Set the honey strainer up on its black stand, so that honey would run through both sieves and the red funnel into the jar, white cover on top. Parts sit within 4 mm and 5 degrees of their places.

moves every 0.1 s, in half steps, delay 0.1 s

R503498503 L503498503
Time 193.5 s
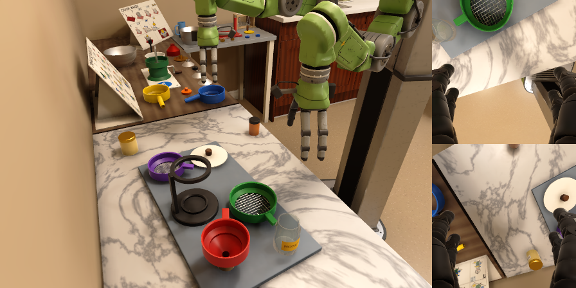C535 R492592494500600500499500400126t518426647i518574647m482574647r482426647e560545529 L550601398500600500501500600126t518574647i518426647m482426647r482574647e602566448

B504498494
L501498501 B513493479
B523488461
B529484450
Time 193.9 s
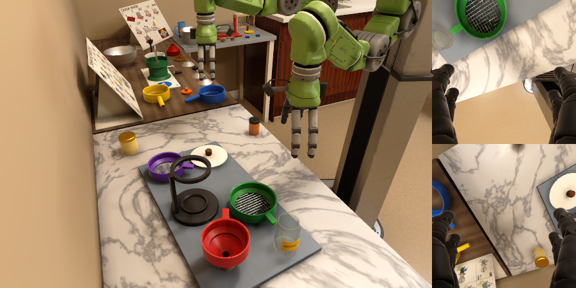C535 R488592505500600501493501400126t518426647i518574647m482574647r482426647e556544537 L539600405499600501507499600126t518574647i518426647m482426647r482574647e593566453

B530483450
B525486459
R507496498 B515492475
hold
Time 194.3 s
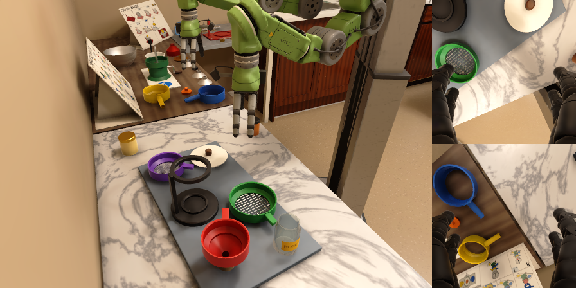C535 R475594532501600499481499402126t518426647i518574647m482574647r482426647e550545552 L514601427501600499519500598126t518574647i518426647m482426647r482574647e577565465

hold
hold
hold
hold
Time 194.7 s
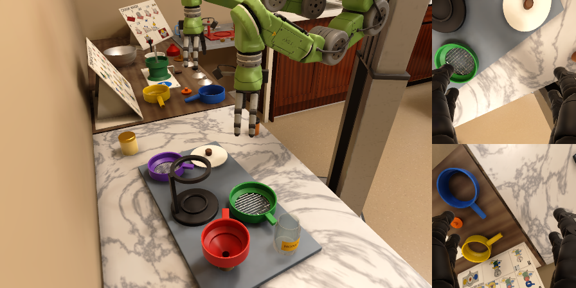C535 R479592528500600501481500402126t518426647i518574647m482574647r482426647e550544552 L518600424500600501519499598126t518574647i518426647m482426647r482574647e577566464

hold
hold
hold
hold
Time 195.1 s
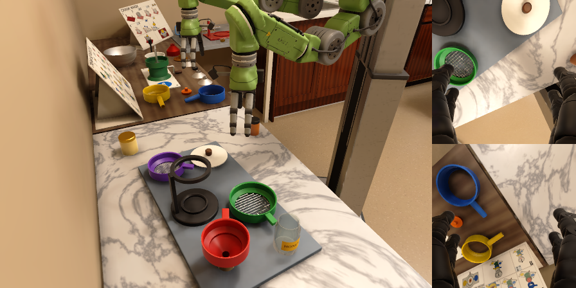C535 R476593530501600500481500402126t518426647i518574647m482574647r482426647e549544552 L515601426500600500519500598126t518574647i518426647m482426647r482574647e577566464

hold
L501498501500512500500t500494500i500506500m500506500r500494500
L499498504500524500500t500489500i500511500m500511500r500489500
L499498504500538500500t500489500i500512500m500512500r500488500
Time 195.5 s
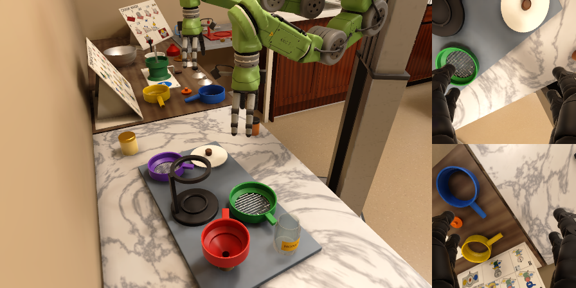C535 R477592530500600500481500402126t518426647i518574647m482574647r482426647e550544552 L516601425500600500528500596119t518568647i518432647m482432647r482568647e577565464

L503498503500554500500t500491500i500511500m500511500r500489500
L504498501500570500500t500494500i500511500m500511500r500489500
L504500501500582500500t500495500i500511500m500511500r500489500
L501498501500592500500t500495500i500511500m500511500r500489500
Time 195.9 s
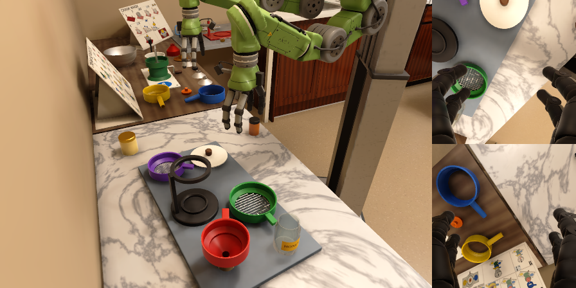C535 R477592530500600500481500402126t518426647i518574647m482574647r482426647e550544552 L516601425500600500571500570095t518557647i518447647m482447647r482553647e577564465

L501498501500600500500t500493500i500504500m500504500r500496500
L501498501500604500500t500492500i500504500m500504500r500496500
L503498503501606501500t500499500i500502500m500502500r500498500
L503498503501606501500t500495500i500516499m500516499r500484499
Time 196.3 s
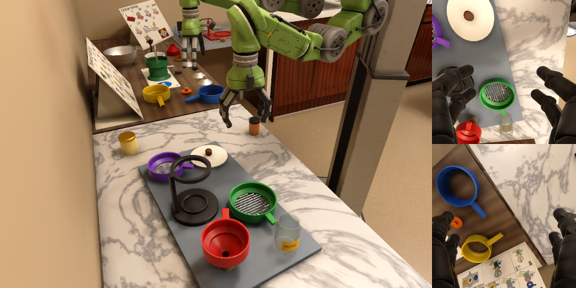C535 R477593530500600500481500402126t518426647i518574647m482574647r482426647e550544552 L516601425500600500600500510082t518550647i518452647m482452647r482548647e577564465

R503498503 L503498500500606500500t500500499i500501500m500501500r500499500
L503498500500604500500t500497500i500501500m500501500r500499500
L503498503500604500500t500498500i500494500m500494500r500506500
L503498503500606500500
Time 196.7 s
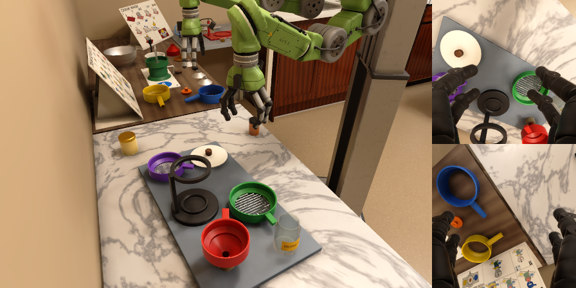C535 R477592530500600500481500402126t518426647i518574647m482574647r482426647e550544552 L516601425500600500570500428075t518548647i518457647m482457647r482543647e577564465

L501498501500604500500i500497500m500497500r500503500
L501498501500598500500
L503498503499588501500
L503498503499576501500
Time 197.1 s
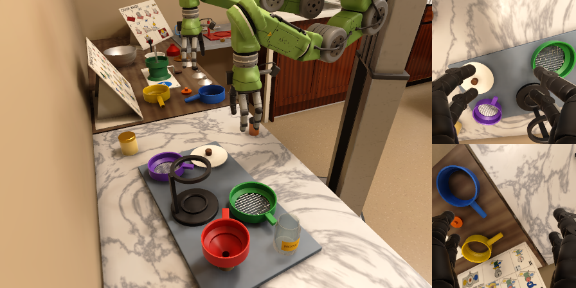C535 R477592530500600500481500402126t518426647i518574647m482574647r482426647e550544552 L516601425500600500503500400076t518546647i518454647m482454647r482546647e577564465

L504498501500564500500
L508502497500550494500
L514508494497540492500
L519512488495534488500
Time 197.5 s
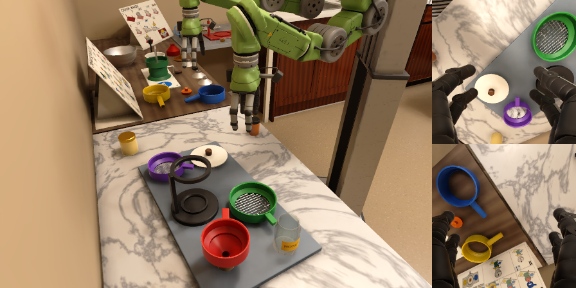C535 R477592530500600500481500402126t518426647i518574647m482574647r482426647e550544552 L517602424503600499463500407076t518546647i518454647m482454647r482546647e577564465

L524514482493530483500
L525514474489530482500e496506499
Re497500500 L527516470488528481500e494514498
L525516463486526480500
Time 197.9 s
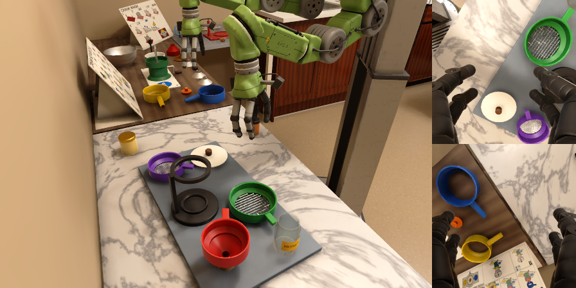C535 R477592530500600500481500402126t518426647i518574647m482574647r482426647e550545552 L523605418515598490443500418076t518546647i518454647m482454647r482546647e576565464

L522518458483524480500
L521520455480524480500
L518518452479522479500
L515520450476520479500
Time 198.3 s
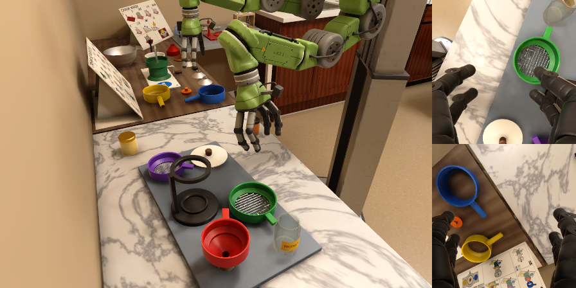C535 R477592530500600500481500402126t518426647i518574647m482574647r482426647e550545552 L527609409526594476430501428076t518546647i518454647m482454647r482546647e575567464

L511520446475520480500
L508520446475518480500
L507520444472516480500
L504522445469514481500
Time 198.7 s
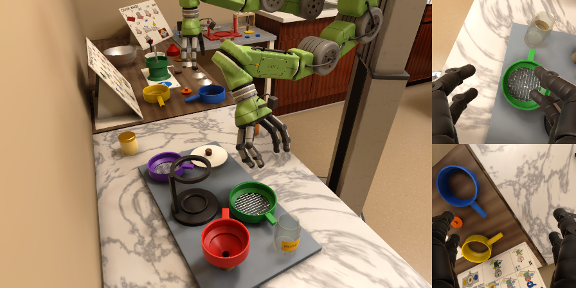C535 R477592530500600500481500402126t518426647i518574647m482574647r482426647e550545552 L529614396536582456421501438076t518546647i518454647m482454647r482546647e573572463

L501522448471514482500
L499522451471514482500
L497522452468512482500
L495524455466510484500
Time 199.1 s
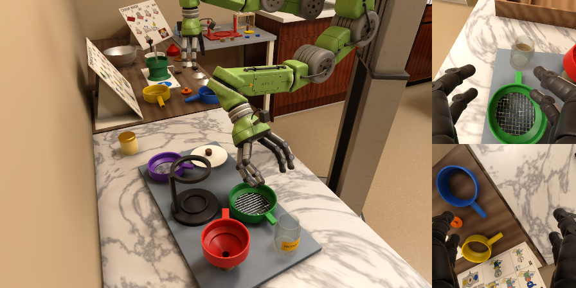C535 R477592530500600500481500402126t518426647i518574647m482574647r482426647e550545552 L529619382542562434415501447076t518546647i518454647m482454647r482546647e570579462

L493524459466508484500
L492522464468506485500
L494522471471506485500
L496518480475504489500
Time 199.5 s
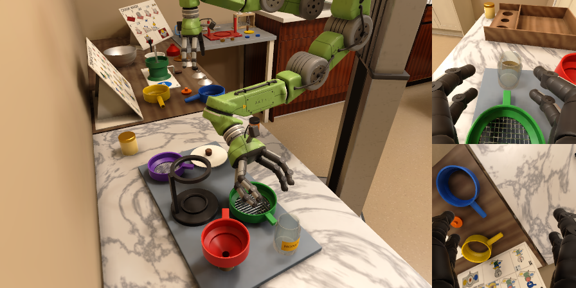C535 R477592530500600500481500402126t518426647i518574647m482574647r482426647e550545552 L527623374545542421413501450076t518546647i518454647m482454647r482546647e566582460

L497510489483502493500
L498504496491502498500
hold
hold
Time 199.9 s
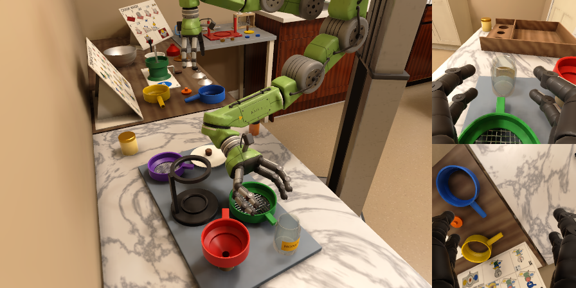C535 R477593530500600500481500402126t518426647i518574647m482574647r482426647e550545552 L526625371546531417413500452076t518546647i518454647m482454647r482546647e563584459

L504498501500500500500
L504500498
L509512490
L517526478
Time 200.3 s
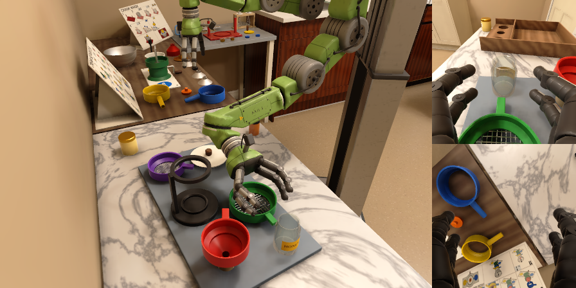C535 R477592530500600500481500402126t518426647i518574647m482574647r482426647e550545552 L527626370546531417413500452076t518546647i518454647m482454647r482546647e563585458

L523534465
L527538457
L525530463
L521520470
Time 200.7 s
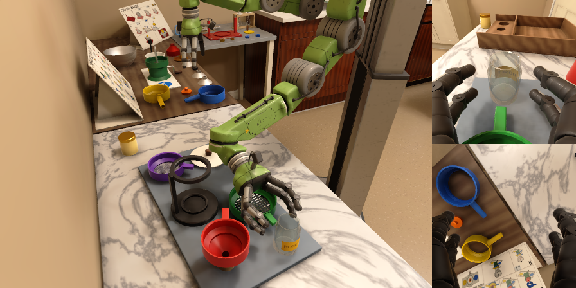C535 R477592530500600500481500402126t518426647i518574647m482574647r482426647e550545552 L532634362546531417413500451076t518546647i518454647m482454647r482546647e562586454

L517512475
L516508479
L511502488
hold
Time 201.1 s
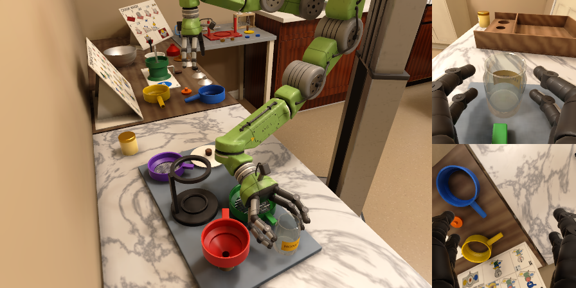C535 R477592530500600500481500402126t518426647i518574647m482574647r482426647e550545552 L534636357546531417413500451076t518546647i518454647m482454647r482546647e562586452

L501498501
hold
Lt500497500i500502500m500502500r500498500
Lt500495500i500505500m500505500r500495500
Lt500495500
Lt500495500i500505500m500505500r500495500
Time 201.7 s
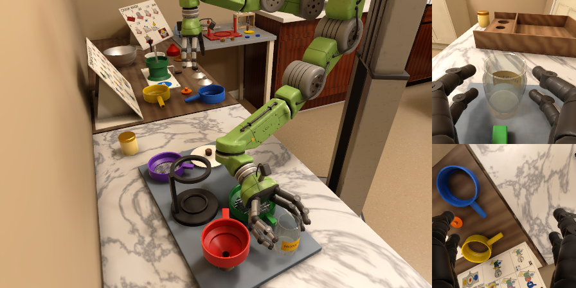C535 R477592530500600500481500402126t518426647i518574647m482574647r482426647e550545552 L534636357546531417412500452070t518543647i518457647m482457647r482543647e562586452

Lt500495500i500505500m500505500r500495500
Lt500495500i500505500m500505500r500495500
Lt500495500i500505500m500505500r500495500
Lt500495500i500505500m500505500r500495500
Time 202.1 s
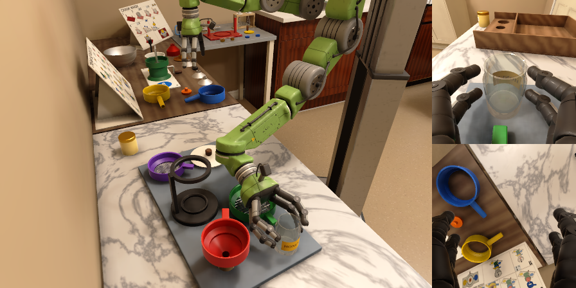C535 R477592530500600500481500402126t518426647i518574647m482574647r482426647e550545552 L534636357546531417412500452058t518537647i518462647m482462647r482538647e562586452

Lt500495500i500505500m500505500r500495500
Lt500498500i500505500m500505500r500495500
Lt500501500i500505500m500501500r500500499
Lt500496499i500504499m500505499r500495499
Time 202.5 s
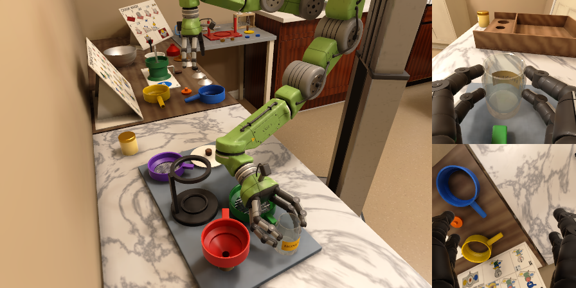C535 R477592530500600500481500402126t518426647i518574647m482574647r482426647e550545552 L534636357546531417412500452050t518533647i518467647m482466647r482534647e562586452

Lt500489497i500512497m500514497r500485497
Lt500482495i500520494m500522494r500476494
L503496503t500482495i500523493m500524493r500474493
L506480502m500525493
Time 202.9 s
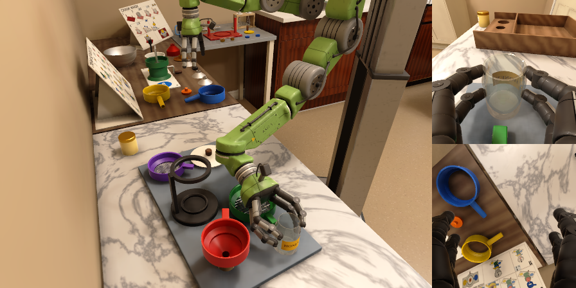C535 R477592530500600500481500402126t518426647i518574647m482574647r482426647e550545552 L534636357546531417412500452045t519531646i518469646m482468646r482533646e563586452

L510458506500504500500
L521434519497512500500t500485496
L528420538497518500500
L505426561500520500500
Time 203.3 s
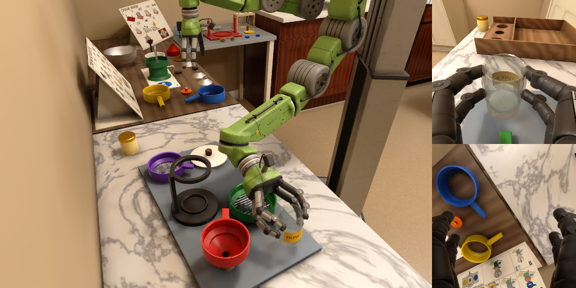C535 R477593530500600500481500402126t518426647i518574647m482574647r482426647e550545552 L537626360541531414410500457045t519530646i518470646m482468646r482532646e574587461

L473442575499522499500
L446466578499524499500
L432484576499526499500
L425494575499528499500
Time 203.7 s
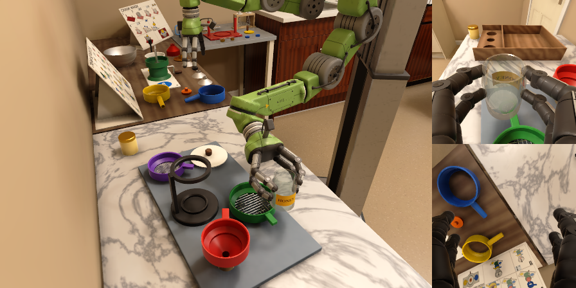C535 R477592530500600500481500402126t518426647i518574647m482574647r482426647e549544552 L532616374527532409404500472044t519530646i518470646m482468646r482532646e581586468

L425496575499528501500
L425496575499526501500
L425498575500528500500e495494506
L425498575500528500500
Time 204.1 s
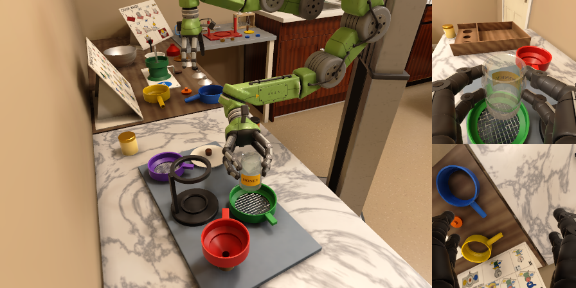C535 R477592530500600500481500402126t518426647i518574647m482574647r482426647e549545552 L514615390508531405400500492044t519530646i518470646m482468646r482532646e583586471

L425500575500528500500
L422506575501528501500
L425514570501526501500
L439536553500524500500
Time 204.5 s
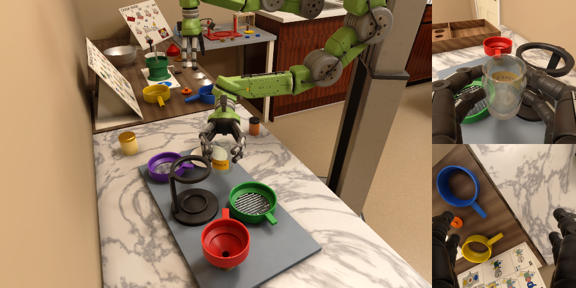C535 R477593530500600500481500402126t518426647i518574647m482574647r482426647e550544552 L495616408486531406401500514044t519530646i518470646m482468646r482532646e580586473

L458556535500522500500
L487556512501518501500
L507542495501514501500
L509524492
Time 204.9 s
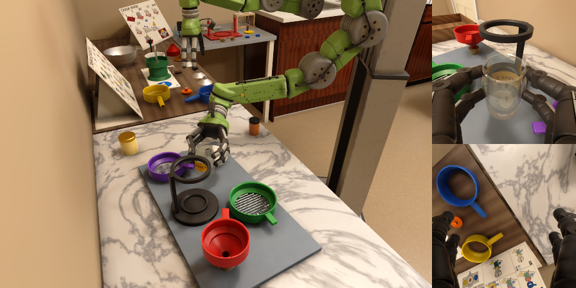C535 R477593530500600500481500402126t518426647i518574647m482574647r482426647e550544552 L488627413474531409404500528044t519530646i518470646m482468646r482532646e580588473

hold
hold
hold
hold
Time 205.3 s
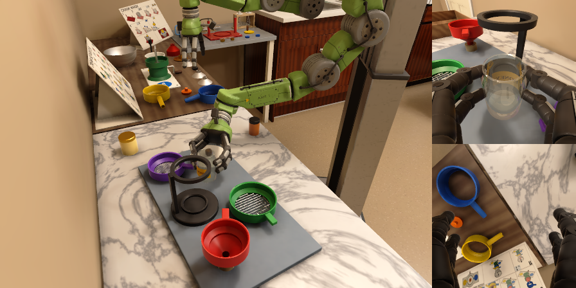C535 R477592530500600500481500402126t518426647i518574647m482574647r482426647e550544552 L488629412472531409405500530044t519530646i518470646m482468646r482532646e581589473

hold
L503494503
hold
hold
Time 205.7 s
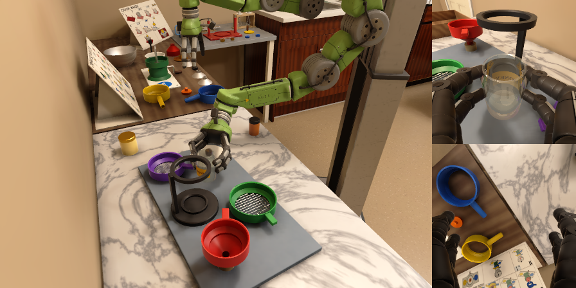C535 R477592530500600500481500402126t518426647i518574647m482574647r482426647e550544552 L488629412471531409405500530044t519530646i518470646m482468646r482532646e581588473

hold
L495498479
L487498454
L482498439
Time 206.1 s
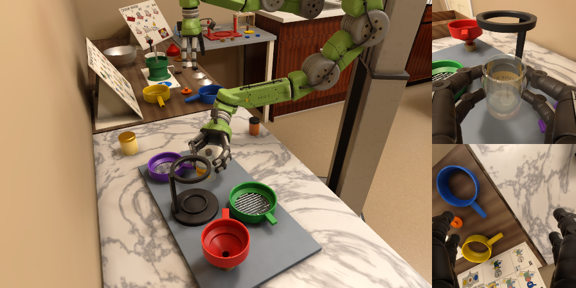C535 R477592530500600500481500402126t518426647i518574647m482574647r482426647e550544552 L488629410472531409405500530044t519530646i518470646m482468646r482532646e580589473

L481498435
L482498436
L485496444
L489498461
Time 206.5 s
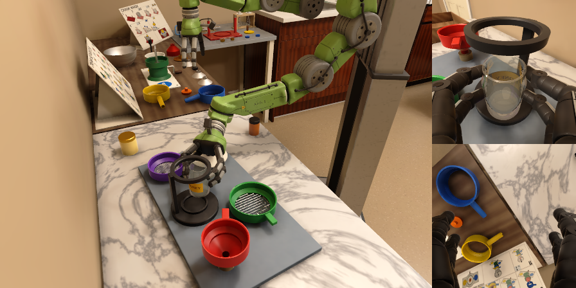C535 R477592530500600500481500402126t518426647i518574647m482574647r482426647e550544552 L483629395472531409405500530044t519530646i518470646m482468646r482532646e572588469

L493498475
L498504487
L501508493
L500512497
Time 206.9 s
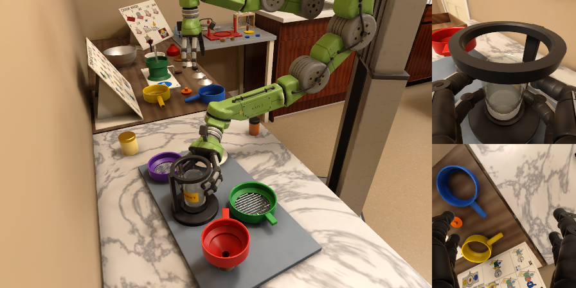C535 R477592530500600500481500402126t518426647i518574647m482574647r482426647e550544552 L481630390472531409405500530044t519530646i518470646m482468646r482532646e570588467

L500514500
L501508501
hold
hold
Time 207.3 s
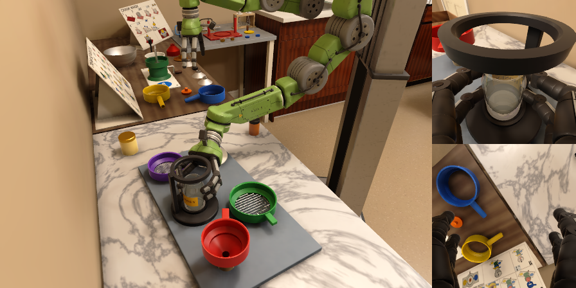C535 R477592530500600500481500402126t518426647i518574647m482574647r482426647e550544552 L481633389471531409405500530044t519530646i518470646m482468646r482532646e569589467

Lt499493499i501511498m501513498r501487498
L503500503t499500500i500500501m500500501r500499500
Lt500501500i500499500m500499500r500501500
L504498504t500501500i500499500m500499500r500501500
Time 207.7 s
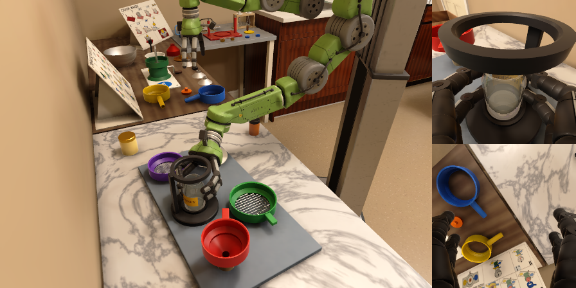C535 R477592530500600500481500402126t518426647i518574647m482574647r482426647e550544552 L481633389471531409405500530048t518532646i518468647m482466647r482533647e569589467

L506498505t500501500i500499499m500499499r500502500
L505496510t500502500i500498500m500498500r500502500
L508492524t500509500i500491500m500492500r500508500
L514486539t500517500i500484500m500487500r500513500
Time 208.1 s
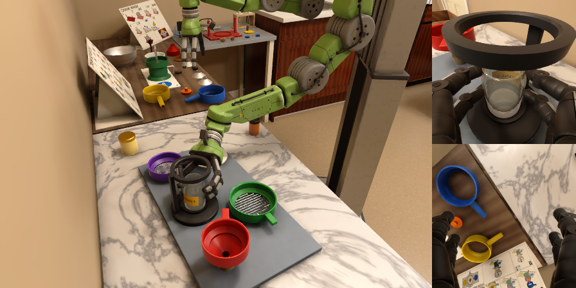C535 R477592530500600500481500402126t518426647i518574647m482574647r482426647e550544552 L481632390472531409405500530053t519534646i518465646m482464647r482536647e571589468

L522482557t500518500i500482500m500483500r500517500
L522472568501500501500t500517500i500482500m500482500r500518500
L521450564510496498500t500514500i500485500m500484500r500516500
L516426549519494493500
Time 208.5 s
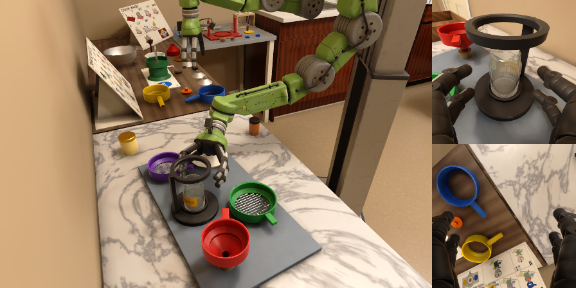C535 R477592530500600500481500402126t518426647i518574647m482574647r482426647e550544552 L485629401471532410405500530091t519554647i518447647m482447647r482553647e577589471

L508408521525492493500
L505398494528492493500
L507400468529492491500
L511410448531490493500
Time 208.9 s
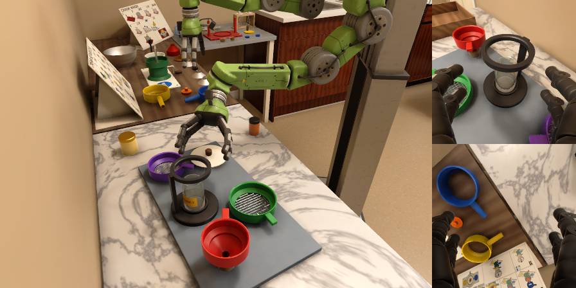C535 R477592530500600500481500402126t518426647i518574647m482574647r482426647e550544552 L487611407477548416403500526109t519563647i518438647m482437647r482563647e578582472

L516436428531490493500
L520462411532492494500
L523490402532492494500
L524508401531490495500
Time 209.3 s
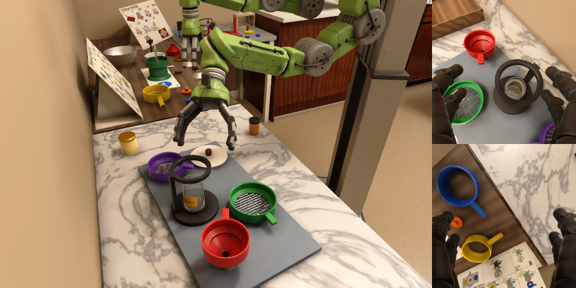C535 R477592530500600500481500402126t518426647i518574647m482574647r482426647e550544552 L490598392485568428402500520109t519563647i518438647m482437647r482563647e569573465

L524522404531490495500
L524530407531492495500
L522538409530494497500
L522544412528492498500
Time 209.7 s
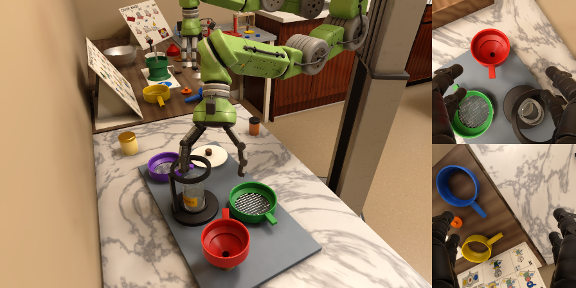C535 R477592530500600500481500402126t518426647i518574647m482574647r482426647e550544552 L495605368494585448401500513109t519563647i518438647m482437647r482563647e558565446

L522546418525492499500
L518542425523494499500
L515534441517496499500
L512524462510498501500
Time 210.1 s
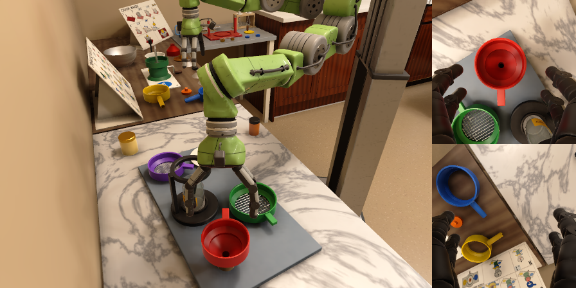C535 R477592530500600500481500402126t518426647i518574647m482574647r482426647e550544552 L499614352498593464400501508109t519563647i518438647m482437647r482563647e553559432

L507512483504498501500
hold
hold
hold
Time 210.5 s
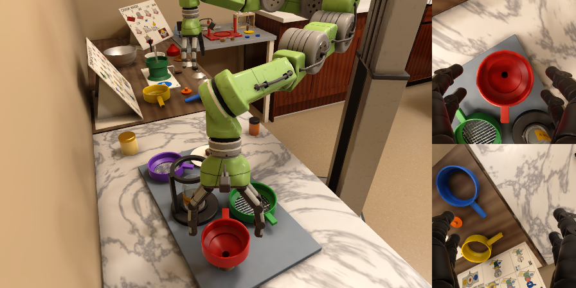C535 R477592530500600500481500402126t518426647i518574647m482574647r482426647e550544552 L500617347498595469400500507109t519563647i518438647m482437647r482563647e551557426

hold
hold
L501500501
hold
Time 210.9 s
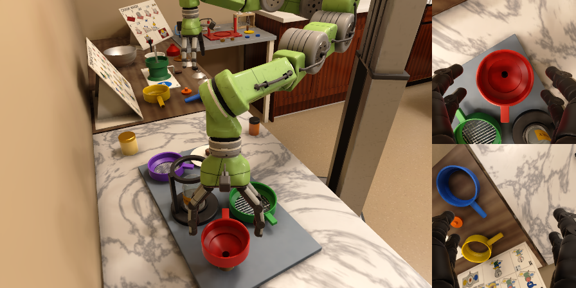C535 R477592530500600500481500402126t518426647i518574647m482574647r482426647e550544552 L500617347498595469400500507109t519563647i518438647m482437647r482563647e551557426

hold
L503498503
hold
hold
L501514501
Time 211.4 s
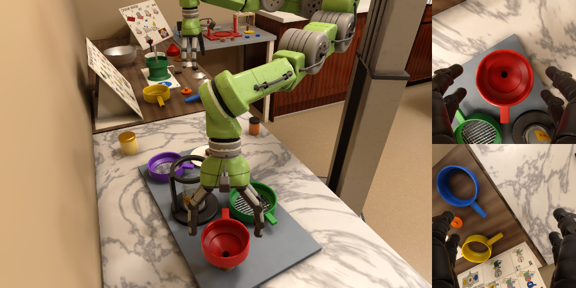C535 R477592530500600500481500402126t518426647i518574647m482574647r482426647e550544552 L500618347498595469400500507109t519563647i518438647m482437647r482563647e551557426

L501528501
L503536503
L503534503
L503532503
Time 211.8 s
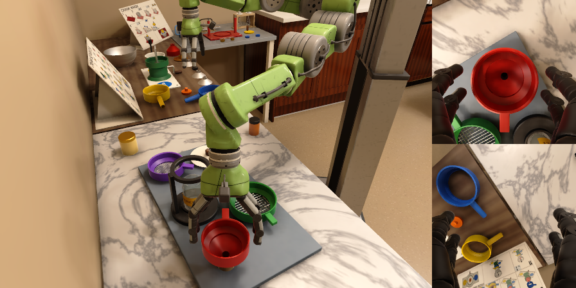C535 R477592530500600500481500402126t518426647i518574647m482574647r482426647e550544552 L500625347498595469400500507109t519563647i518438647m482437647r482563647e551560426

L503524503e497504497
L503512503499502501500e497500497
Le499498499
hold
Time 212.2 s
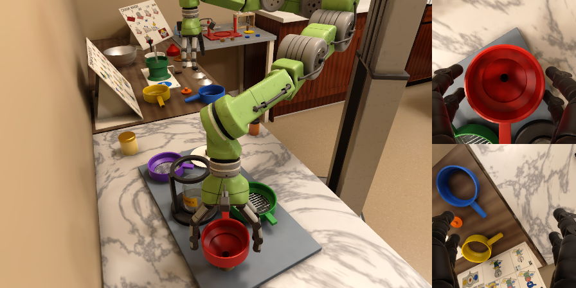C535 R477592530500600500481500402126t518426647i518574647m482574647r482426647e550544552 L500629347498595469400500507109t519563647i518438647m482437647r482563647e551560426

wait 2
L501498501
Lt500494500i500504500m500504500r500496500
hold
Li500504500m500504500r500496500
Li500504500m500504500r500496500
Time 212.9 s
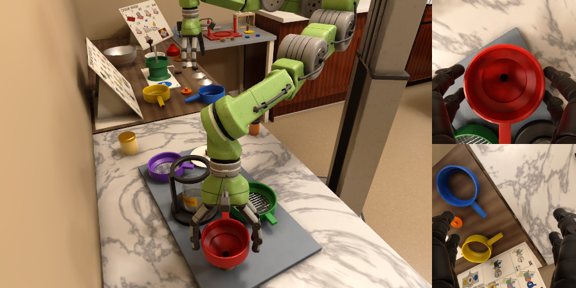C535 R477592530500600500481500402126t518426647i518574647m482574647r482426647e550544552 L500629347498595469400500507100t519557647i518441647m482441647r482559647e551560426

Lt500499500i500505500m500504500r500496500
Lt500498500i500505500m500504500r500496500
Lt500498500i500505500m500504500r500496500
Lt500497500i500505500m500504500r500496500
Lt500497500i500499500m500504500r500501500
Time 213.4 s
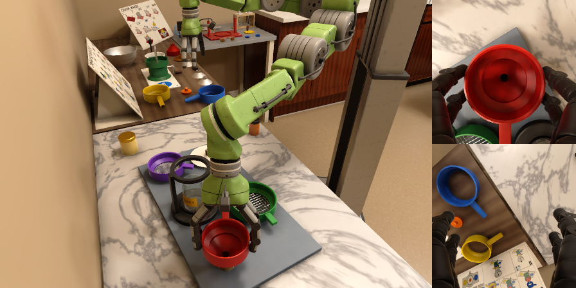C535 R477592530500600500481500402126t518426647i518574647m482574647r482426647e550544552 L500629347498595469400500507092t519555647i518447647m482447647r482555647e551560426

Lt500499500i500499500m500505500r500501500
Lt500497500i500507500m500506500r500493500
Lt500490500i500518500m500515500r500482500
Lt500483500i500526499m500525499r500474499
Lt500482500i500527498m500526498r500473499
L503486503
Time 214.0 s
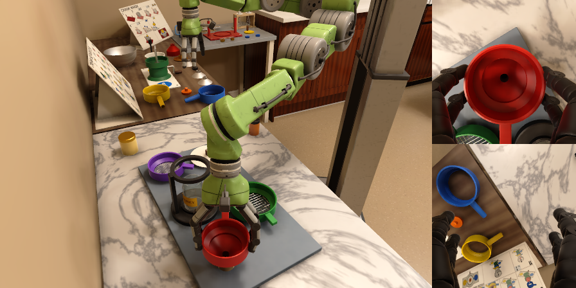C535 R477592530500600500481500402126t518426647i518574647m482574647r482426647e550544552 L500629347498595469400500507088t519553646i518449647m482449647r482553646e551560426

L503470503
L500454508500504500500m500525499
L495440517500510500500t499483500
L492430527500518500500
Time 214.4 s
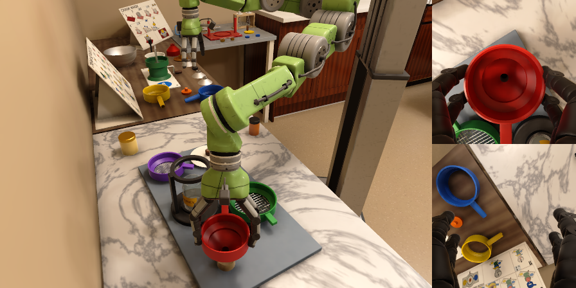C535 R477592530500600500481500402126t518426647i518574647m482574647r482426647e550544552 L499622348497595469400500510088t519553647i518449647m482449647r482553647e552558427

L487426539500526500500
L484426545501532499500
L483428546501536499500
L483432546501536499500
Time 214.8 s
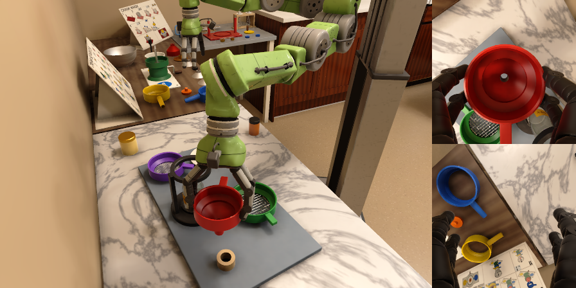C535 R477592530500600500481500402126t518426647i518574647m482574647r482426647e550544552 L496609355491595469404500527088t519553647i518449647m482449647r482553647e553556432

L483436546501536499500
L480440549501534501500
L479444554501534501500
L478452558501536499500
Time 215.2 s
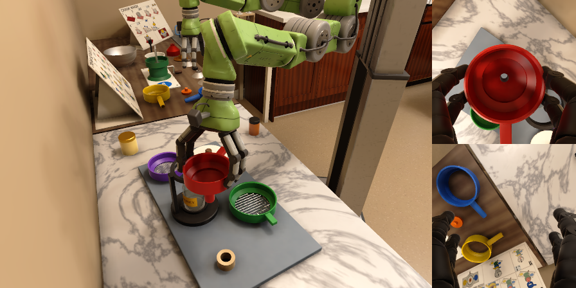C535 R477592530500600500481500402126t518426647i518574647m482574647r482426647e550544552 L492595365484595473414500551088t519553647i518449647m482449647r482553647e555552437

L475464564501536499500
L473484567501534499500
L471506568501534501500
Re497502500 L475530561501534501500e506512524
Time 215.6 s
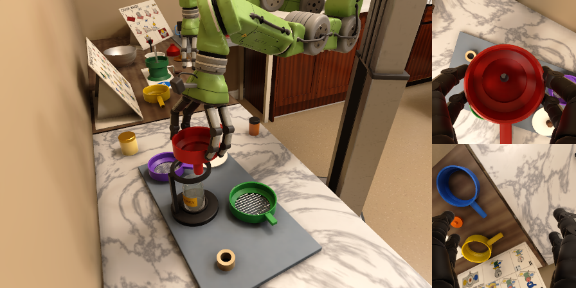C535 R477592530500600500481500402126t518426647i518574647m482574647r482426647e550544552 L485588380477595479433500574088t519553647i518449647m482449647r482553647e556551443

L484554545500534500500
L493562526500528500500
L499552510501520501500
L503532503501512501500
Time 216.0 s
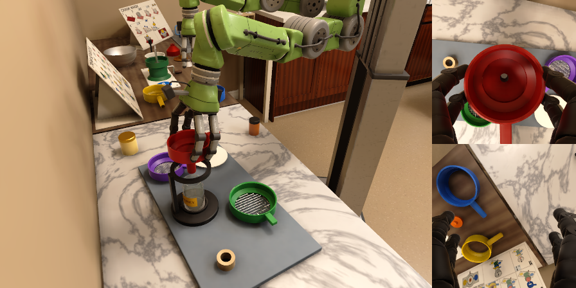C535 R477592530500600500481500402126t518426647i518574647m482574647r482426647e550544552 L481600389473595485451500587088t519553647i518449647m482449647r482553647e557556446

L503514503
hold
hold
hold
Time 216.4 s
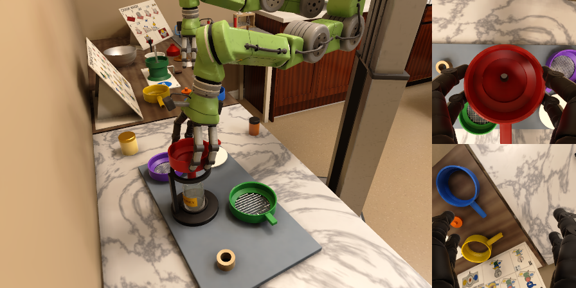C535 R477592530500600500481500402126t518426647i518574647m482574647r482426647e550544552 L481603389472595486455500589088t519553647i518449647m482449647r482553647e558557446

hold
hold
L504496501
L504494501
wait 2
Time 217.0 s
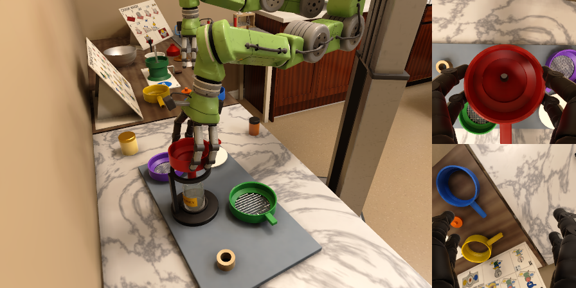C535 R477592530500600500481500402126t518426647i518574647m482574647r482426647e550544552 L481603389472595486454500589088t519553647i518449647m482449647r482553647e558557446

hold
L503500503
L501506501
L501508501
L503508503
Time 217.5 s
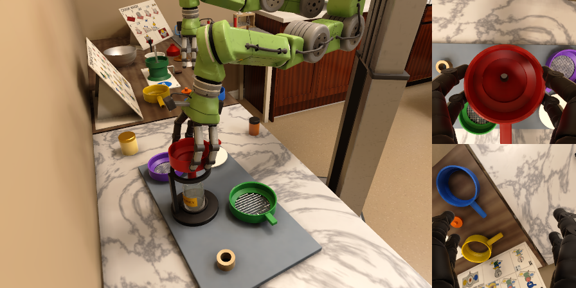C535 R477592530500600500481500402126t518426647i518574647m482574647r482426647e550544552 L481603389472595486454500589088t519553647i518449647m482449647r482553647e558557446

L503508503
L501508501
L501508501
L504508501
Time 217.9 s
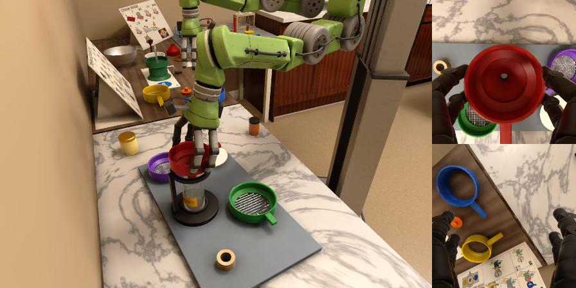C535 R477592530500600500481500402126t518426647i518574647m482574647r482426647e550544552 L481606389472595486454500589088t519553647i518449647m482449647r482553647e558558446

L504508501
L503510503
L503508503
L503506503
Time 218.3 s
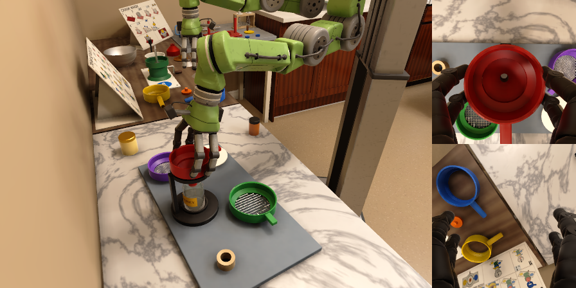C535 R477592530500600500481500402126t518426647i518574647m482574647r482426647e550544552 L481609389472595486455500589088t519553647i518449647m482449647r482553647e558559446

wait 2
Lt500491500i500514500m500514500r500485500
L503498500t500499500i500501500m500501500r500499500
L503496500t500501500i500499500m500499500r500501500
Lt500501500i500499500m500499500r500501500
L503494503t500501500i500498500m500498500r500501500
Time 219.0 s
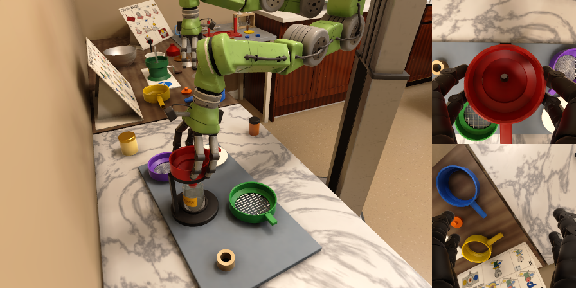C535 R477593530500600500481500402126t518426647i518574647m482574647r482426647e550544552 L481609389472595486454500589092t519555646i518447646m482448647r482555646e558559446

L503488503t500502500i500498500m500498500r500502500
L503472503t500507500i500491500m500492500r500508500
L502456504t500511500i500487500m500487500r500512500
L496446523501500499500t499511500i500487500m500487500r500511500
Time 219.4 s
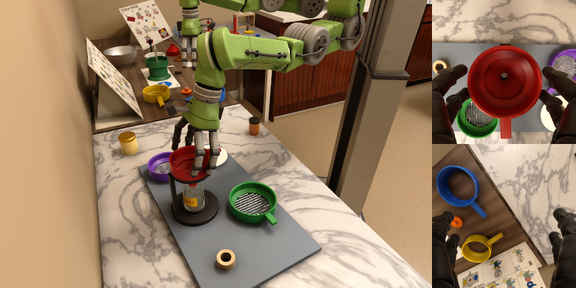C535 R477592530500600500481500402126t518426647i518574647m482574647r482426647e550544552 L481604389472595486454500589108t519562647i518438647m482440647r482563647e558557446

L487444545
L480458568501498496500i500497500
L475476588502498494500m500499500e485500529
Re496500499 L474490595502498494500e483514531
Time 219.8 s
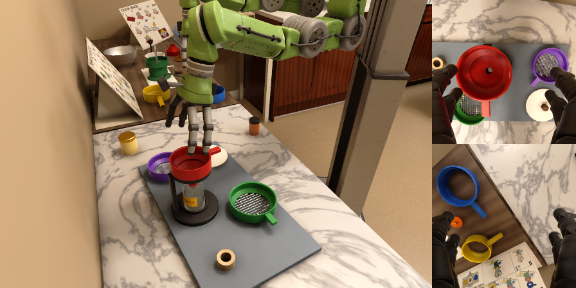C535 R477593530500600500481500402126t518426647i518574647m482574647r482426647e550545552 L477595403475596487454500589123t518569646i518431647m482431647r482569646e556555451

L472498595502498494500
L468512590504498496500
L467528583504496496500
L464550567504498496500
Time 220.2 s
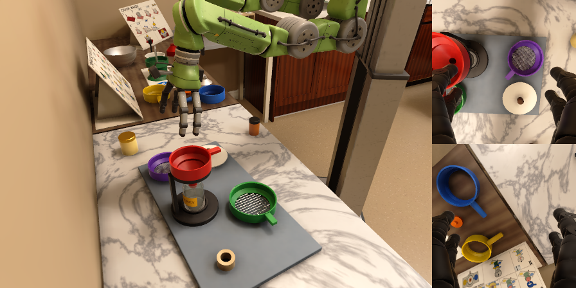C535 R477592530500600500481500402126t518426647i518574647m482574647r482426647e550544552 L470598422479597488451500587123t518569646i518431647m482431647r482569646e553558458

L463566550504498496500
L465582533504498496500
L468588515503498497500
L473586503503498497500
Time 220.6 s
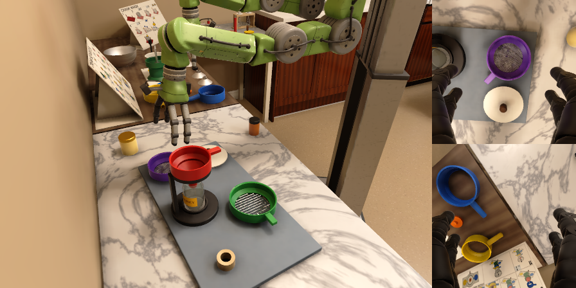C535 R477592530500600500481500402126t518426647i518574647m482574647r482426647e550544552 L463613430483598490450501587123t518569646i518431647m482431647r482569646e548561460

L478578494501498499500
L485562492501498501500
L491542495501498501500
L497520497
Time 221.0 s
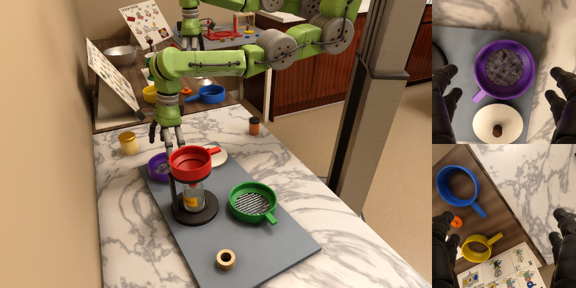C535 R477592530500600500481500402126t518426647i518574647m482574647r482426647e550545552 L457630429486599491449500586123t518569646i518431647m482431647r482569646e541565458

L501504499
L503498500
hold
L503500500
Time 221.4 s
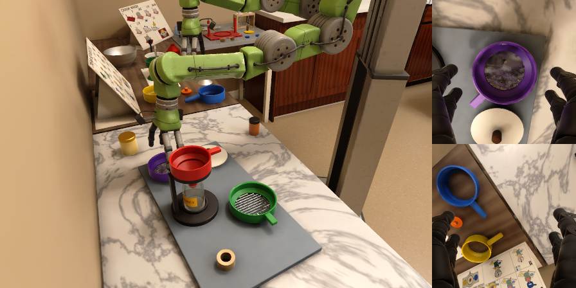C535 R477592530500600500481500402126t518426647i518574647m482574647r482426647e550545552 L457631429485598491449500586123t518569646i518431647m482431647r482569646e541566458

L501514501
L501528501
L501536501
L503536500
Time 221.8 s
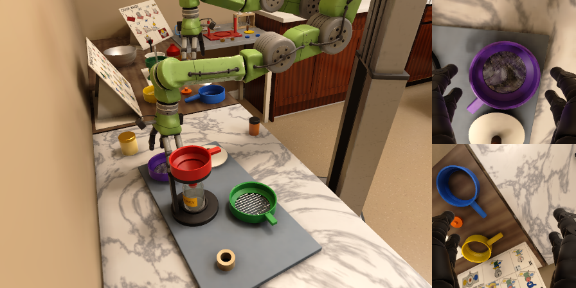C535 R477592530500600500481500402126t518426647i518574647m482574647r482426647e550544552 L457636428485599491449500586123t518569646i518431647m482431647r482569646e540567457

L503530503
L503524503
L501514501
hold
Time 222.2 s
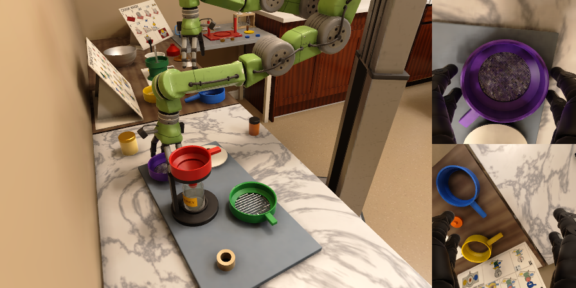C535 R477592530500600500481500402126t518426647i518574647m482574647r482426647e550545552 L457642429485599491449500586123t518569646i518431647m482431647r482569646e540569457

hold
L504496501
hold
hold
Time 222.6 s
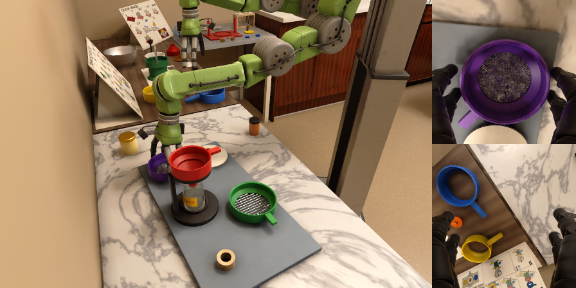C535 R477592530500600500481500402126t518426647i518574647m482574647r482426647e550545552 L457642428485598491449500586123t518569646i518431647m482431647r482569646e540569457

Lt500496500i500503500m500503500r500497500
Lt500494500i500505500m500505500r500494500
Li500505500
Lt500497500i500505500m500504500r500495500
Li500505500m500504500r500495500
Lt500498500i500505500m500504500r500495500
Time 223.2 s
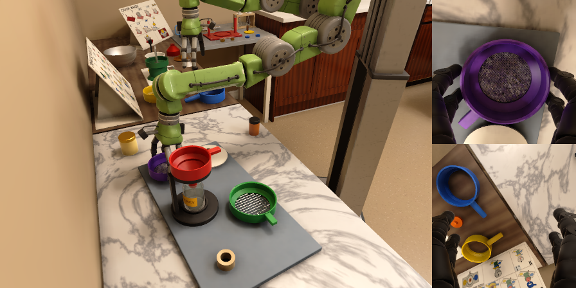C535 R477592530500600500481500402126t518426647i518574647m482574647r482426647e550544552 L457642428485598491449500586108t518563647i518438647m482438647r482561646e540569457

Lt500497500i500505500m500504500r500495500
Lt500497500i500505500m500505500r500500501
Lt500501500i500499500r500501500
Lt500497501i500506501m500505501r500491501
Lt500489502i500516502m500514502r500480501
Lt500481501i500527500m500524501r500471500
L501494501t500482501i500528500m500526500r500471500
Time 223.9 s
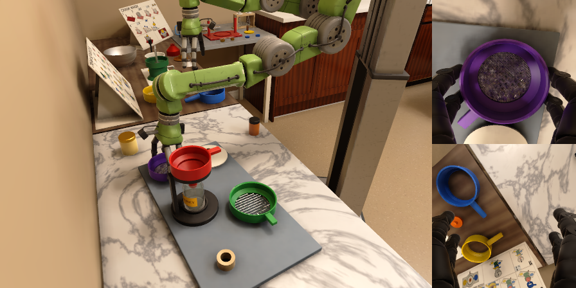C535 R477592530500600500481500402126t518426647i518574647m482574647r482426647e550544552 L457642428485598491449500586101t518559647i518442647m482442647r482558647e540569457

L504474498500498500500m500526500
L507450495500496500500i500528500
L511424488500488500500
L513406482500478500500
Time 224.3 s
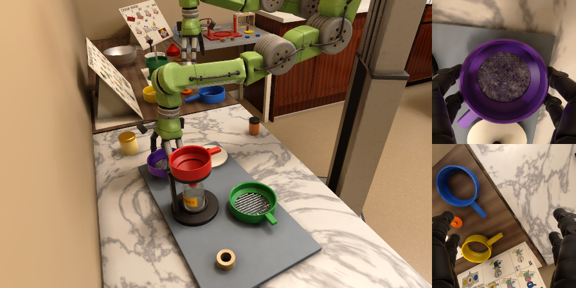C535 R477593530500600500481500402126t518426647i518574647m482574647r482426647e550544552 L458635427485598491446500584101t518559647i518442647m482443647r482557647e541568457

L516398479500474500500
L517398478500472500500
L520398472501470499500
L523402465500470497500
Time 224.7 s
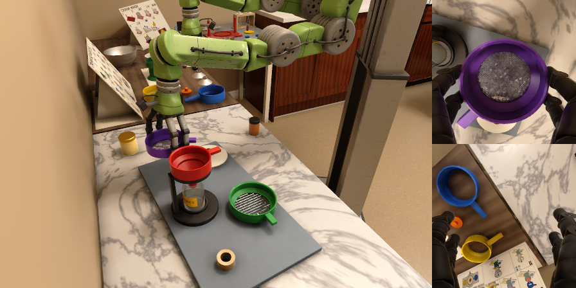C535 R477592530500600500481500402126t518426647i518574647m482574647r482426647e550544552 L462611421487598488429499570101t518559647i518442647m482443647r482557647e542560456

L530412454500470497500
L538426443499468499500
L547454429500470500500
L555478417501472499500
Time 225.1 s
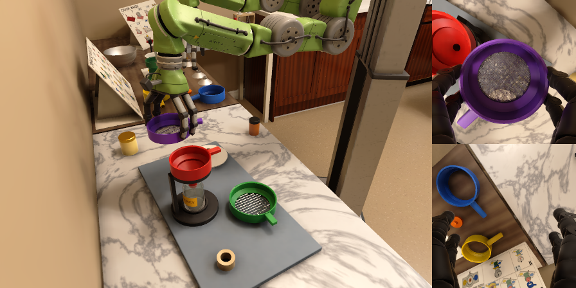C535 R477592530500600500481500402126t518426647i518574647m482574647r482426647e550544552 L469596409490598485415499552101t518559647i518442647m482443647r482557647e543553451

L555494415500472497500
L551500422499476499500
L539502441500482500500
L527500460500488500500
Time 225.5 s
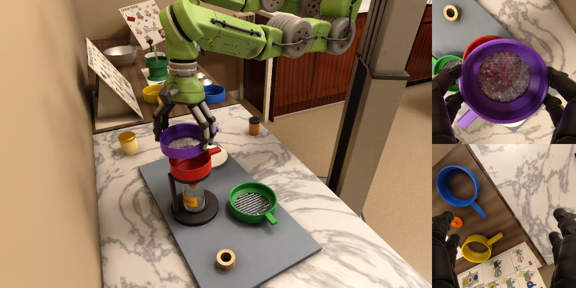C535 R477592530500600500481500402126t518426647i518574647m482574647r482426647e550545552 L479596392493599485407499536101t518559647i518442647m482443647r482557647e546553444

L517498481
hold
L503498503497500500500
hold
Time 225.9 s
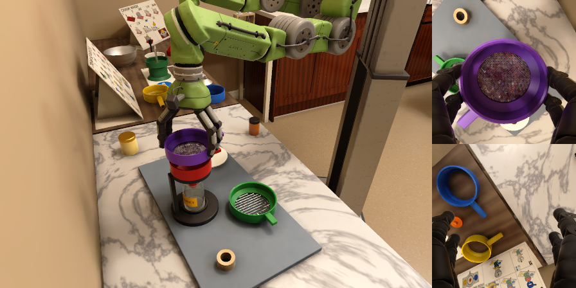C535 R477592530500600500481500402126t518426647i518574647m482574647r482426647e550545552 L481597389494598484406500534101t518559647i518442647m482443647r482557647e547553443

hold
hold
L501500501
L503506503
L503508503
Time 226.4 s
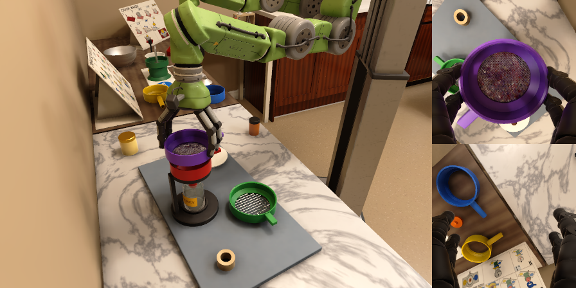C535 R477592530500600500481500402126t518426647i518574647m482574647r482426647e550544552 L481597389494598483406500534101t518559647i518442647m482443647r482557647e547553443

L503508503
L501508501
L503510503
L503510503
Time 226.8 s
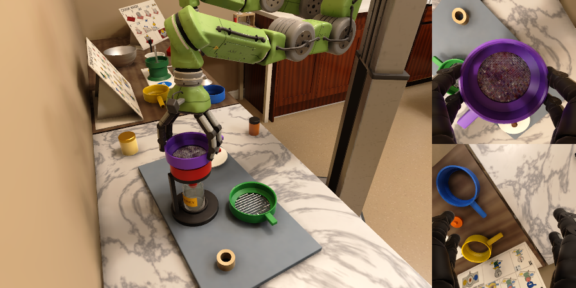C535 R477592530500600500481500402126t518426647i518574647m482574647r482426647e550545552 L481600389494598483406500534101t518559647i518442647m482443647r482557647e547555443

L503510503
hold
L504500501
hold
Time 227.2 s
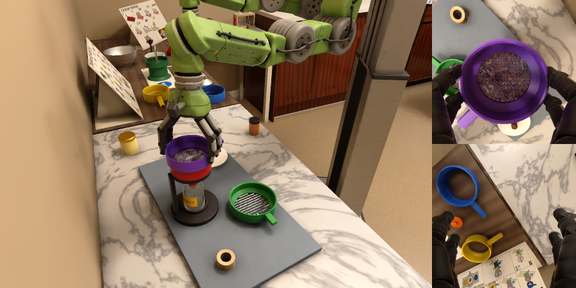C535 R477592530500600500481500402126t518426647i518574647m482574647r482426647e550545552 L481601389494598483406500534101t518559647i518442647m482443647r482557647e547555443

hold
Lt500489501i500519501m500517501r500482501
Lt500498501i500504501m500504501r500496501
L501498501t500501500i500499500m500499500r500501500
L501496501t500501500i500499500m500499500r500501500
Lt500501500i500498500m500498500r500502500
L504490501t500502500i500498500m500498500r500502500
L503472503t500506500i500493500m500493500r500507500
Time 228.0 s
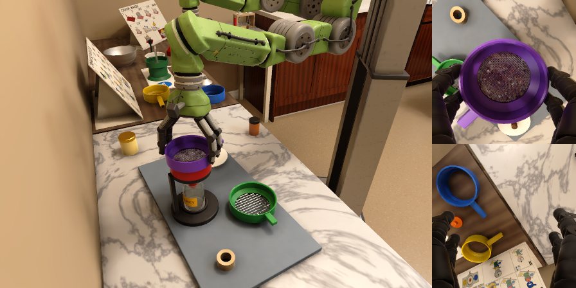C535 R477592530500600500481500402126t518426647i518574647m482574647r482426647e550544552 L481601389494598483406500534107t518562647i518439647m482439647r482561647e547555443

L509458502500498503500t500510500i500489500m500488500r500512500
L534456504499490507500t500510500i500489500m500489500r500512500
L564464506498482509500
L585476506502474510500m500498500r500502500
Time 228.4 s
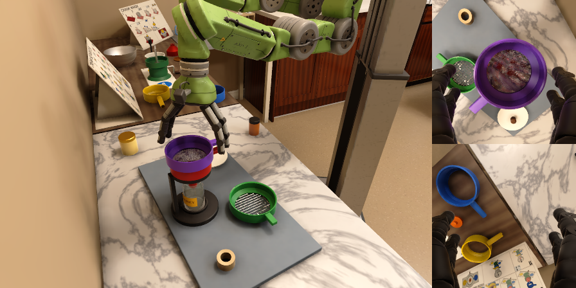C535 R477593530500600500481500402126t518426647i518574647m482574647r482426647e550544552 L487593389491598482404496528126t518574647i518426647m482427647r482574646e553555445

L597488506505470510500
L598496507506468508500
L594502506509468505500
L588514503511468502500
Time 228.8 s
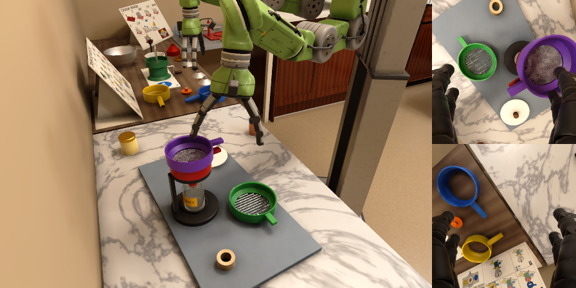C535 R477592530500600500481500402126t518426647i518574647m482574647r482426647e550544552 L508591390487598483401488504126t518574647i518426647m482426647r482574647e567559451

L584526502513470501500
L569544500514472502500
L552560498516472501500
L531572495517472499500
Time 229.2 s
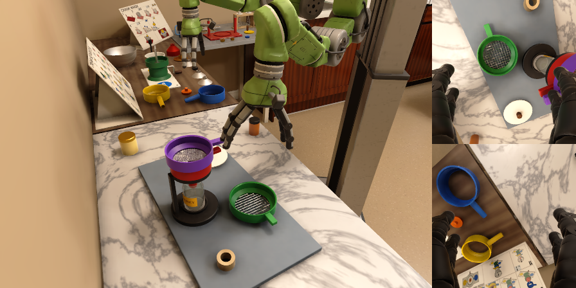C535 R477592530500600500481500402126t518426647i518574647m482574647r482426647e549544552 L522601390488599491403487482126t518574647i518426647m482426647r482574647e575564453

L512576492520474499500
L498576493520474499500
L491574492520476499500
L485572492520476499500
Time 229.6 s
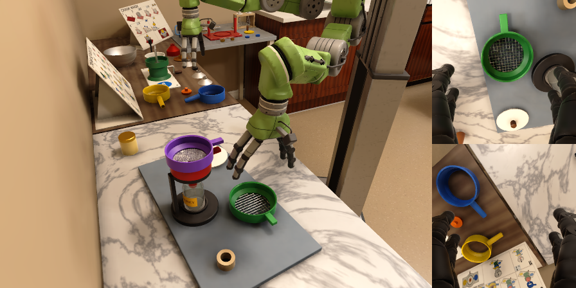C535 R477593530500600500481500402126t518426647i518574647m482574647r482426647e550545552 L522618389490599504408493461126t518574647i518426647m482426647r482574647e573570448

L484566494518478498500
L488552495514484499500
L493536496508490500500
L497518500503494500500
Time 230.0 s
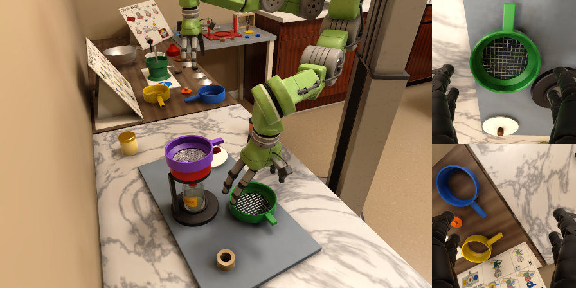C535 R477592530500600500481500402126t518426647i518574647m482574647r482426647e550545552 L519630387491599515414500449126t518574647i518426647m482426647r482574647e569573442

hold
hold
hold
L501514501
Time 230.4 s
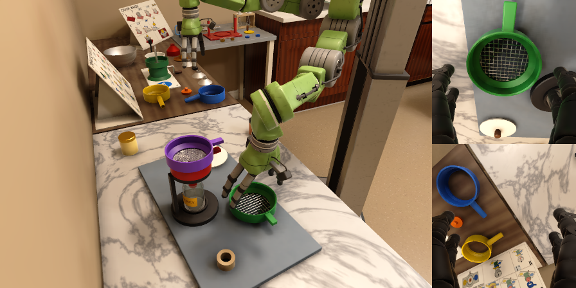C535 R477592530500600500481500402126t518426647i518574647m482574647r482426647e550544552 L519630387491599515414500449126t518574647i518426647m482426647r482574647e569573442

L501532501
L501538501
L501534501500500500500
L503530503
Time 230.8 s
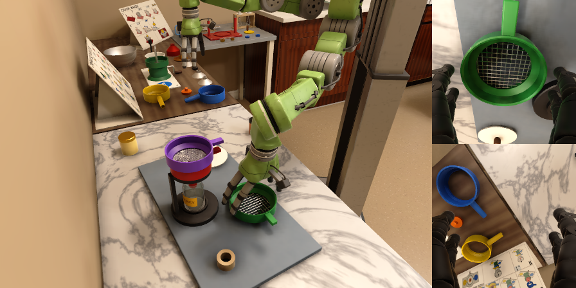C535 R477592530500600500481500402126t518426647i518574647m482574647r482426647e550544552 L519637387491598515414500449126t518574647i518426647m482426647r482574647e569575442

L503526503
L503514500
hold
hold
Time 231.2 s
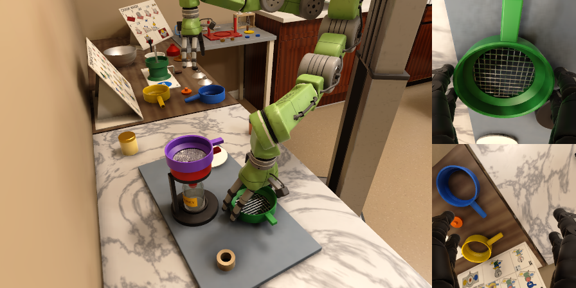C535 R477592530500600500481500402126t518426647i518574647m482574647r482426647e550545552 L519642387491598515414500449126t518574647i518426647m482426647r482574647e569577441

L503498503
Lt500497500i500503500m500503500r500497500
Lt500495500i500505500m500505500r500495500
Lr500495500
Lt500496500i500504500m500504500r500496500
Li500504500m500504500r500496500
Lt500497500i500504500m500504500r500496500
Lt500497500i500504500m500501500r500496500
Lt500498500i500499500m500499500r500501500
Lt500496501i500509502m500510502r500491502
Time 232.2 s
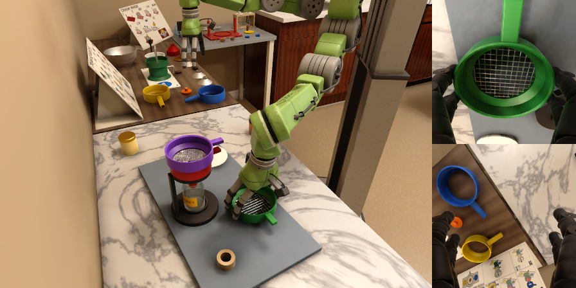C535 R477592530500600500481500402126t518426647i518574647m482574647r482426647e550544552 L519642387491598515414500449115t518566647i518434647m482433647r482565647e569577442

Lt500489502i500520503m500522503r500480503
L501494501t500483503i500529503m500530503r500472503
L503476503499496501500i500527503m500527503
L507452504499490501500r500472503
L513434506497480503500i500525502
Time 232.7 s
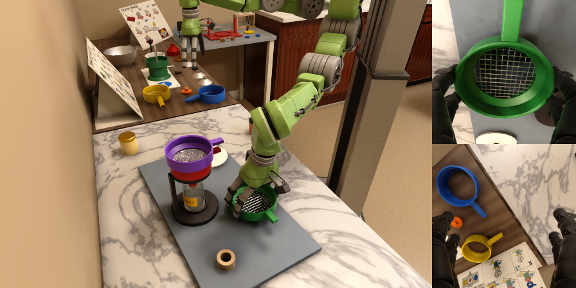C535 R477593530500600500481500402126t518426647i518574647m482574647r482426647e550544552 L519639387490599514415499447112t518565647i518437648m482436647r482564647e569577442

L517426507496470504500
L519426509497466503500
L517428507497464503500
L516430506497464503500
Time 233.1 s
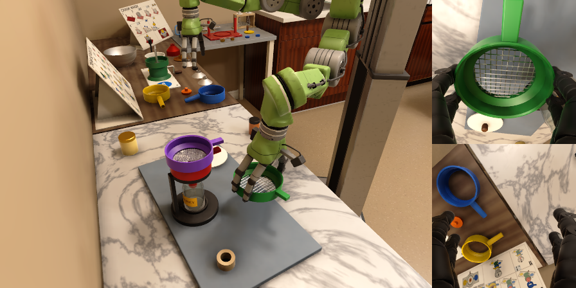C535 R477592530500600500481500402126t518426647i518574647m482574647r482426647e550544552 L523622389484598507432495427112t519565647i518437648m482436647r482564647e574575448

L515432508500464503500
L512432508500464503500
L507432507500464503500
L502434507500464503500
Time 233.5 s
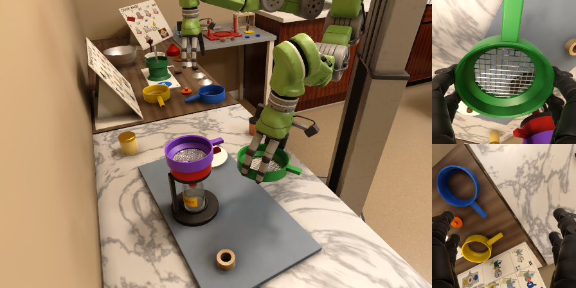C535 R477592530500600500481500402126t518426647i518574647m482574647r482426647e550544552 L525607390480598502455492411112t519565647i518437648m482436647r482564647e576572450

L495436506500466503500
L483440504502466504500
L473444503502464504500
L460454502503464503500e477476487
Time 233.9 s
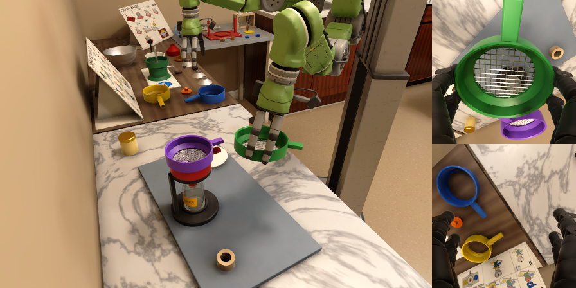C535 R477592530500600500481500402126t518426647i518574647m482574647r482426647e550544552 L521594390478597496480492402112t519565647i518437648m482436647r482564647e574568449

L451464501503466503500e472474486
L443474500503466503500e466484484
L441484501504466504500e464492484
Re499498499 L439490499503464503500e459498480
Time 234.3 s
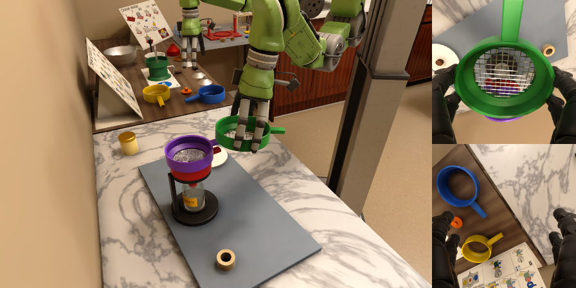C535 R477593530500600500481500402126t518426647i518574647m482574647r482426647e550544552 L510589390478597494504494400112t519565647i518437648m482436647r482564647e569564447

L438494498504464501500
L435498498506464500500
L433496497506466500500
L433498497504468498500
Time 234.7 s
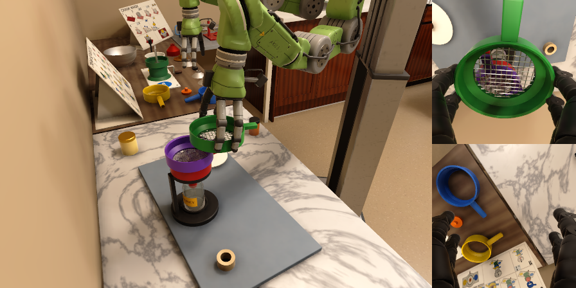C535 R477592530500600500481500402126t518426647i518574647m482574647r482426647e550544552 L495589390481598492531498405112t519565647i518437648m482436647r482564647e559563442

L436498499503470497500
L449500500501474499500
L466500499503482500500
L484500499501492501500
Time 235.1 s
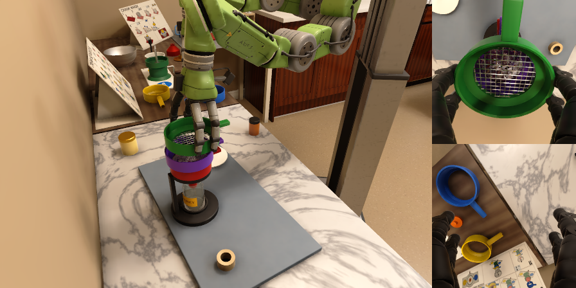C535 R477593530500600500481500402126t518426647i518574647m482574647r482426647e550544552 L481589389485599492551500414112t519565647i518437648m482436647r482564647e546559438

L499498501499498501500
hold
hold
hold
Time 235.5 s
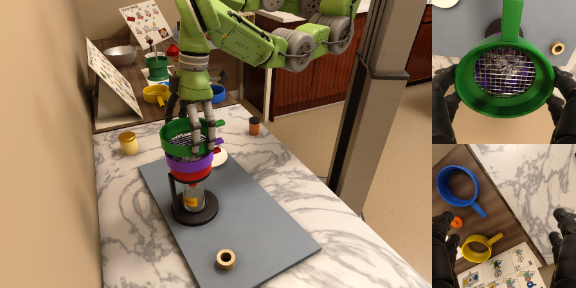C535 R477592530500600500481500402126t518426647i518574647m482574647r482426647e550544552 L481589389485598491552500415112t519565647i518437648m482436647r482564647e546560438

L501502501
L501506501
L503508503
L503510503
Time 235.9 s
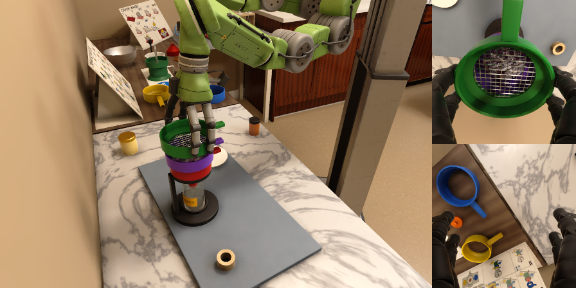C535 R477593530500600500481500402126t518426647i518574647m482574647r482426647e550544552 L481591389485598491552500415112t519565647i518437648m482436647r482564647e546561438

L503508503
L503508503
L503508503
L503508503
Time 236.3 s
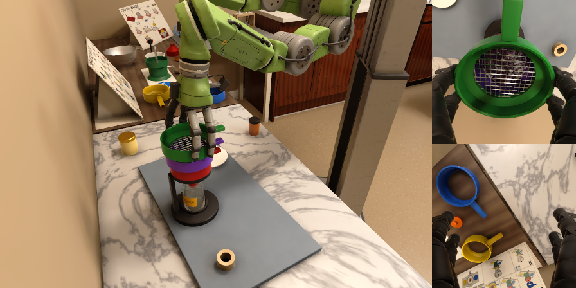C535 R477592530500600500481500402126t518426647i518574647m482574647r482426647e550544552 L481594389485598491552500415112t519565647i518437648m482436647r482564647e546562438

L503506503
hold
hold
Lt500491502i500513502m500513502r500486502
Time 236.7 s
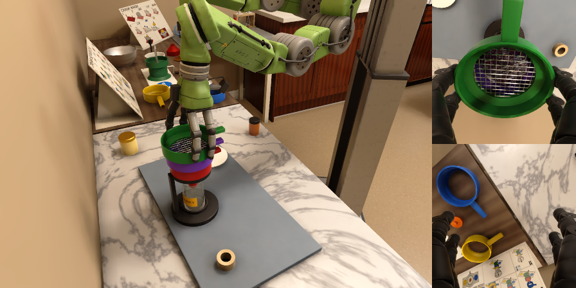C535 R477592530500600500481500402126t518426647i518574647m482574647r482426647e550544552 L481594389485598491552500415113t519565647i518436647m482435647r482564647e546563439

L501500501t500501500i500500501m500500501r500500501
L501498501i500499500m500499500r500501500
Lt500502500i500499500m500499500r500501500
L503496503t500502500i500499500m500499500r500502500
L504490501t500502500i500498500m500498500r500502500
L504474501t500506500i500493500m500494500r500507500
L503456505499498501500m500494500
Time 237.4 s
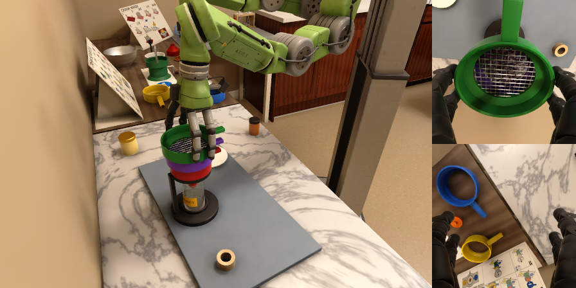C535 R477592530500600500481500402126t518426647i518574647m482574647r482426647e550544552 L481594389485598491552500415120t519569647i518433647m482433647r482568647e546562438

L507442525495494506500
L513440549494488510500i500499500
L516458576495484509500e524506548
Re496506499 L518482594498480509500e532514560
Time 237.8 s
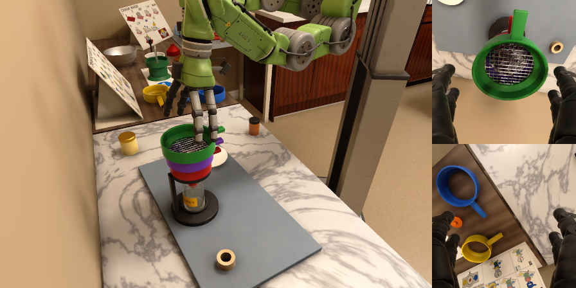C535 R477593530500600500481500402126t518426647i518574647m482574647r482426647e550544552 L482582396480597486557500418126t519574647i518427647m482426647r482574647e550560445

L518506597499478507500e538524563
L517528593502476504500e536530556
L515546586503476503500e534534552
L513562579503476500500
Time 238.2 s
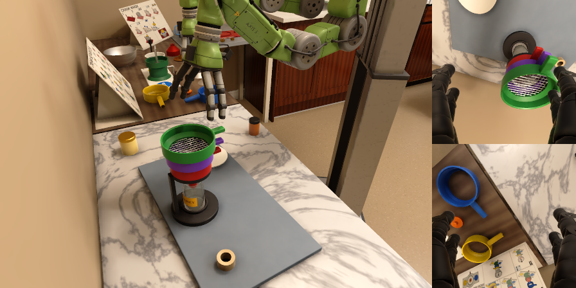C535 R477592530500600500481500402126t518426647i518574647m482574647r482426647e550545552 L485583414478596482569503427126t519574647i518427647m482426647r482574647e556565455

L513570570503476500500
L512576564503476500500
L512582559504476498500
L510582555504476498500
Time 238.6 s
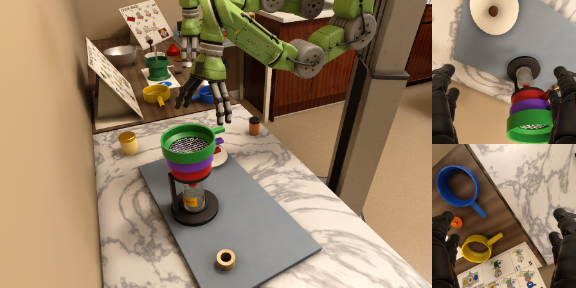C535 R477592530500600500481500402126t518426647i518574647m482574647r482426647e549545552 L487598429481596480581504442126t519574647i518427647m482426647r482574647e563576464

L510582552503478497500
L510582552501478496500
L509578550500480497500
L510572546500482497500
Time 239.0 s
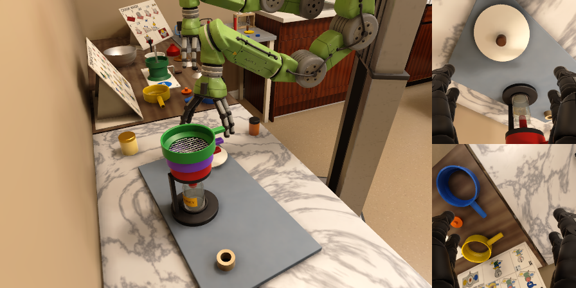C535 R477592530500600500481500402126t518426647i518574647m482574647r482426647e550545552 L490619442488597478591502459126t519574647i518427647m482426647r482574647e569586470

L508556536500486497500
L507538525501492499500
L504518514
L503504505
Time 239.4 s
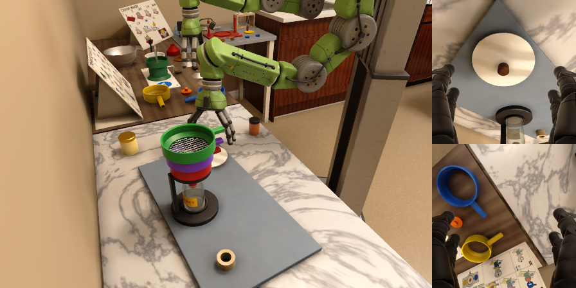C535 R477592530500600500481500402126t518426647i518574647m482574647r482426647e550545552 L491631448492597477594500467126t519574647i518427647m482426647r482574647e570589471

L503498500500500500500
L503498500
L501500501
L503514503
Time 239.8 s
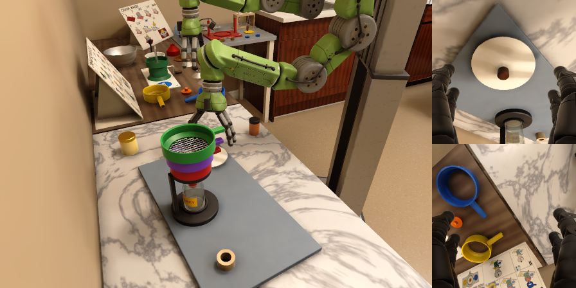C535 R477592530500600500481500402126t518426647i518574647m482574647r482426647e550545552 L491631448492597477594500467126t519574647i518427647m482426647r482574647e570590471

L503528503
L501536501
L501536501
L501532501
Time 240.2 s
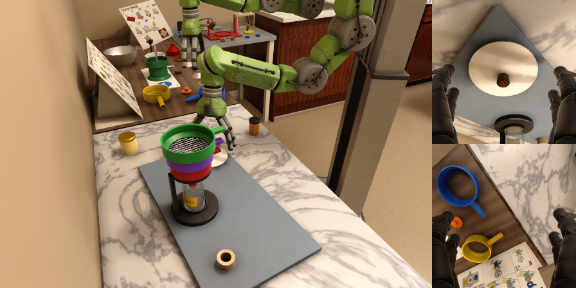C535 R477592530500600500481500402126t518426647i518574647m482574647r482426647e550545552 L491637449492597477594500467126t519574647i518427647m482426647r482574647e571592471

L501526501
L503514500
hold
hold
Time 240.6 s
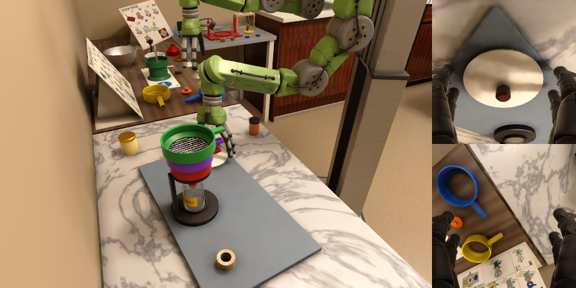C535 R477592530500600500481500402126t518426647i518574647m482574647r482426647e550545552 L491642448492597477594500467126t519574647i518427647m482426647r482574647e572593471

Lm500500499r500500499
Lm500507502r500493502
Lm500519505r500481505
Lm500519505r500481505
Lm500519504r500481504
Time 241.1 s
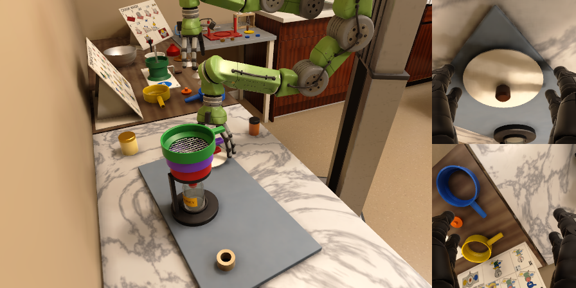C535 R477592530500600500481500402126t518426647i518574647m482574647r482426647e550545552 L491642448492597477594500467126t519574647i518427647m482438650r482562650e572593471

Lm500519502r500481502
Lm500519501r500481501
Lm500519500r500481500
Lm500519499r500481499
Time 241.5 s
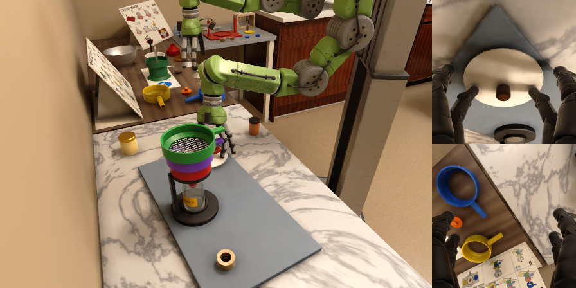C535 R477592530500600500481500402126t518426647i518574647m482574647r482426647e550545552 L491642448492597477594500467126t519574647i518427647m482459653r482541653e572593471

Lm500519498r500481498
Lm500519497r500481497
Lm500518496r500482496
L503498503m500518494r500482494
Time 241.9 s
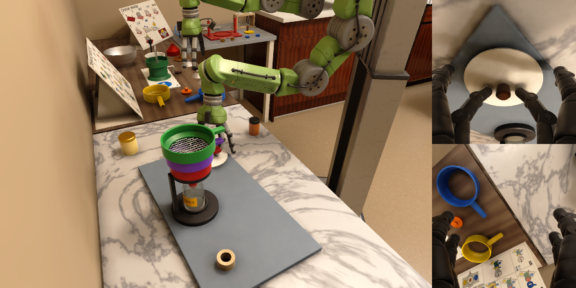C535 R477592530500600500481500402126t518426647i518574647m482574647r482426647e549545552 L491642448492597477594500467126t519574647i518427647m482481651r482519651e572593471

L503478500m500518494r500482494
L502450494499504501500
L501422487499508504500m500518493
L500404482499512504500
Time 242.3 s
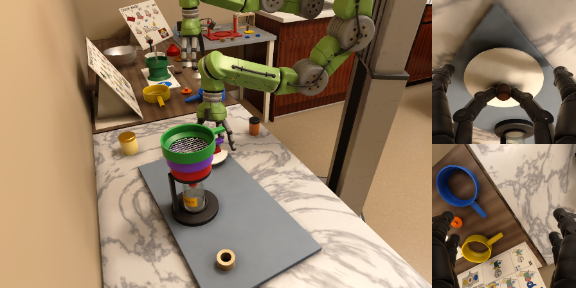C535 R477593530500600500481500402126t518426647i518574647m482574647r482426647e550545552 L491635447491597477594501465126t519574647i518427647m482484650r482516650e572591471

L500396479499514504500
L500394476498516506500m500517494
L500396476496516504500
L499396475497516503500
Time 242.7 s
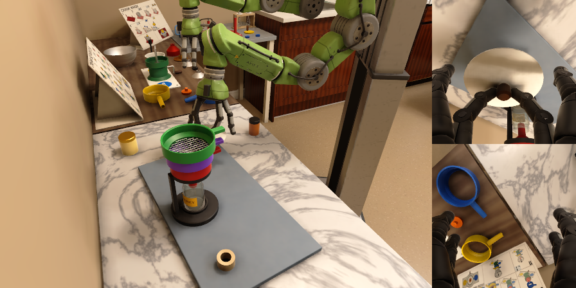C535 R477592530500600500481500402126t518426647i518574647m482574647r482426647e549545552 L490613442483596477589505455126t519574647i518427647m482484650r482516650e569584469

L498398472499516501500
L498400463496516502500
L497408449496518502500
L495418437497518500500
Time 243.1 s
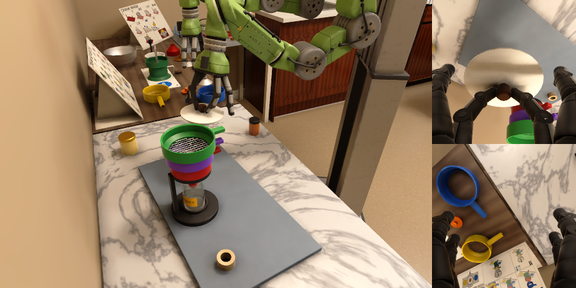C535 R477592530500600500481500402126t518426647i518574647m482574647r482426647e549545552 L489591435479595478583505444126t519574647i518427647m482484650r482516650e564573465

L493434421496516499500
L492454410496516499500
L491474401497516497500
L491490399498516496500
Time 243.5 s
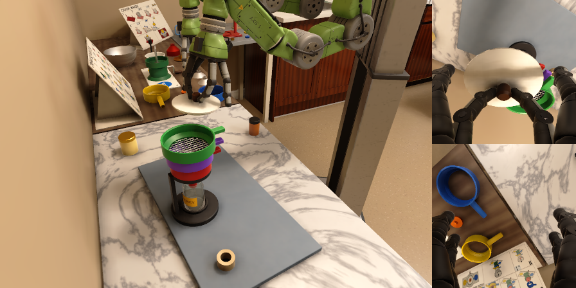C535 R477592530500600500481500402126t518426647i518574647m482574647r482426647e550545552 L487579416477595479575503433126t519574647i518427647m482484650r482516650e557564456

L491500401500514494500
L492508410501512493500
L495514434502510494500
L498516460501506496500
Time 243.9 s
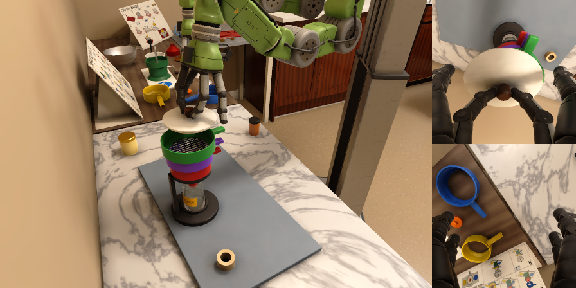C535 R477592530500600500481500402126t518426647i518574647m482574647r482426647e550545552 L484580395481597483567500426126t519574647i518427647m482484650r482516650e550559444

L501512484
L503502497499502501500
hold
hold
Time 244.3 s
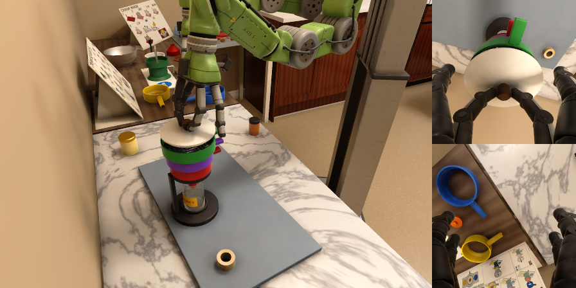C535 R477592530500600500481500402126t518426647i518574647m482574647r482426647e550545552 L484582392482597484565500424126t519574647i518427647m482484650r482516650e550559442

L501500501
L501504501
L501508501
L500508503
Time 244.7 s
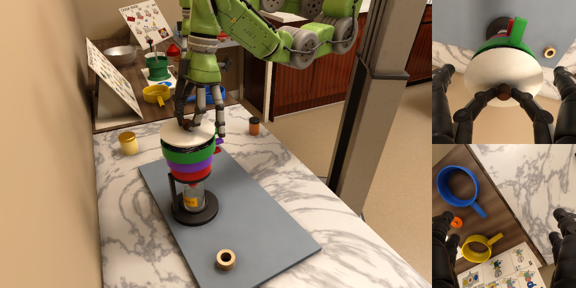C535 R477592530500600500481500402126t518426647i518574647m482574647r482426647e550545552 L484583392481597484565500424126t519574647i518427647m482484650r482516650e550560442

L502508504
L503508503
L503508503
L504508501
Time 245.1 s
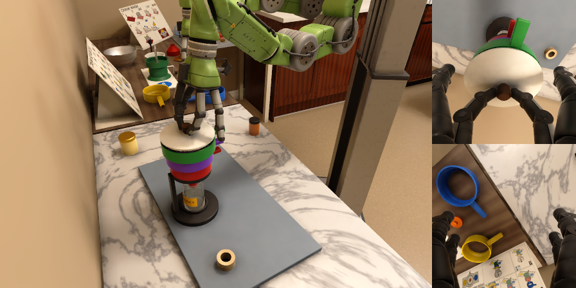C535 R477592530500600500481500402126t518426647i518574647m482574647r482426647e550545552 L484586392481597484565500424126t519574647i518427647m482484650r482516650e550562443

L504510501
Le505480507
L503504503
hold
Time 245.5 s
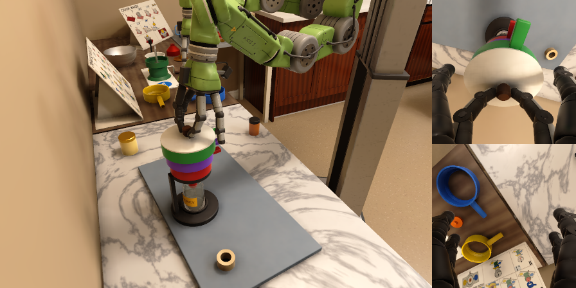C535 R477592530500600500481500402126t518426647i518574647m482574647r482426647e550545552 L484587392481597484565500424126t519574647i518427647m482484650r482516650e551562443

Le502482504
Le502482504
Re497498500 L501498501500500500500e496502499
hold
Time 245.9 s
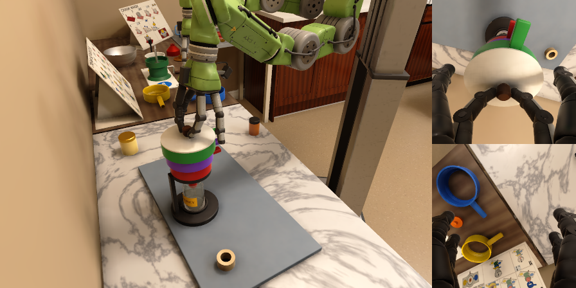C535 R477592530500600500481500402126t518426647i518574647m482574647r482426647e550545552 L484587392481597484565500424126t519574647i518427647m482484650r482516650e551561443

hold
hold
L503498503
hold
Lm500513496r500487496
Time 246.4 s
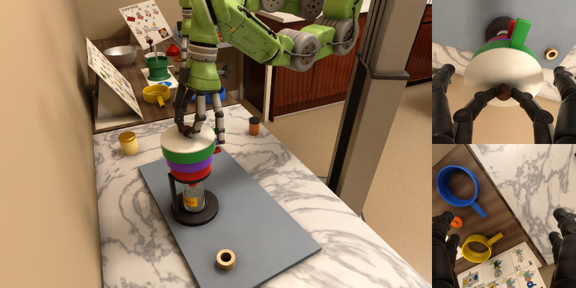C535 R477592530500600500481500402126t518426647i518574647m482574647r482426647e550545552 L484587392481597484565500424126t519574647i518427647m482484650r482516650e551561443

L503498503501500499500m500504499r500496499
L503496503t500501500m500499500r500501500
Lt500502500m500499500r500501500
L501496501t500502499m500498499r500502499
L503494503t500502499m500498499r500502499
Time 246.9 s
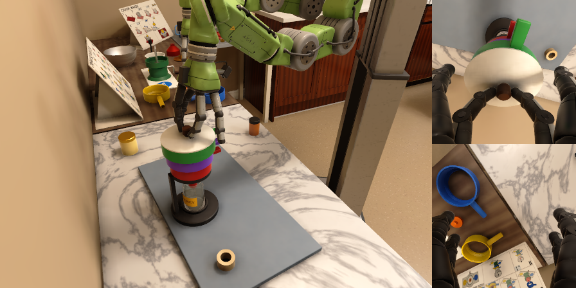C535 R477592530500600500481500402126t518426647i518574647m482574647r482426647e550545552 L484587392482597484565500424126t519576647i518427647m482482650r482518650e550561443

L503488503m500494499r500506499
L503472503t500499500m500486498r500513498
L508458500499500501500m500478498r500522498
L542460486496500504500m500471498r500528498
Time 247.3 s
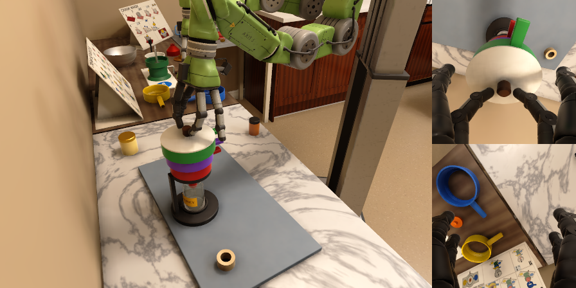C535 R477592530500600500481500402126t518426647i518574647m482574647r482426647e550545552 L484584392482597484565500424126t519577646i518427647m482476649r482524649e550559443

L575470473495500506500m500472498r500528498
L594480466493500507500m500476499r500524499
L600488463493500507500m500480499r500520499
L601494462493500507500t499499500m500483500r500518500
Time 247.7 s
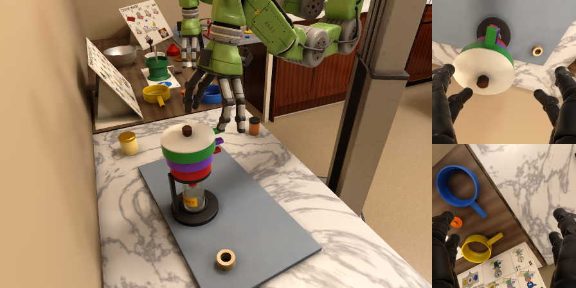C535 R477592530500600500481500402126t518426647i518574647m482574647r482426647e550545552 L497577387477595480565500424126t519575647i518427647m482443647r482556647e558559443

L600496463493500507500
L596496465495500506500t500499500r500505500
L589494467493500505500
L571496475495498503500
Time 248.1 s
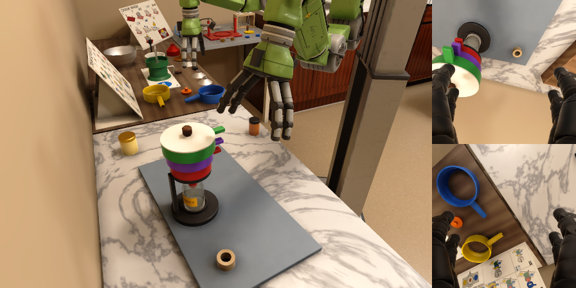C535 R477592530500600500481500402126t518426647i518574647m482574647r482426647e549545552 L518576378471593476565500424126t518574647i518427647m482426647r482574647e571564444

L550498483497498503500
L529498491499500501500
hold
hold
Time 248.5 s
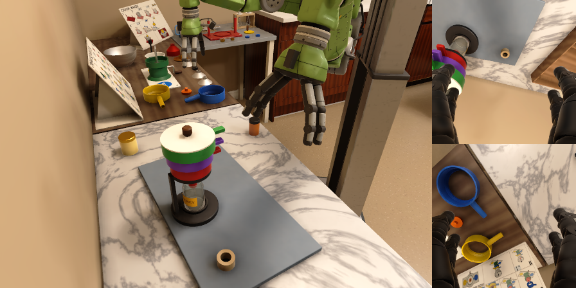C535 R477592530500600500481500402126t518426647i518574647m482574647r482426647e549545552 L529576373469591473565500424126t519574647i518427647m482426647r482574647e576566444

hold
hold
hold
hold
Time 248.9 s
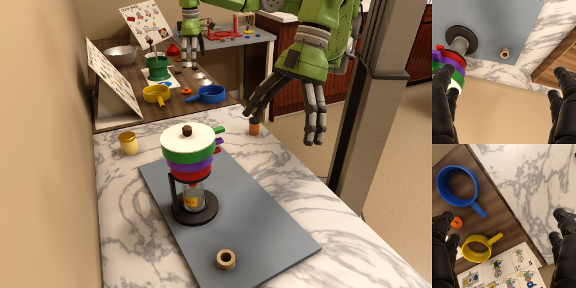C535 R477592530500600500481500402126t518426647i518574647m482574647r482426647e549545552 L529576373469591473565500424126t519574647i518427647m482426647r482574647e576566444

hold
hold
hold
hold
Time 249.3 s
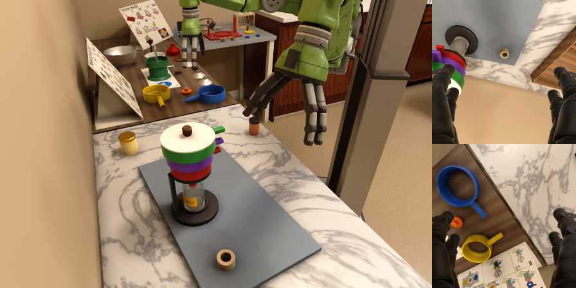C535 R477592530500600500481500402126t518426647i518574647m482574647r482426647e549545552 L529576373469591473565500424126t519574647i518427647m482426647r482574647e576566444

hold
hold
hold
hold
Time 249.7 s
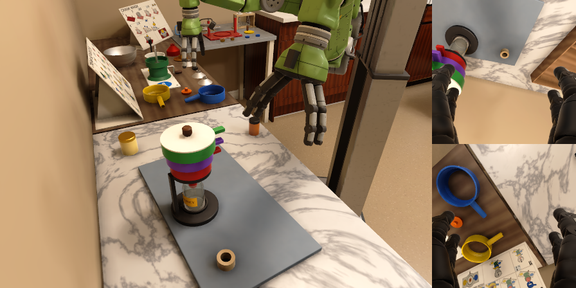C535 R477592530500600500481500402126t518426647i518574647m482574647r482426647e549545552 L529576373469591473565500424126t519574647i518427647m482426647r482574647e576566444

done
